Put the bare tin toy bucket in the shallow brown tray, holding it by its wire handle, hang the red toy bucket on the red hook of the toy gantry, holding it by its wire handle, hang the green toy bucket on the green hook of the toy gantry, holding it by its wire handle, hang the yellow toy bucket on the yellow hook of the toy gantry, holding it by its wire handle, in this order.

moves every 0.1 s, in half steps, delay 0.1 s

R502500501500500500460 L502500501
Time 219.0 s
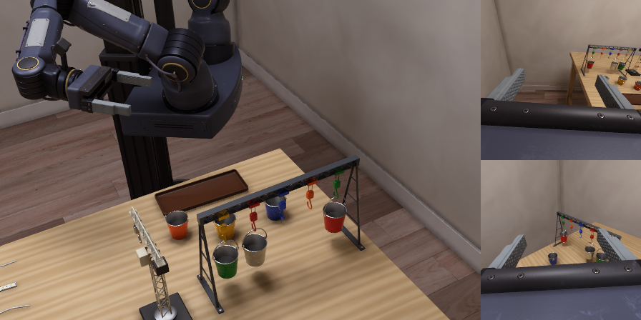C538 R443642491597510479479495402110e379623580 L539643624538511408408500462110e467587709

R512508495504506501460
R530522487510514501460
R545536478517522502500
R554544475520528501460
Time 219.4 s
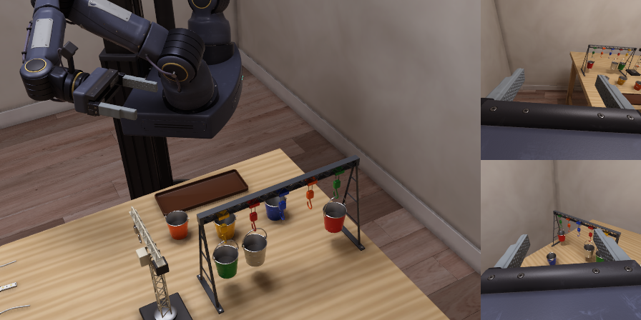C538 R447645489596511474473500404091e379622580 L540643624538511408408500462110e467587709

R558548473523532501460
R559550472523532501460
R557550471523530501460
R559552472524530503472
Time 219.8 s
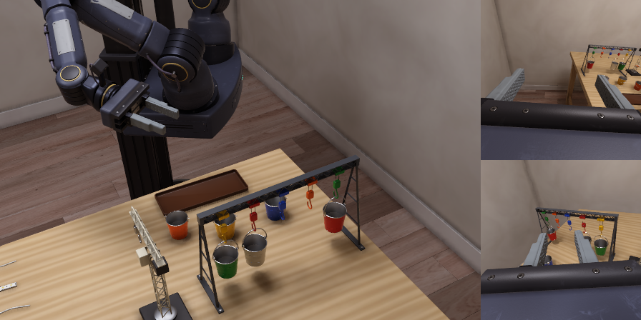C538 R459656483588518456453515413034e382618578 L540643624538511408408500462110e467587709

R555550474523532504500
R558552473523532504500
R558552473523532501500
R556552472523532501500
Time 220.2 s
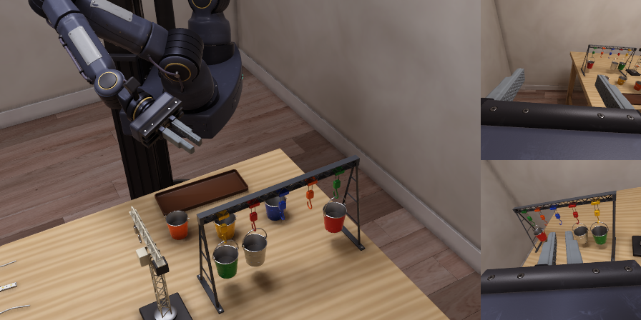C538 R471667477576528441435527429013e382619570 L540643624538511408408500462110e467587709

R556554472524532503500e476602400
R560556470524530503500e496606380
R560558465521528503500e521594372
R559562456519526503500e545580372
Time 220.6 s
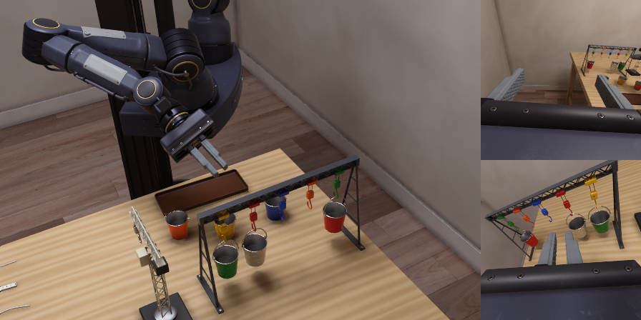C538 R484680469560541431420538453013e380643542 L540643624538511408407500462110e467586709

R548552457513520501500e548556402
R532536467507512501500e535536438
R516520479e519518469
hold
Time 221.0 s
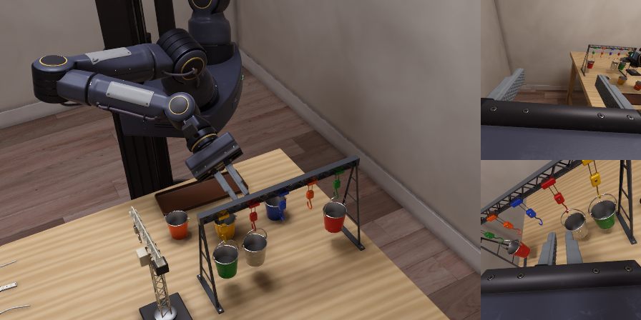C538 R492689462553546428416540464013e387652527 L540643624538511408408500462110e467587709

hold
R500498503
hold
R503502500
R512508486
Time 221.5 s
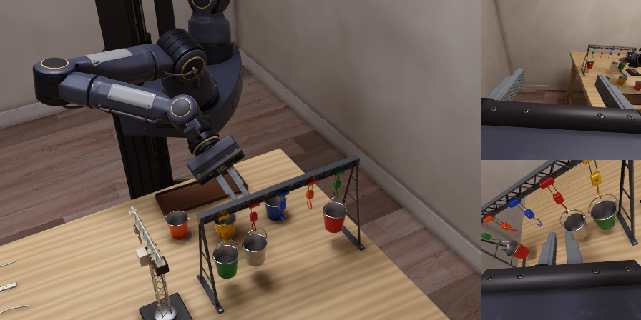C538 R492689461553546428416539464013e387652527 L540643624538511408408500462110e467587709

R521516473
R528524461499498502500
R531528458
R529522464499498502500
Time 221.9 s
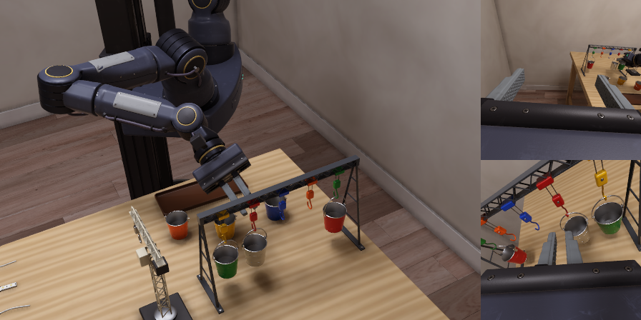C538 R496693456553546429416539463013e391656522 L540643624538511408408500462110e467587709

R523518470
R518516476
R514512483
R511508488
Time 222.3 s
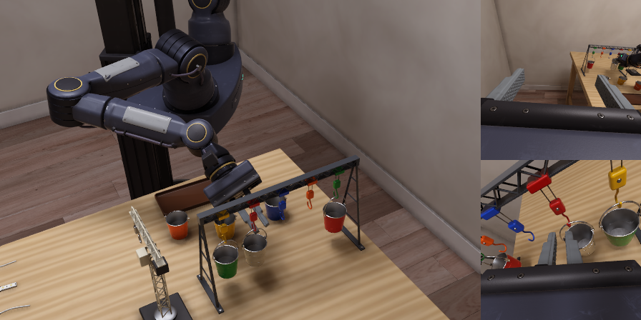C538 R501697449553546429416539462013e397660516 L540643624538511408408500462110e467587709

R508504491
hold
hold
hold
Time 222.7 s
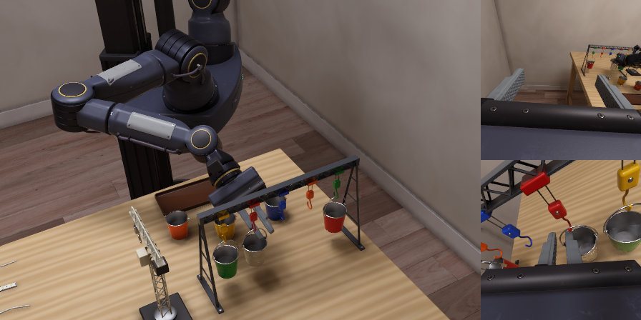C538 R503699447553546429416538462013e399661514 L540643624538511408408500462110e467587709

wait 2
R497496503
hold
R500496503
hold
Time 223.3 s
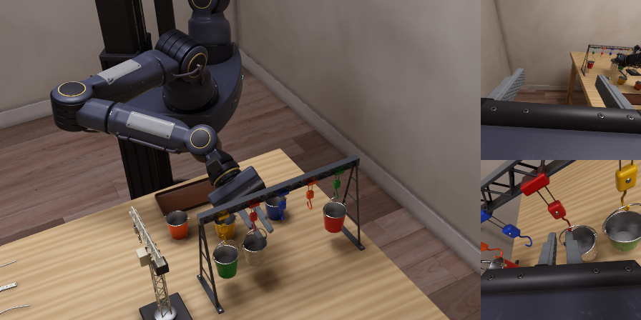C538 R503699447553546429416538462013e399661515 L540643624538511408408500462110e467587709

hold
R499498502500500500487
hold
hold
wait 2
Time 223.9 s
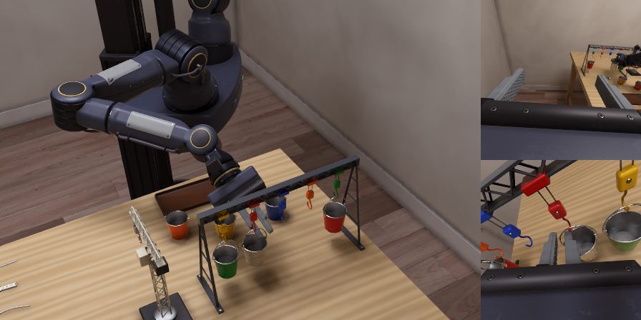C538 R503699447553546429416538462003e399661514 L540643624538511408408500462110e467587709

hold
R500496503
R500488503
R500480503
R498478506
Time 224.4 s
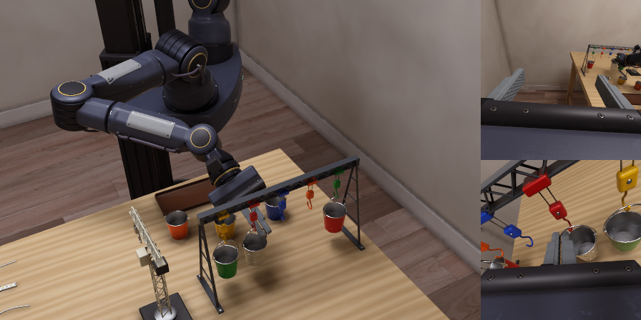C538 R503698447553546429416539462002e399660515 L540643624538511408408500462110e467587709

R495480512
R490486521
R485490529
R476484546502498501500
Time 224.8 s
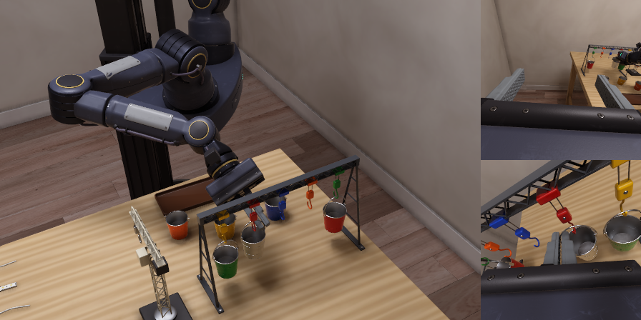C538 R501694450553546429416538462002e396657517 L540643624538511408408500462110e467587709

R469476560505496504500
R458472575509496505500
R448476584510494506500
R436486585513492509500
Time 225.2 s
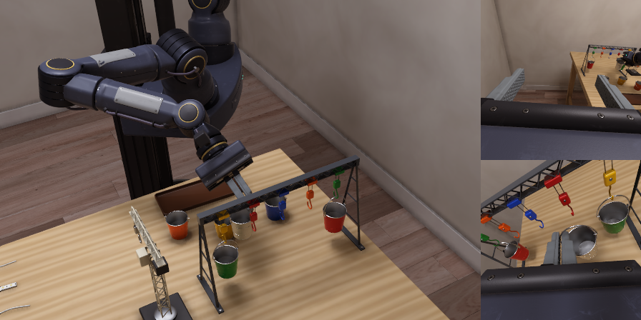C538 R494690463553551432416538462002e388644529 L540643624538511408407500462110e467587709

R428494583518492510500
R428498580519490511500e488384620
R430502577518490510500e498406618
R430502574518492510500e475468611
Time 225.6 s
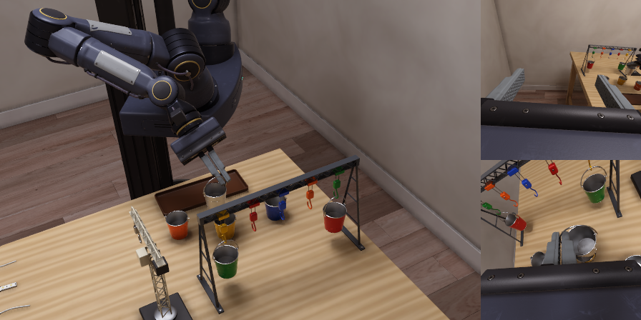C538 R479689480553562442415536461002e384623553 L540643624538511408408500462110e467587709

R425500578519492511500e452526610
R425502580519490511500e446562604
R426508582519488509500e453570602
R441526568515490507500e469560579
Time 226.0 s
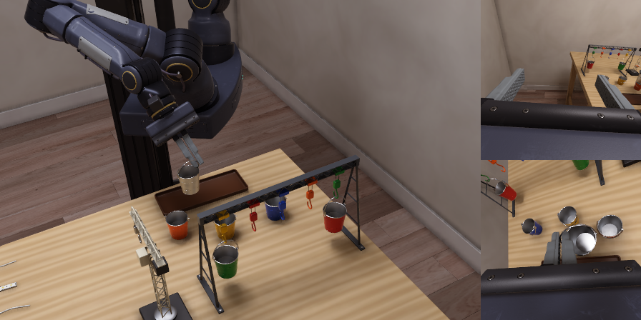C538 R463689497551573454415534461002e375632575 L540643624538511408408500462110e466587709

R455546551510494506500
R472552529507496504500e493518529
R485546514e499502510
R495530506e500498500
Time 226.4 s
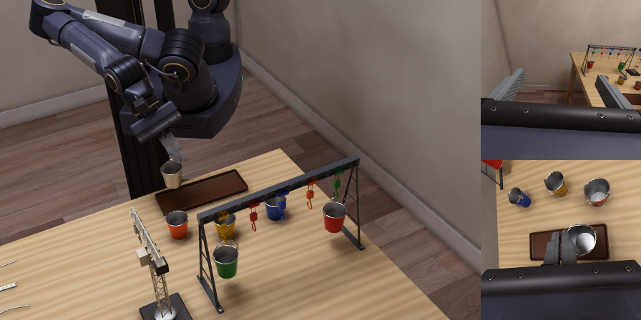C538 R455697506550577461415534459002e372637583 L540643624538511408407500462110e467587709

Re500500497
hold
hold
hold
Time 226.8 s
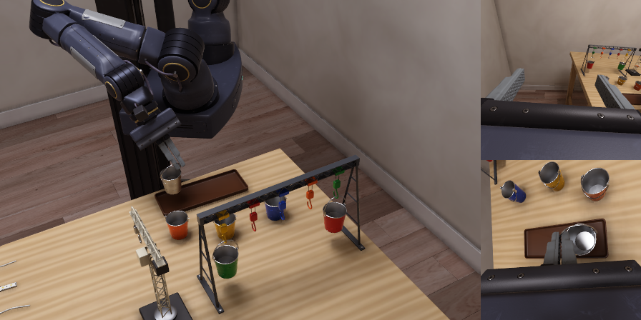C538 R455701506550578462415534459002e372637583 L540643624538511408407500462110e467586709

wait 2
R500500497
hold
R501500498
hold
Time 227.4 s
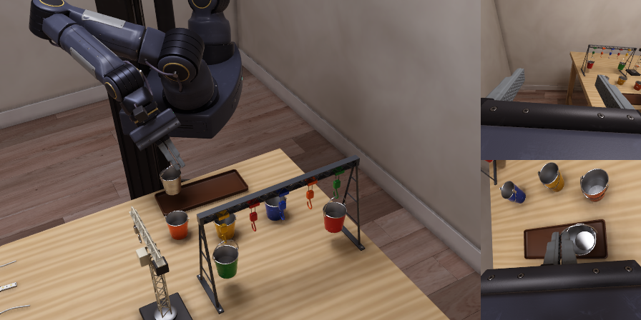C538 R455701506550578462415534459002e372637583 L540643624538511408408500462110e467586709

hold
R502516501
R503530503
R504532501
R502526501
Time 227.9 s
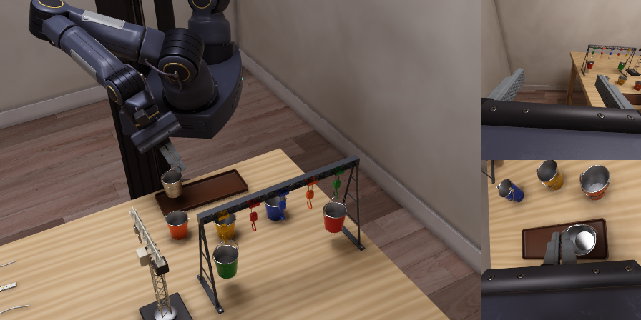C538 R455704506550578462415534459002e372638581 L540643624538511408408500462110e467586709

R500520500
R500516500
R500510500
hold
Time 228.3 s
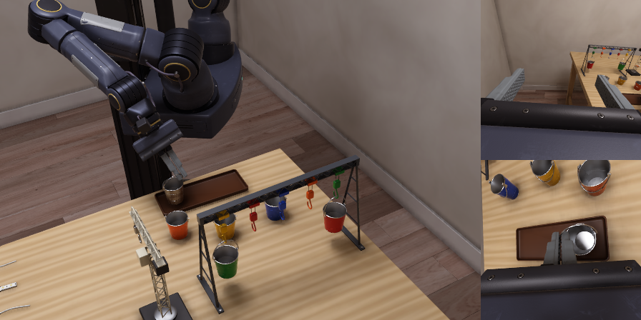C538 R455709506550578462415534459002e372638579 L540643624538511408408500462110e467586709

hold
hold
R502500501500500500511
hold
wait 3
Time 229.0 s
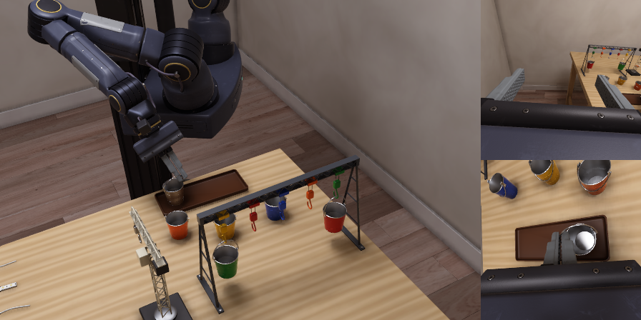C538 R455710506550578462415534459002e372638579 L540643624538511408408500462110e467586709

hold
hold
hold
R489482506
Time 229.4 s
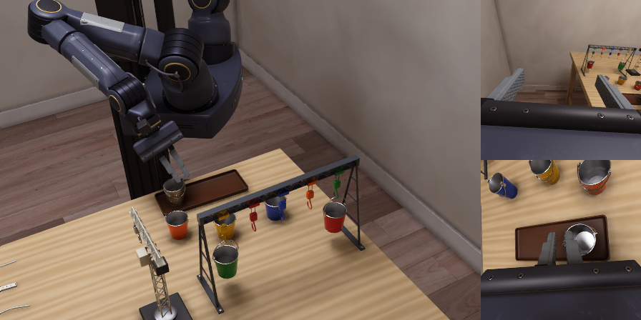C538 R455710506550578462415534459013e372638579 L540643624538511408408500462110e467586709

R484460512499500502500e506484548
R499440507495500503500e521452534
R527434494491498508500e530430499
R557452478484496512500e543412447
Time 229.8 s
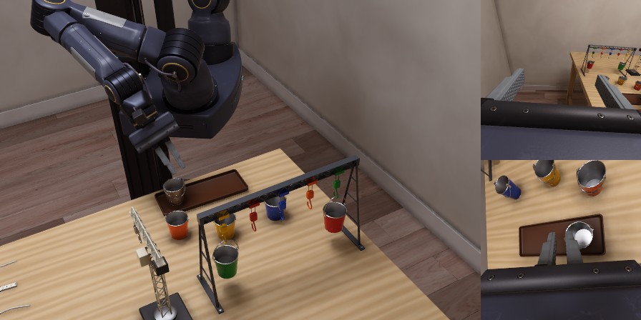C538 R453702507549578460415533459013e374634585 L539643624538511408408500462110e467587709

R579478468477496517500e556406403
R593492467474494517500e557432374
R595492466476492516500e544480361
R592490464474492515500e551500356
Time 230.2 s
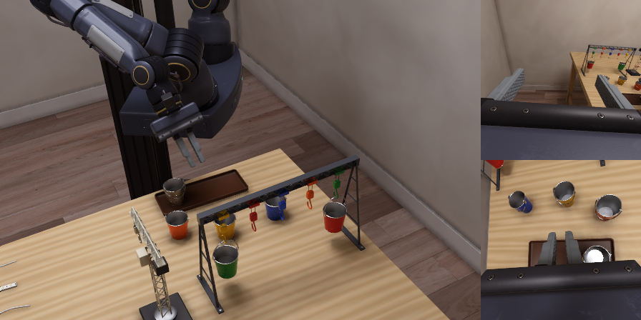C538 R468696502541577451413516453013e384617567 L540643624538511408408500462110e467587709

R596490459471494518500e580492347
R601490460470494519500e612478359
R598490463471494518500e627472388
R594488465473494516500e633474411
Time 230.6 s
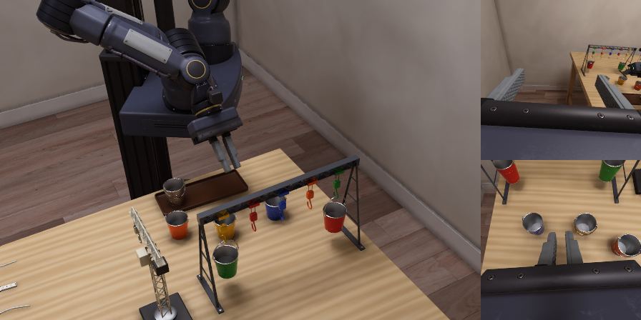C538 R491694492534570437416492446013e408613531 L540643624538511408408500462110e467587709

R590488467473494516500e627486427
R588488466473494516500e608520424
R594488465474494517500e599550419
R598490466473494519500e604556426
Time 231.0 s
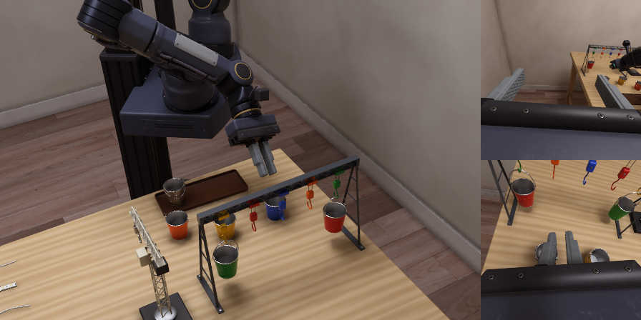C538 R508692486529561426420474447013e426613519 L540644624538511408408500462110e467587709

R597492465473494519500
R587494464477494517500
R561502466485496511500
R532508472492498506500
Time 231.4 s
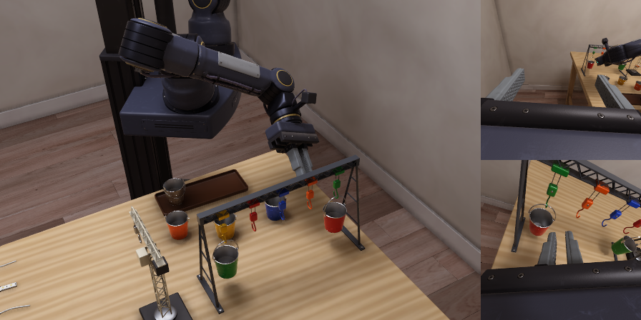C538 R528691477525550417426454450013e447624507 L540644624538511408408500462110e467587709

R512506484496498502500
hold
R499498502
hold
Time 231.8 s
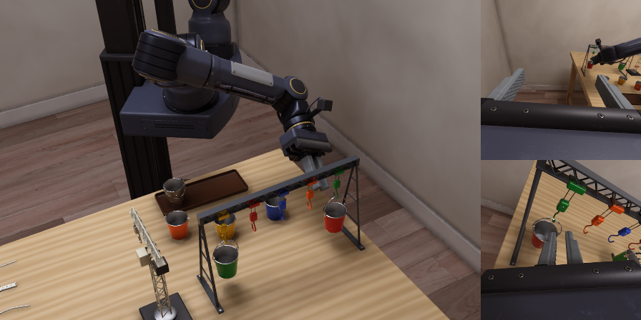C538 R532692473524548415428450451013e452627505 L540644624538511408408500462110e467587709

hold
hold
R497498503
R496498505
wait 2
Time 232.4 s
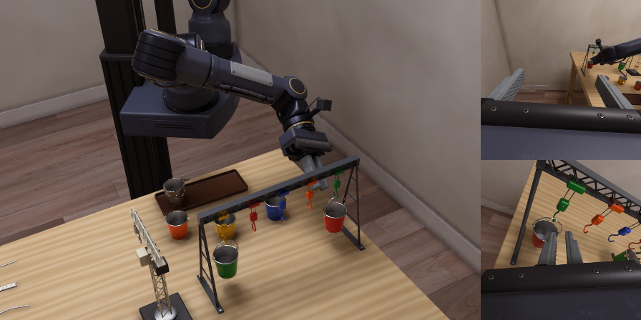C538 R532692473524548416428450451013e451627505 L540644624538511408408500462110e467587709

hold
R502504489
R507512474500502500500
R509516468
R509516471
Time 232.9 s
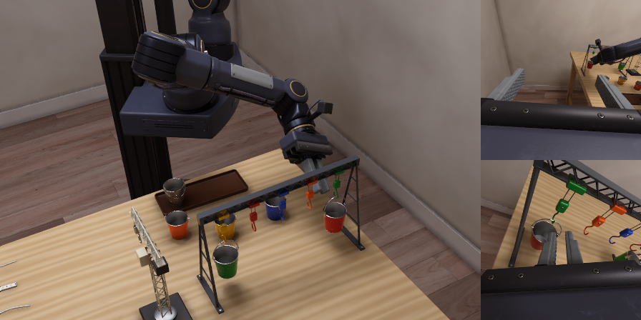C538 R533694471524548415428450452013e452629504 L540644624538511408408500462110e467587709

R505512476499500502500
R504510480
R503506487
R501504490
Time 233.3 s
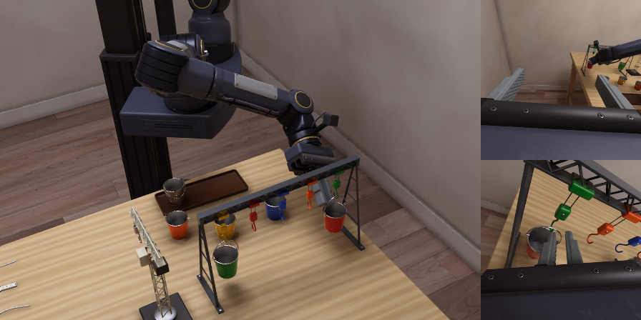C538 R535697464523548415428449452013e453633502 L540644624538511408408500462110e467587709

hold
hold
hold
R499498502500500500487
hold
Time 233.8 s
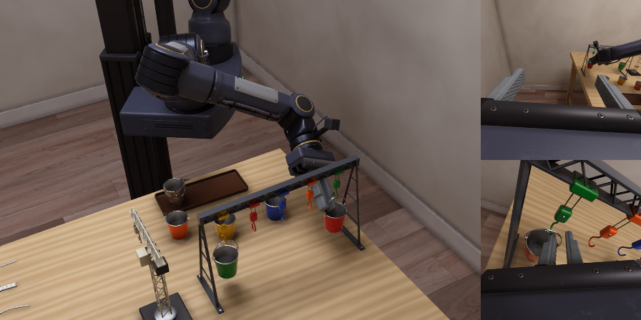C538 R535698463523548415428449452013e453634502 L540644624538511408408500462110e467587709

hold
hold
hold
hold
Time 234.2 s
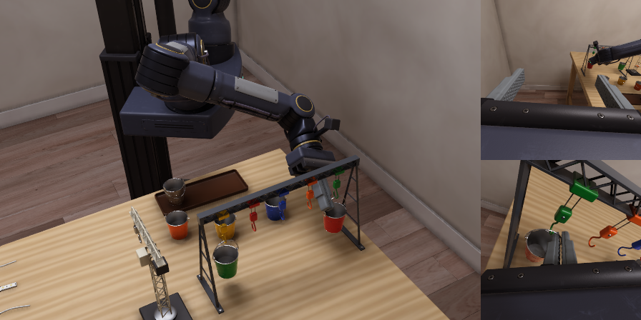C538 R535698463523548415428449452003e453634502 L540644624538511408408500462110e467587709

R497492503
R496484502
R493478502e495480509
R492478506e494478510
R488484514e495482509
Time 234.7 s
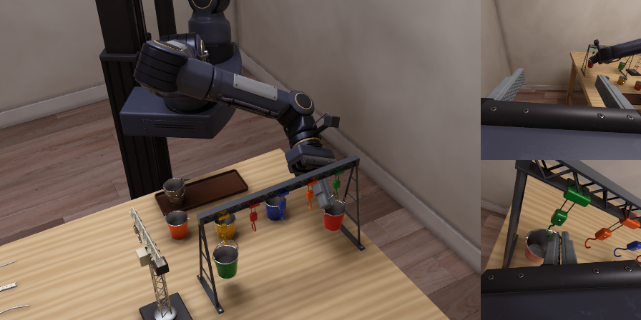C538 R534695463523548415428449452003e452630503 L540644624538511408408500462110e467587709

R486488522
R481490534
R471486549
R451482550500498500500
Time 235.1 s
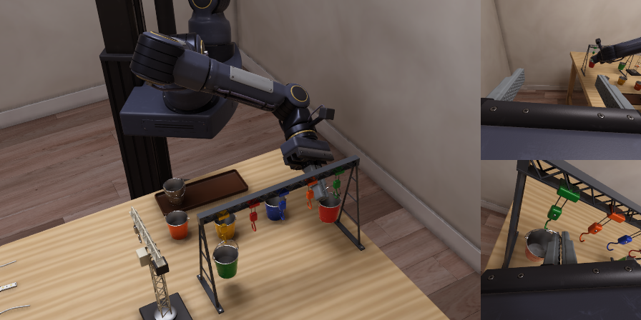C538 R532693468523548415428449452003e450628504 L540644624538511408407500462110e467587709

R429482533503492500500
R414488505504484501500e409434556
R410494475506480502500
R409498458506478505500
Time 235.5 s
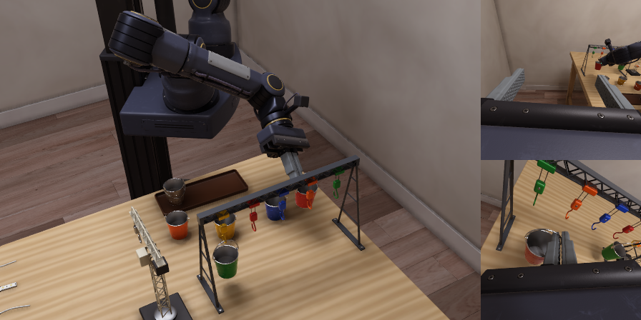C538 R519690474528549417431450447003e438618512 L540644624538511408407500462110e467587709

R410500454506478505500
R409500452506478505500
R407500451507478504500
R424502447506482502500
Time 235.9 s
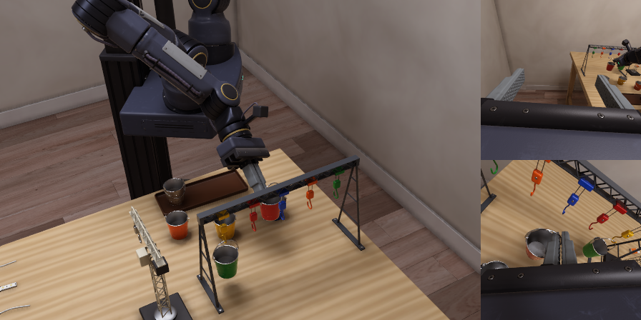C538 R500690464539554425443451435003e420609527 L540644624538511408407500462110e467587709

R446508437504484501500
R474514438503490503500
R498514451
R511508472500498500500
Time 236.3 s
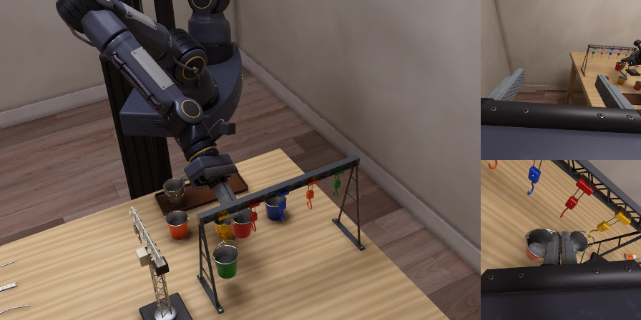C538 R488692452546557432452452427003e413610530 L540643624538511408407500462110e467587709

R506502490
hold
hold
hold
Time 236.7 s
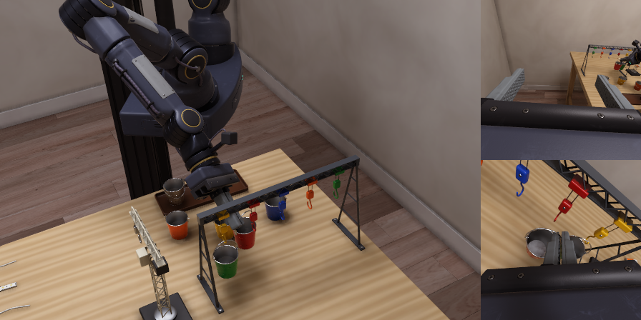C538 R489694448547557433452452426003e414612527 L540643624538511408407500462110e467587709

hold
hold
R503498503
hold
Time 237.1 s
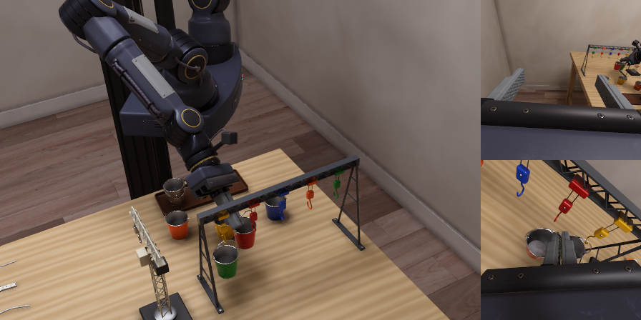C538 R489694448547557433452452426003e414612527 L540643624538511408407500462110e467587709

hold
hold
hold
R505498488
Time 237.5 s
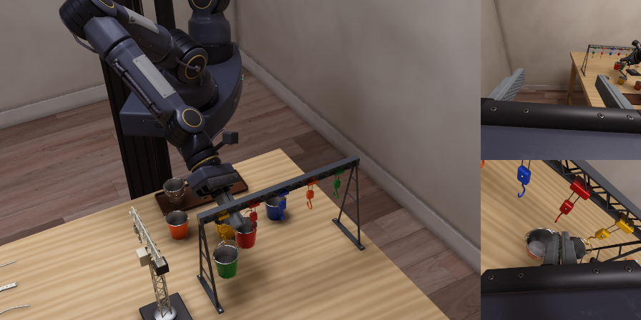C538 R490694448547557433452452426003e414612527 L540643624538511408408500462110e467587709

R512498474
R515500468
R512502474
R507506482
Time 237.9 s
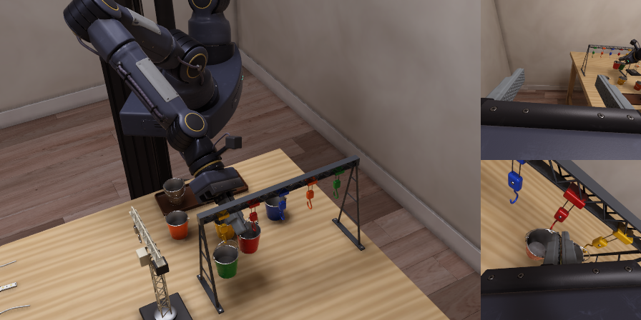C538 R492694443547558433452452426003e417613524 L540643624538511408408500462110e467587709

R506512490
R503516497
R500518500
R499510502
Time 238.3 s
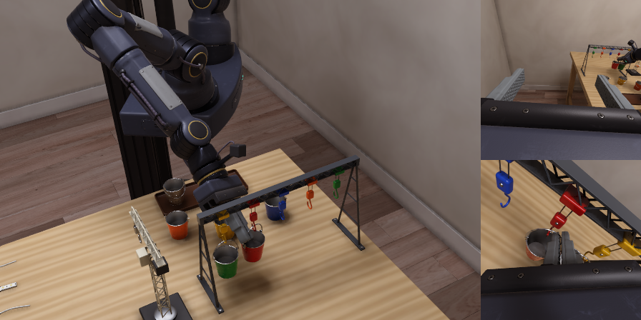C538 R493696441547558433452452426003e419616521 L540644624538511408408500462110e467587709

hold
hold
hold
hold
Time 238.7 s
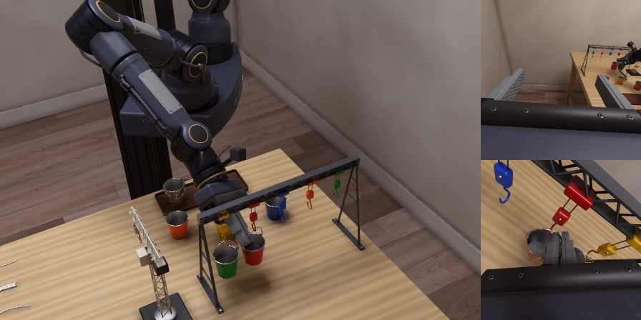C538 R493698440547557433452452426003e418617520 L540643624538511408408500462110e467587709

R499498502
hold
R497498500
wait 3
R500498503500502500510
hold
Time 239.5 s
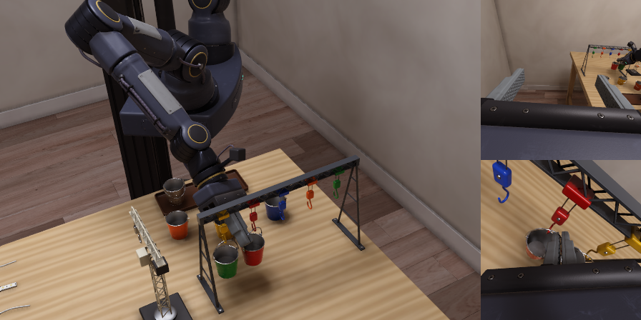C538 R493698440547557433452452426003e418617520 L540644624538511408408500462110e467587709

hold
R499498502
hold
hold
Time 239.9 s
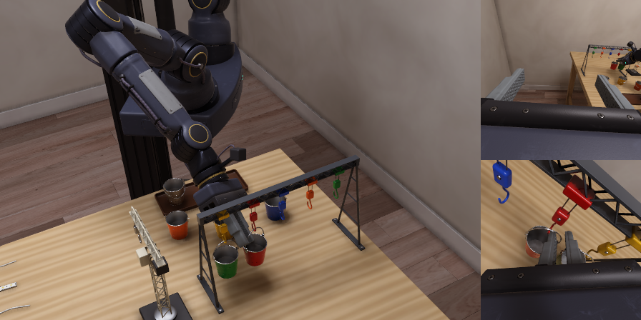C538 R493698440546558432452452427013e418617520 L540644624538511408408500462110e467587709

hold
hold
hold
hold
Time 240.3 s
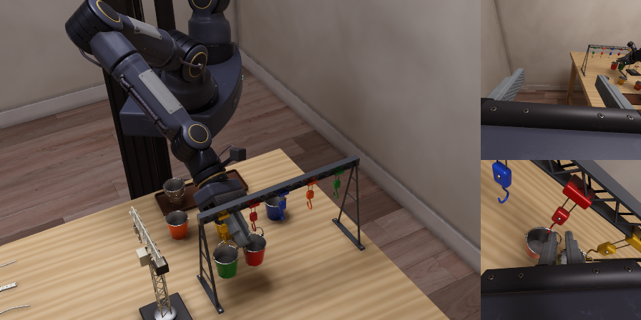C538 R493698440546558432452452427013e418617520 L540643624538511408408500462110e467587709

R488486516
R478472531
R471462546500500497500
R469462547502502491500
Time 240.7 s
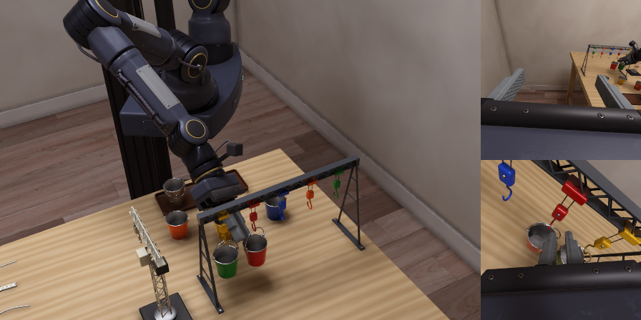C538 R491695443546558432452452427013e416614523 L540644624538511408407500462110e467587709

R475476534506506481500
R483488520508510473500
R490500505509512468500
R493504499510512467500
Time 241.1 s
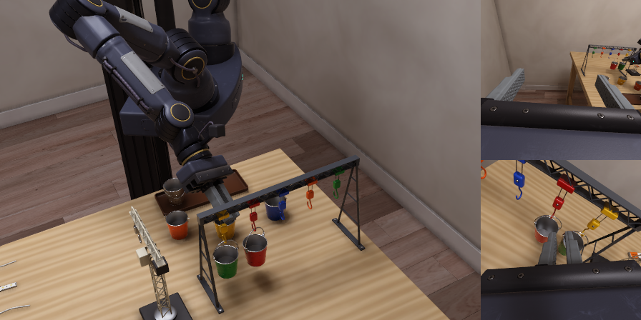C538 R486690451550554432443462427013e406615531 L540644624538511408407500462110e467587709

R493506499509512465500
R493504499509512465500
R494506500509512465500
R496506499510510467500
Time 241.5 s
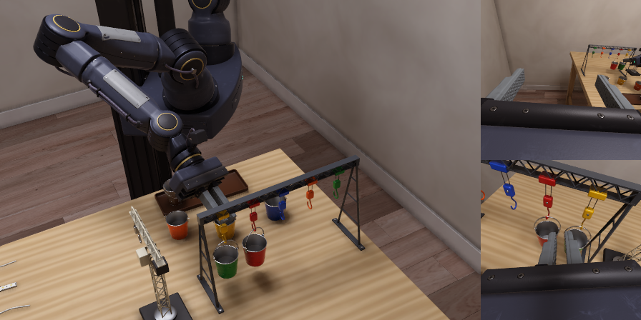C538 R484691450556546431430483431013e393631530 L540643624538511408407500462110e467587709

R496506499510512467500
R494504498510512467500
R494506500509512468500
R494506498508512467500
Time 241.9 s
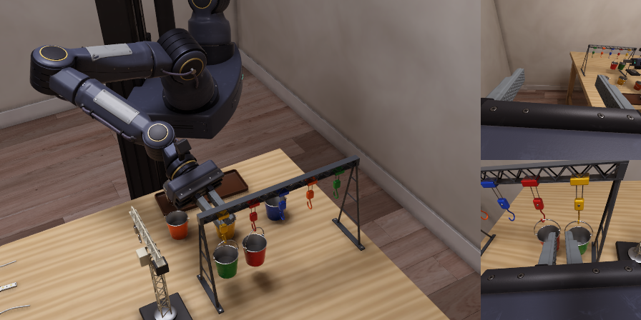C538 R483693450560537429423506437013e385649531 L540643624538511408407500462110e467587709

R494506498509512465500e484590512
R494506498510512467500
R494504500509510471500e493564515
R496502502505508476500
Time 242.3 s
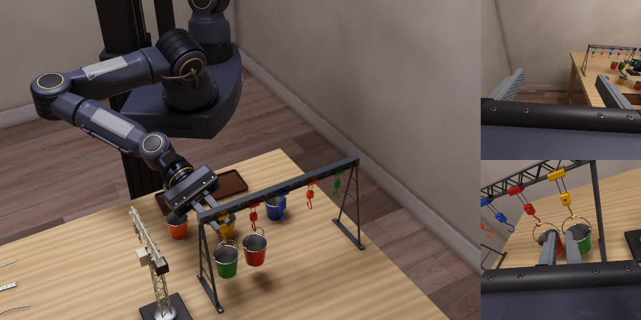C538 R482695449562527426422529445013e381668534 L540643624538511408408500462110e466587709

R497500500503504487500
hold
R500498500500500500500
hold
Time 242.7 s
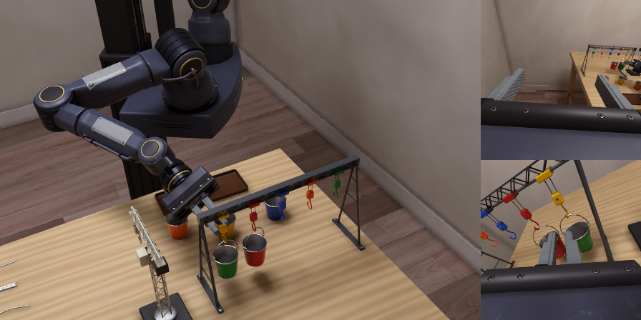C538 R481695448562523425424540449013e380675536 L540643624538511408408500462110e467586709

R503500500
R511502491e507492485
R521506479499498502500e518488470
R524508473499496502500e520488467
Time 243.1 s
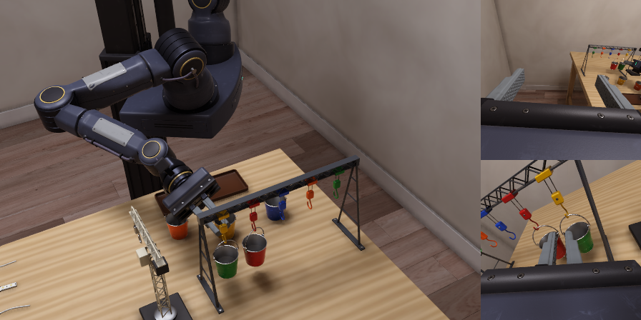C538 R482696448562522425424540449013e381675535 L540643624538511408408500462110e467587709

R522508474e522490469
R518506479499500502500e517490475
R516504482499500502500e514500481
R513502488
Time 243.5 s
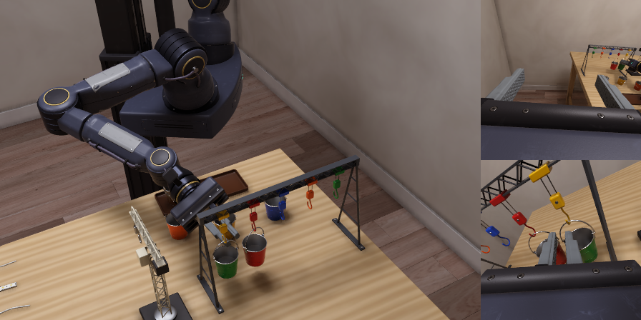C538 R487697442563522426424539448013e385673528 L540643624538511408408500462110e467586709

R508502491
R505500497
hold
hold
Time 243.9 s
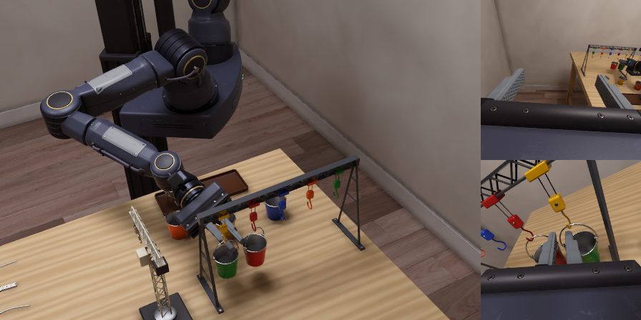C538 R489698440563523426424538447013e387674526 L540643624538511408408500462110e467587709

hold
R499498502500500500487
hold
hold
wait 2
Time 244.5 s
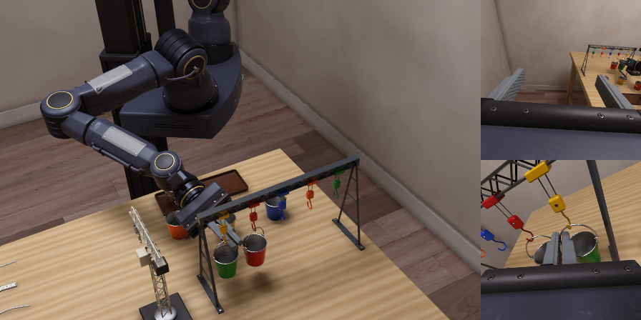C538 R489698440563523426424538447002e387673526 L540643624538511408408500462110e467587709

hold
R500494503
R500484503
R499478504
R498480509
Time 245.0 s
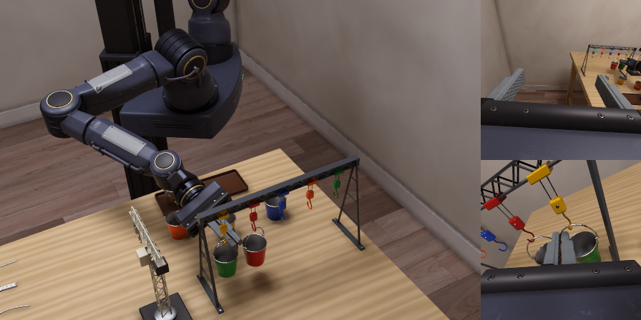C538 R489697440563523426424538447002e387672526 L540643624538511408408500462110e467587709

R494484516
R489488522
R483490535
R477486554
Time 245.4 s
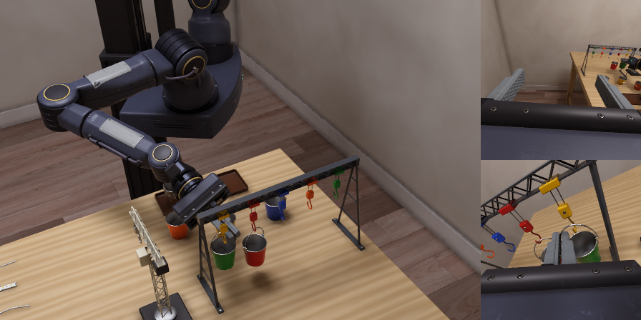C538 R487694442563523426424538447002e385669528 L540643624538511408408500462110e467587709

R488482572500498500500
R517484581502494501500e486472522
R552488577504490501500e504464493
R578494568504488501500e527476463
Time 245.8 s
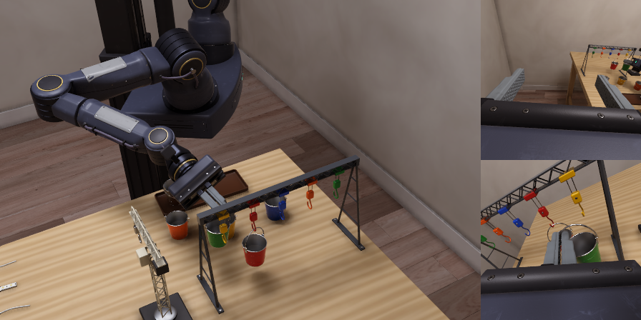C538 R486691456564523427425539446002e380666535 L540643624538511408408500462110e467587709

R593500557503486503500
R599500554505486504500
R600498555506486502500
R600498558506488502500
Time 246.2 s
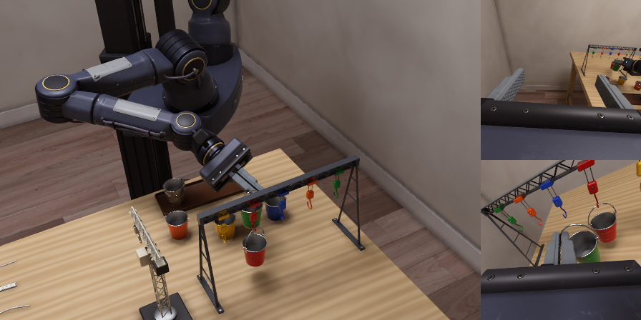C538 R507690470571527435430539440002e391662521 L540643624538511408408500462110e466587710

R599500557504488501500
R597500556503488503500
R594502542503488503500
R588506518503490503500
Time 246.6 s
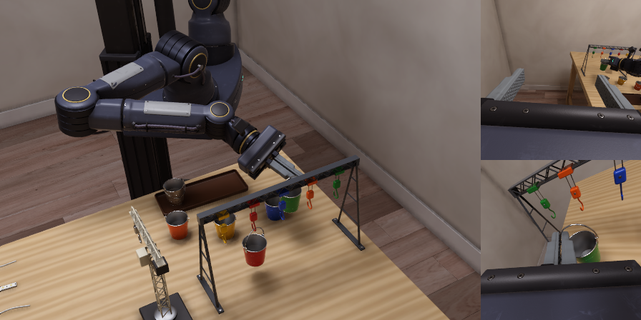C538 R525691480575530441434540436002e403664511 L540643624538511408408500462110e466587710

R568512492503492500500
R542512476
R518508476
R505502488
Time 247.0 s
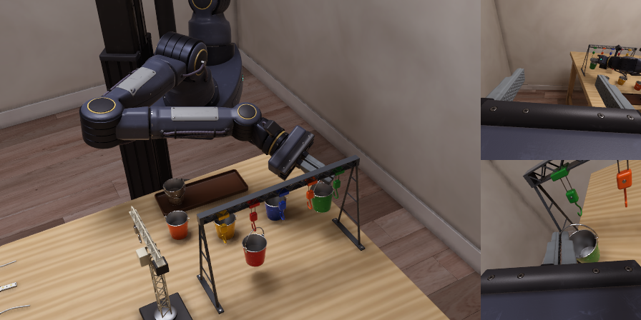C538 R540693480578531446438541433002e417666503 L540644624538511408408500462110e466587710

hold
hold
hold
hold
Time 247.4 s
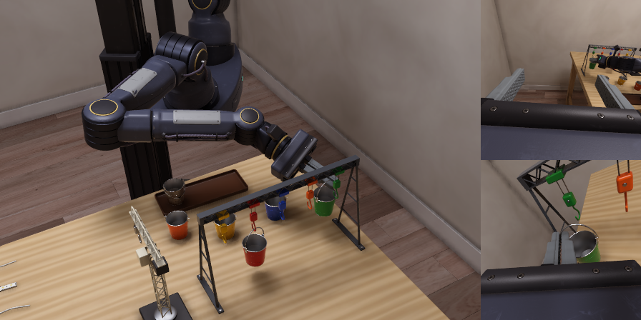C538 R541694478578531446438541433002e417666503 L540644624538511408408500462110e466587710

hold
R500498503
R500498500e501488498
R508498488e511488496
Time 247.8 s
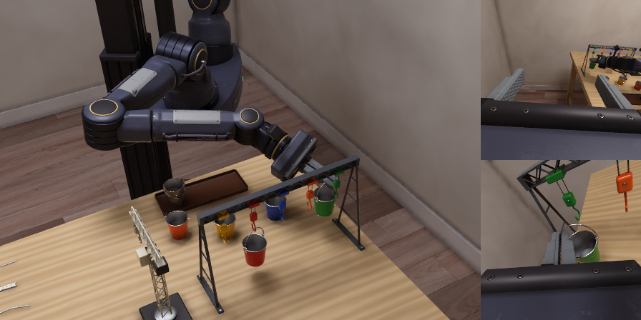C538 R541694478578531446438541433002e418665503 L540644624538511408408500462110e466587710

R514500475e514492493
R516502472e514498493
R512500474e515498495
R507508482e511508496
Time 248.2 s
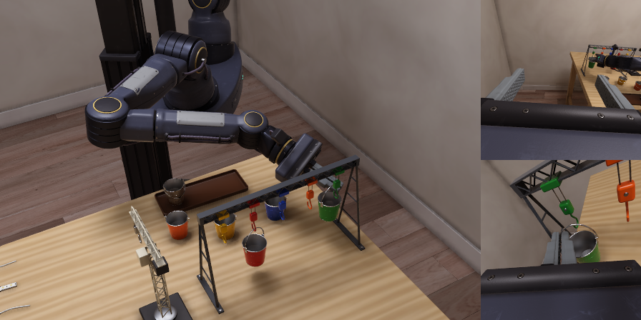C538 R543694474578531446438541433002e420664502 L540643624538511408407500462110e467586709

R506512490e508512497
R503516497
R500516500
R499510502499502502500e504500498
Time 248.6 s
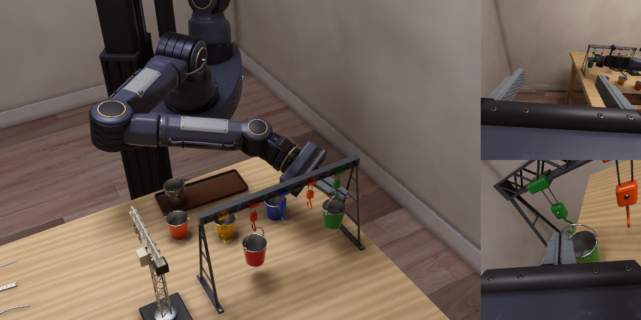C538 R545697471578531446438541433002e422667501 L540644624538511408408500462110e467587709

Re505490497
R499500502502500501500
hold
hold
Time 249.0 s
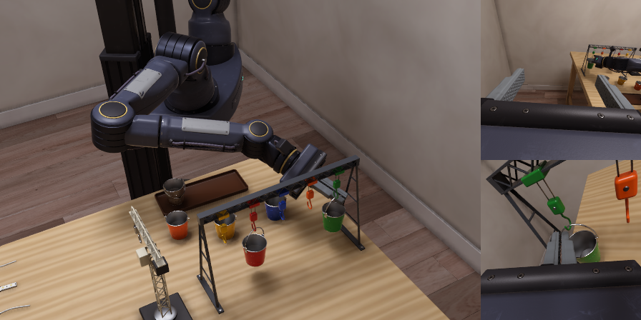C538 R545698471578531446437540434002e422666501 L540644624538511408408500462110e466587710

R499500502500500500511
hold
hold
hold
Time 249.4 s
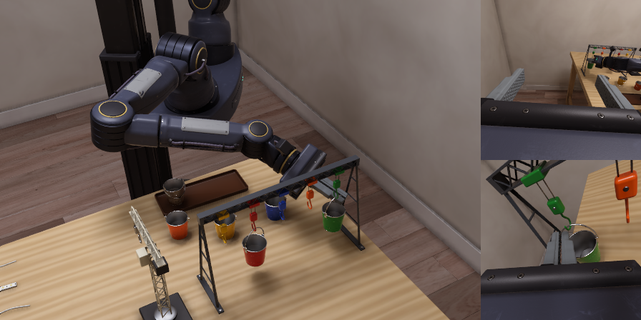C538 R545698471578532446437541433009e422666501 L540643624538511408408500462110e466587710

hold
hold
hold
hold
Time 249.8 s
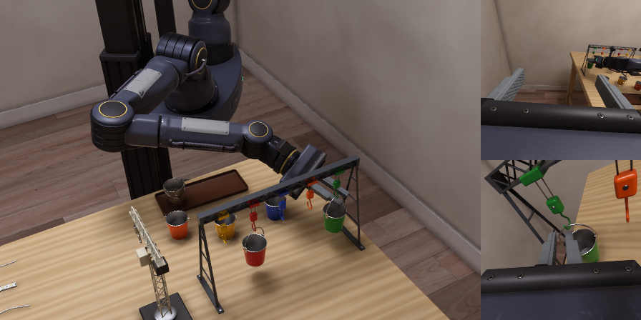C538 R545698471578532446437541434013e422666501 L540644624538511408408500462110e466587710

R483490514
R464482527
R442474539502504504500
R428472543503506508500
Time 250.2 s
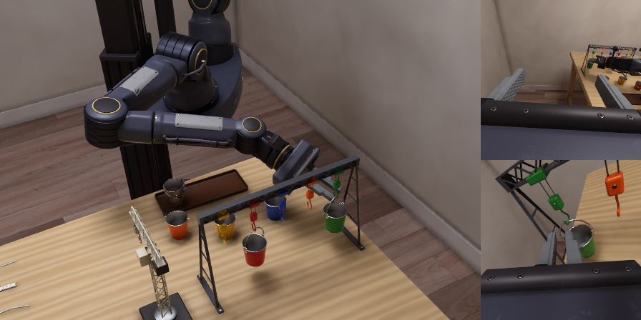C538 R540696474578532446437541434013e418665502 L540644624538511408407500462110e466587710

R415484540507512517500
R409498532512518523500
R405510526512524529500
R402514524512528532500
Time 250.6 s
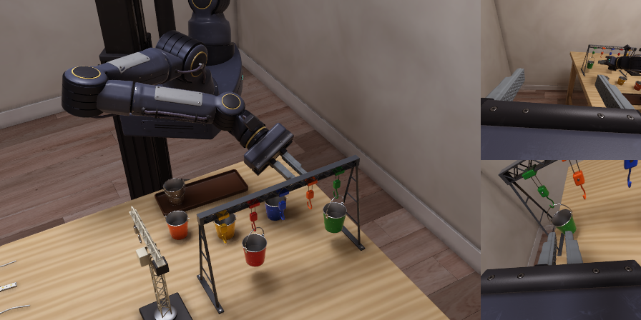C538 R522694482567545441426535443013e408649510 L540643624538511408408500462110e466587710

R401516522511530533500
R402516521509532532500
R402514521506532532500
R399512521505532531500
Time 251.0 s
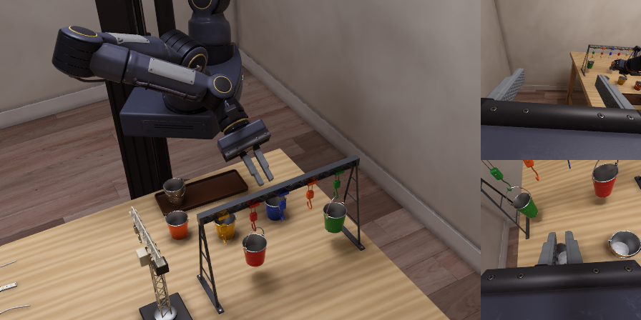C538 R499698487537563432408517466013e407626520 L540643624538511408408500462110e466587710

R402512521503530527500
R408510521502526523500
R426508518498518517500
R446504514499512510500
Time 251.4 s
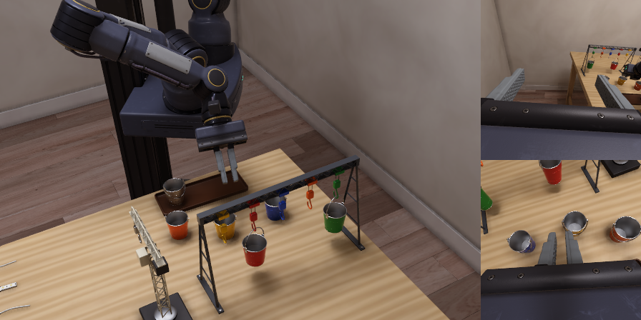C538 R482700490516568428402503482013e407619526 L540643624538511408408500462110e466587710

R472502508
R490500502500502503500
hold
hold
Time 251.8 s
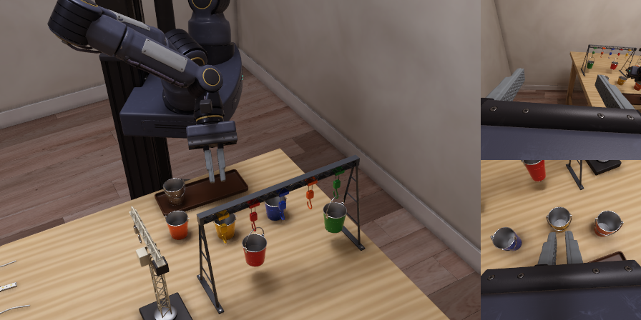C538 R477701492511568428401500485013e406617529 L540643624538511408408500462110e466587710

hold
hold
R502506494500500500540
R503514487500502500540
R503518484500502500540
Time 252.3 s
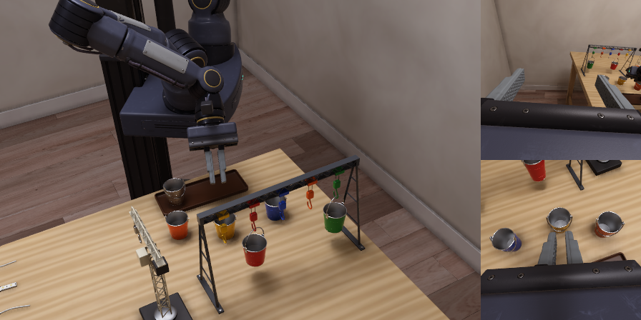C538 R477702490510568428401500486013e407618527 L540643624538511408408500462110e466587710

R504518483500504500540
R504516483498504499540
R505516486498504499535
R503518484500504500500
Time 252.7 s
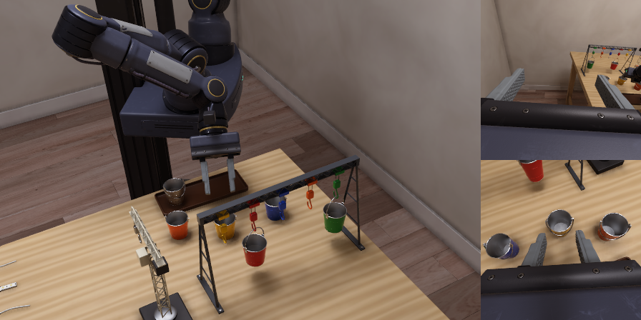C538 R478706486509568427401500488059e409622522 L540643624538511408408500462110e466587710

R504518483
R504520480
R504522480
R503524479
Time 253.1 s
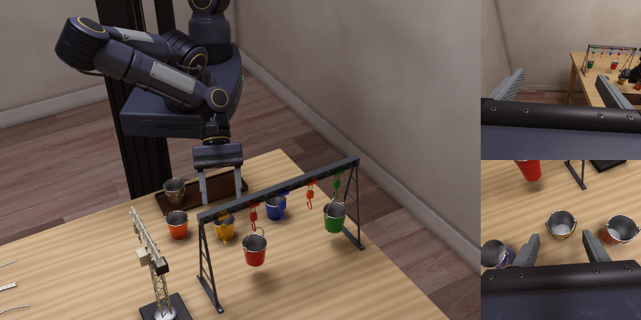C538 R479710483508568427401500489065e410626519 L540643624538511408408500462110e466587710

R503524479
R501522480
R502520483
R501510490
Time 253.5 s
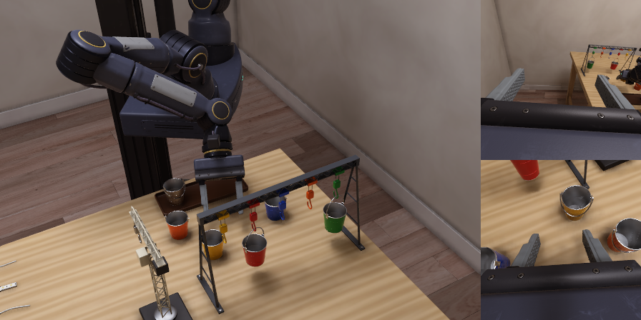C538 R480716477508568427401500489065e410633515 L540643624538511408408500462110e466587710

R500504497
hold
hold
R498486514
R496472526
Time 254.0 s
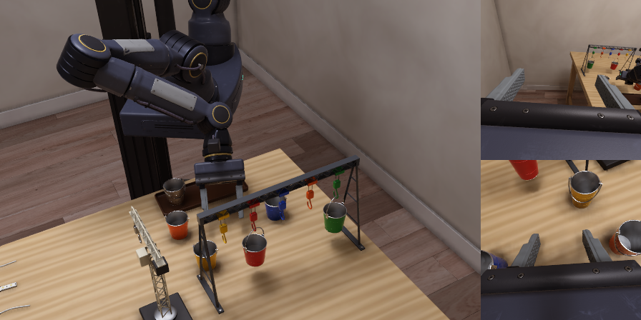C538 R480716477508568427401500489065e410633515 L540643624538511408408500462110e466587710

R495460536
R496456539
R496454541
R496458541
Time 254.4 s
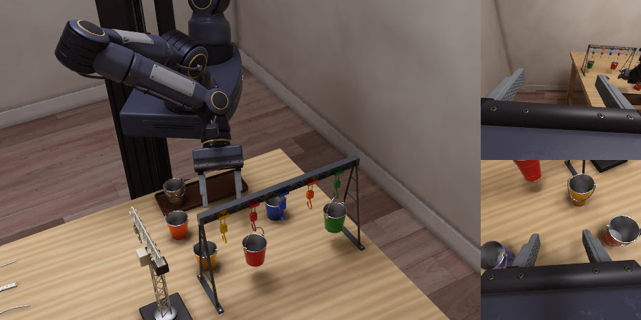C538 R479708484508568427401500489065e410623520 L540643624538511408408500462110e466587710

R497466534
R497476521
R498486511
hold
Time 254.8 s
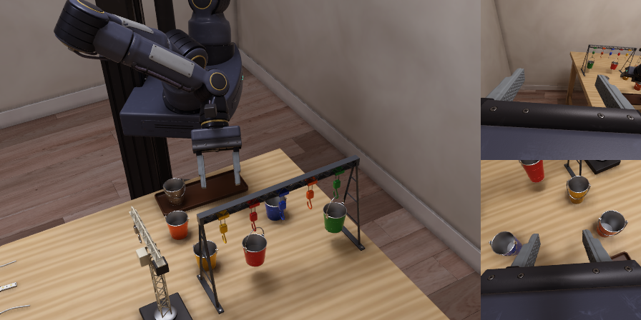C538 R478702490508568427401500489065e410618525 L540644624538511408408500462110e466587710

hold
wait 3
R500500500
hold
hold
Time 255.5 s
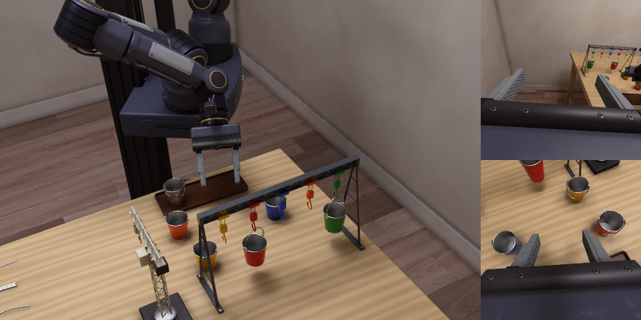C538 R478702491508568427401500489065e410617525 L540643624538511408408500462110e466587710

hold
R496502478500506500500
R492506448503514500500
R486508422503526500500
R481510406500536500500
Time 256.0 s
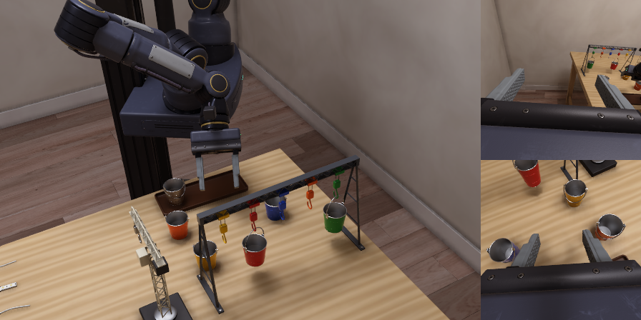C538 R477703483503569428400500496065e411619523 L540643624538511408408500462110e466587710

R480516401500540500500
R482522410498536499500
R486528434497522500500
R487534454497512500500
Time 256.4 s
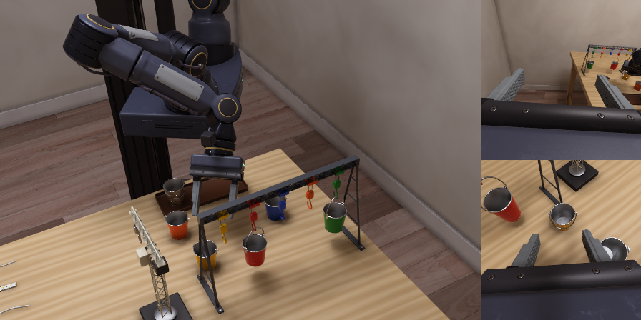C538 R473707464484569429402500522065e417627514 L540644624538511408408500462110e466587710

R489532470
R491530474
R493526478
R493522481
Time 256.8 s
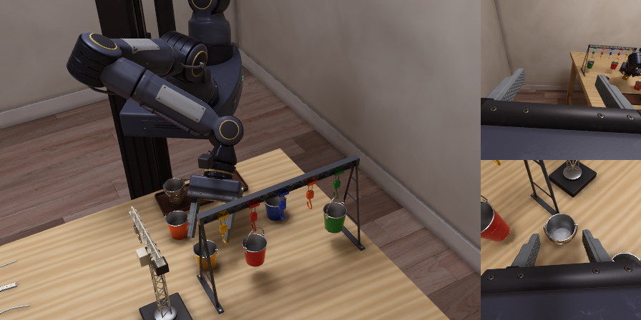C538 R471714456482568429403500525065e416634510 L540643624538511408408500462110e466587710

R496512489
hold
hold
hold
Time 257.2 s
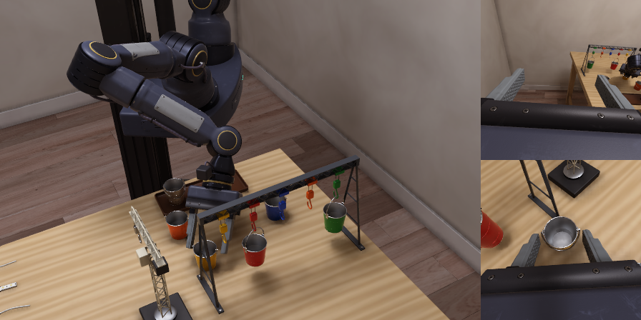C538 R471716454482568429403500525065e416635510 L540643624538511408408500462110e466587710

hold
R499498502500500500487
hold
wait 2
R500498503500500500495
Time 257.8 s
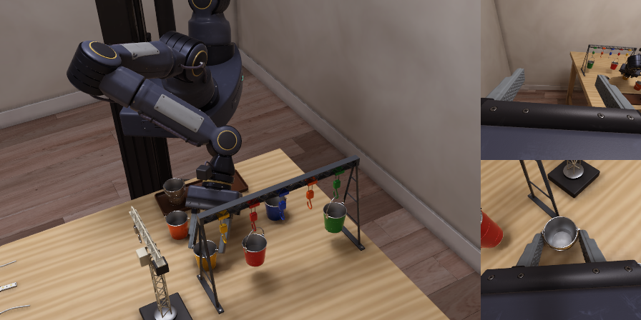C538 R471716454482568429403500525055e416635510 L540643624538511408408500462110e466587710

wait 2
R499492502
R499486502
R500478503503500500500
R500470503507500498500
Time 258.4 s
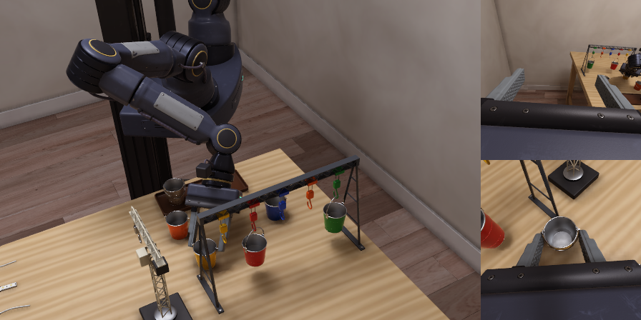C538 R471715454482569429403500525055e416634510 L540643624538511408408500462110e466587710

R499462502514500496500
R497458503517496496500
R499454504520482496500
R498454506521470497500
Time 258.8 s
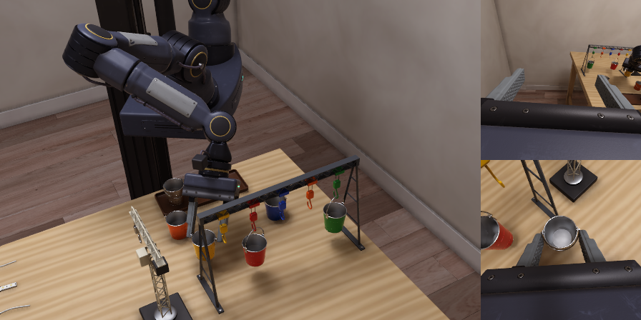C538 R471707455485576436402500522055e415628515 L540644624538511408408500462110e466587710

R496454507524462497500
R496454507525456498500
R496458507526450501500
R495464509527446502500e457526513
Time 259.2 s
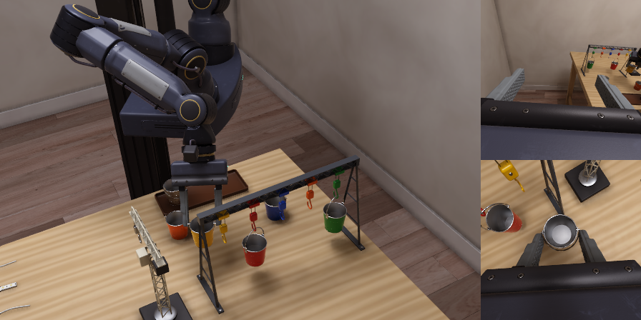C538 R470697456505587451401500489055e405621526 L540643624538511408407500462110e466587710

R494476510529442507500e466542497
R491484511528438511500e482544484
R492492512527434515500
R492494509527432518500
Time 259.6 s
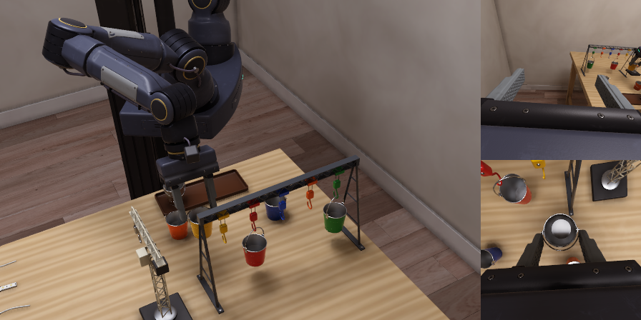C538 R468693458515596475415500447055e401630523 L540643624538511408407500462110e467587709

R493496508526430522500
R492494506523428528500
R493494505518426531500
R495494503515424532500
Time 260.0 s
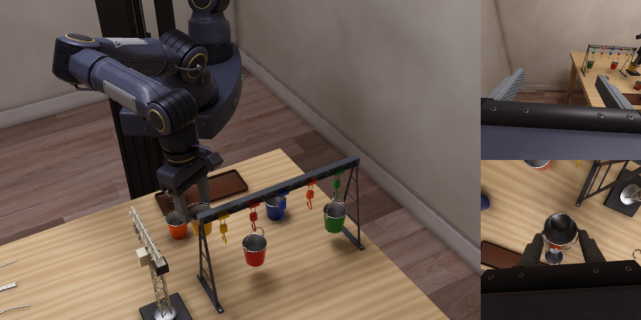C538 R467692459506600496447500415055e406633517 L540643624538511408408500462110e467587709

R496494499511424533500
R497494497505422536500
R501492496500422537500
R504492493496420539500
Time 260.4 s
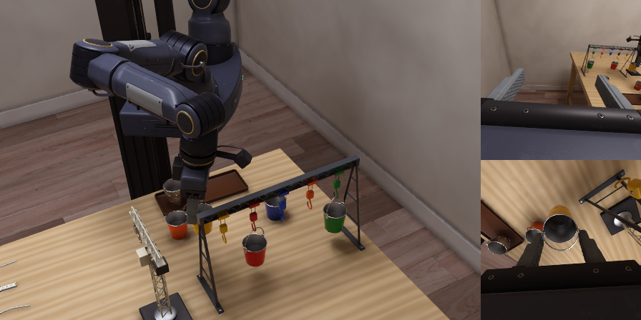C538 R466692458482598500501500400055e417633510 L540643624538511408408500462110e467587709

R506492490491424535500
R509494489485424532500
R511496488482424530500
R513496488479426527500
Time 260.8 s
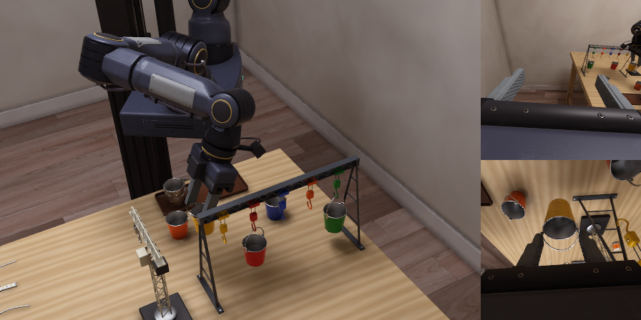C538 R468691456464590476555500417055e423630509 L540644624538511408408500462110e467587709

R515498486475428523500
R517500486473428519500
R516502488471430515500
R518504489470432511500
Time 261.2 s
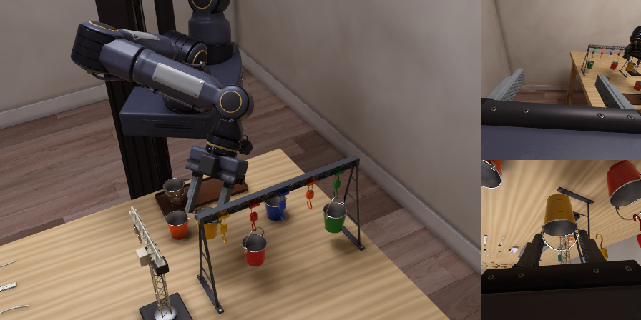C538 R472691452474575439592500462055e417625515 L540644624538511408408500462110e467587709

R518504489471436506500
R518504492470440503500
R515506492472444499500e437530527
R514506493473448498500e430544526
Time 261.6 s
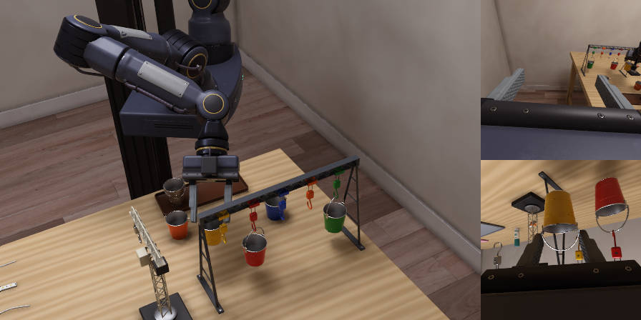C538 R476692450505559419600500506055e406627521 L540643624538511408407500462110e467587709

R512504492476452495500e432554526
R512504495477458493500e435560526
R508504497480464493500e442566524
R504502498481472494500
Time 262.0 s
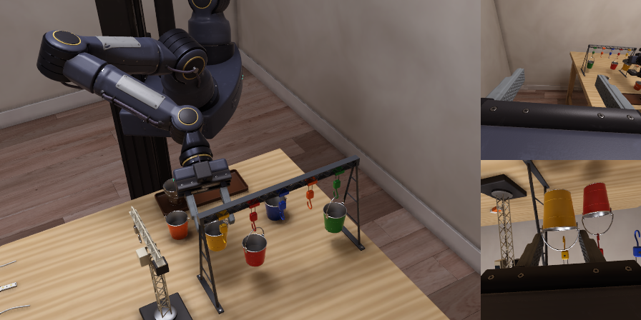C538 R478694448530546416594500534055e395635525 L540644624538511408407500462110e467587709

R501500498482484493500
R503500500485494493500
hold
hold
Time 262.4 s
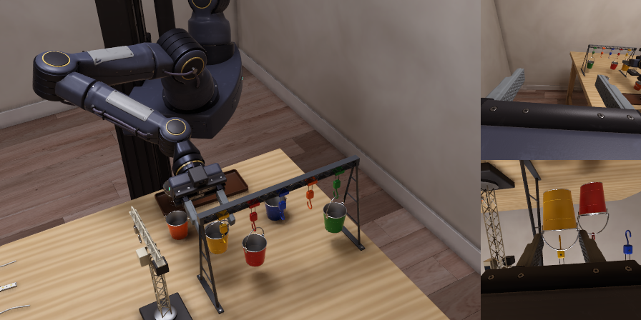C538 R479694448541535416590500543055e387649528 L540643624538511408407500462110e467587709

hold
R509496484
R516496466498500499500
R519498463
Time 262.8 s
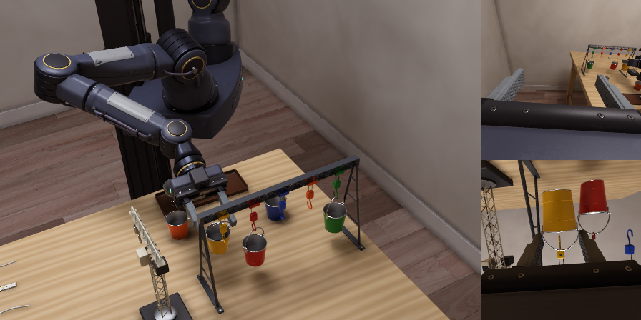C538 R481694444541534415590500543055e389650525 L540643624538511408408500462110e467587709

R512502471
R509508481
R506512490
R504516495
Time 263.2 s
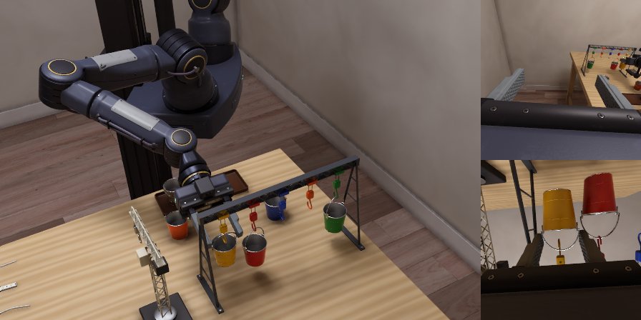C538 R483695439541534415590500543055e392652522 L540643624538511408408500462110e467587709

R502516501
R500510503
hold
hold
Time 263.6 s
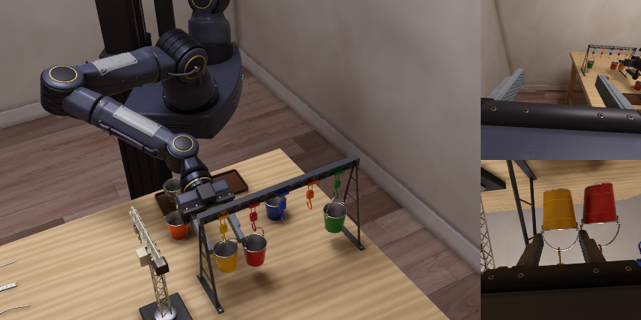C538 R483698439541534415590500543055e392655521 L540643624538511408408500462110e467587709

hold
hold
hold
R500498500500500500510
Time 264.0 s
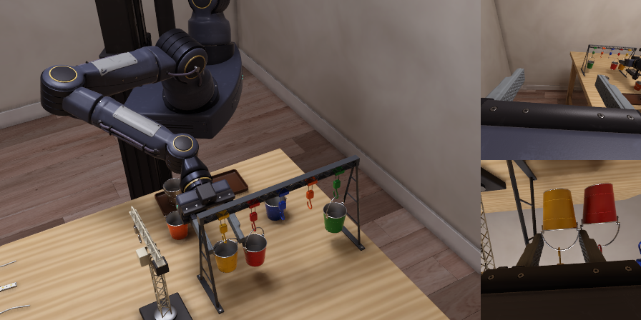C538 R483698439541534415590500543055e392655521 L540643624538511408408500462110e467587709

R500498500500500500505
hold
R500498503
hold
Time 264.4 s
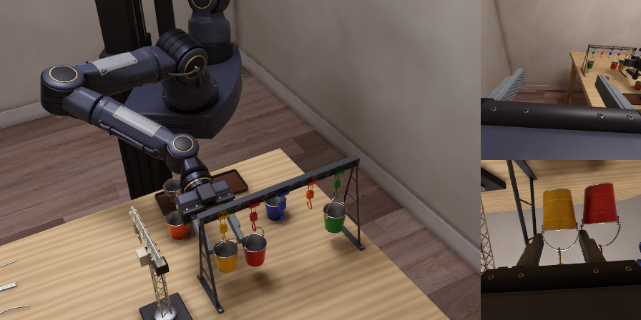C538 R483698439541534415590500543060e392654521 L540643624538511408408500462110e467587709

hold
hold
hold
hold
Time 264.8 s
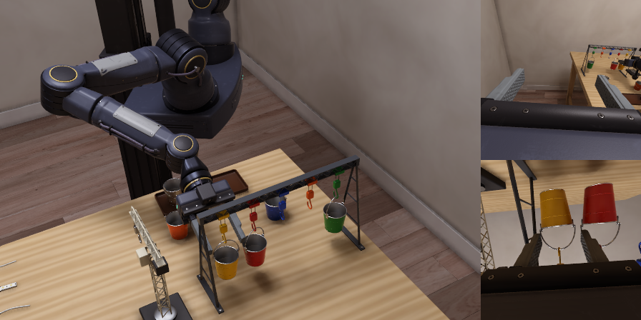C538 R483698439541534415590500543060e392654521 L540643624538511408408500462110e467587709

hold
hold
hold
hold
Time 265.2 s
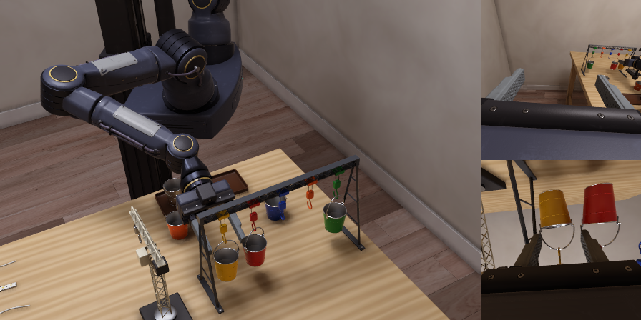C538 R483698439541534415590500543060e392654521 L540643624538511408408500462110e467587709

hold
hold
hold
hold
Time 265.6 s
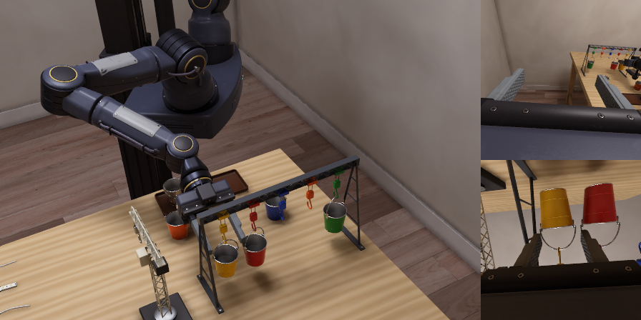C538 R483698439541534415590500543060e392654521 L540643624538511408408500462110e467587709

hold
hold
hold
hold
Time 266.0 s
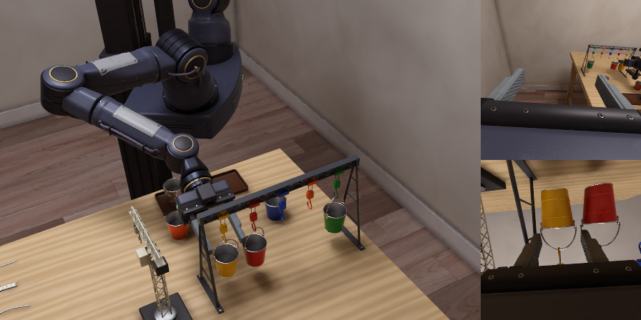C538 R483698439541534415590500543060e392654521 L540643624538511408408500462110e467587709

hold
hold
hold
hold
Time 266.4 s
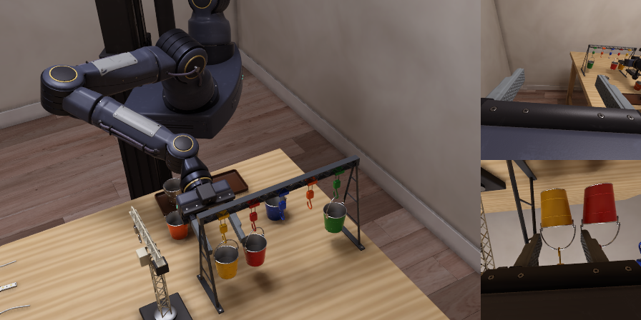C538 R483698439541534415590500543060e392654521 L540643624538511408408500462110e467587709

hold
hold
hold
hold
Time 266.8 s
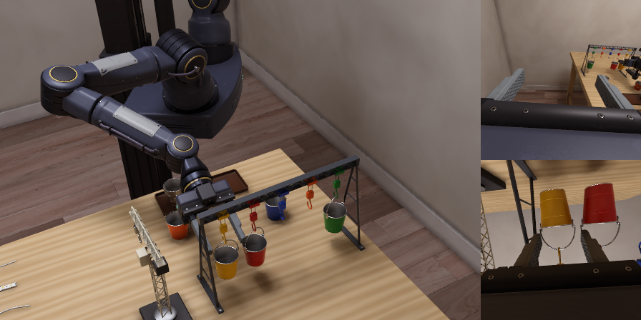C538 R483698439541534415590500543060e392654521 L540643624538511408408500462110e467587709

hold
hold
hold
hold
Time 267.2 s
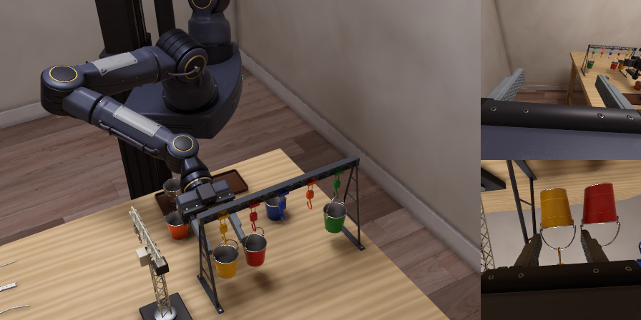C538 R483698439541534415590500543060e392654521 L540643624538511408408500462110e467587709

hold
hold
hold
hold
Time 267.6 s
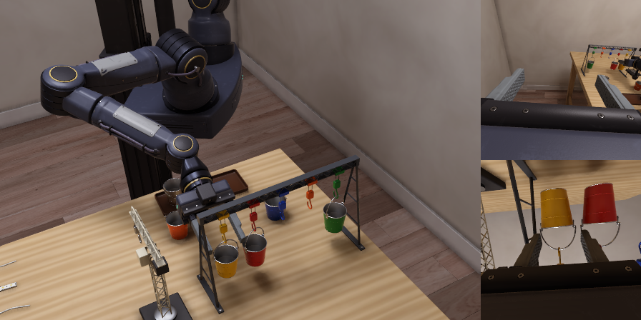C538 R483698439541534415590500543060e392654521 L540643624538511408408500462110e467587709

R490496521e489502512
R479490543e475498529
R470478564e462482547
R467464575e464464556
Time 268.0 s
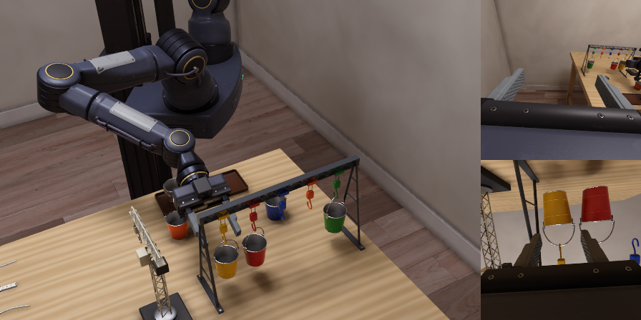C538 R480697445541534415590500543060e389654524 L540643624538511408407500462110e467586709

R462458581e461452569
R462456581e463450576
R470464564e473460564
R480476544e483472547
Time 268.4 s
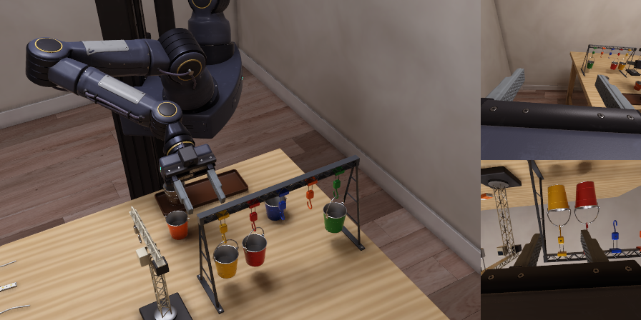C538 R472688463541534415590500543060e380643541 L540643624538511408408500462110e467587709

R492488522e493486523
Re498496509
R500498500
hold
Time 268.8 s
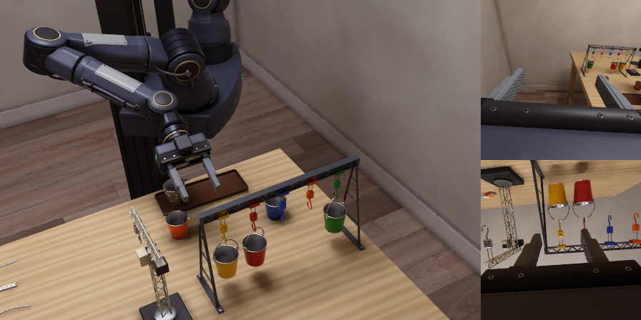C538 R471686465541534415590500543060e379641544 L540643624538511408408500462110e467587709

hold
hold
hold
hold
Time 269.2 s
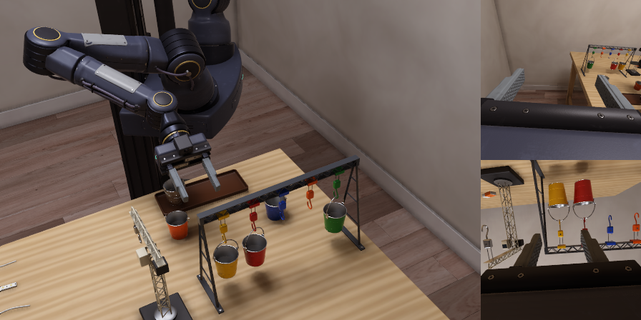C538 R471686465541534415590500543060e379641544 L540643624538511408408500462110e467587709

hold
hold
hold
hold
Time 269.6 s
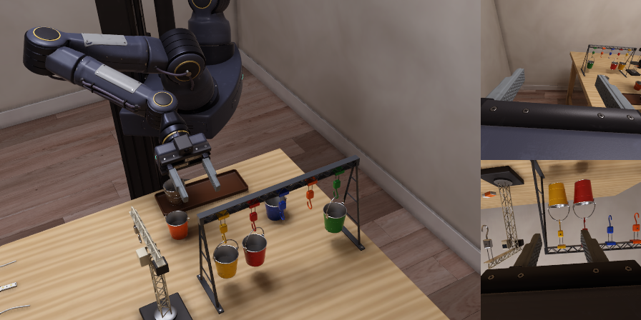C538 R471686465541534415590500543060e379641544 L540643624538511408408500462110e467587709

done
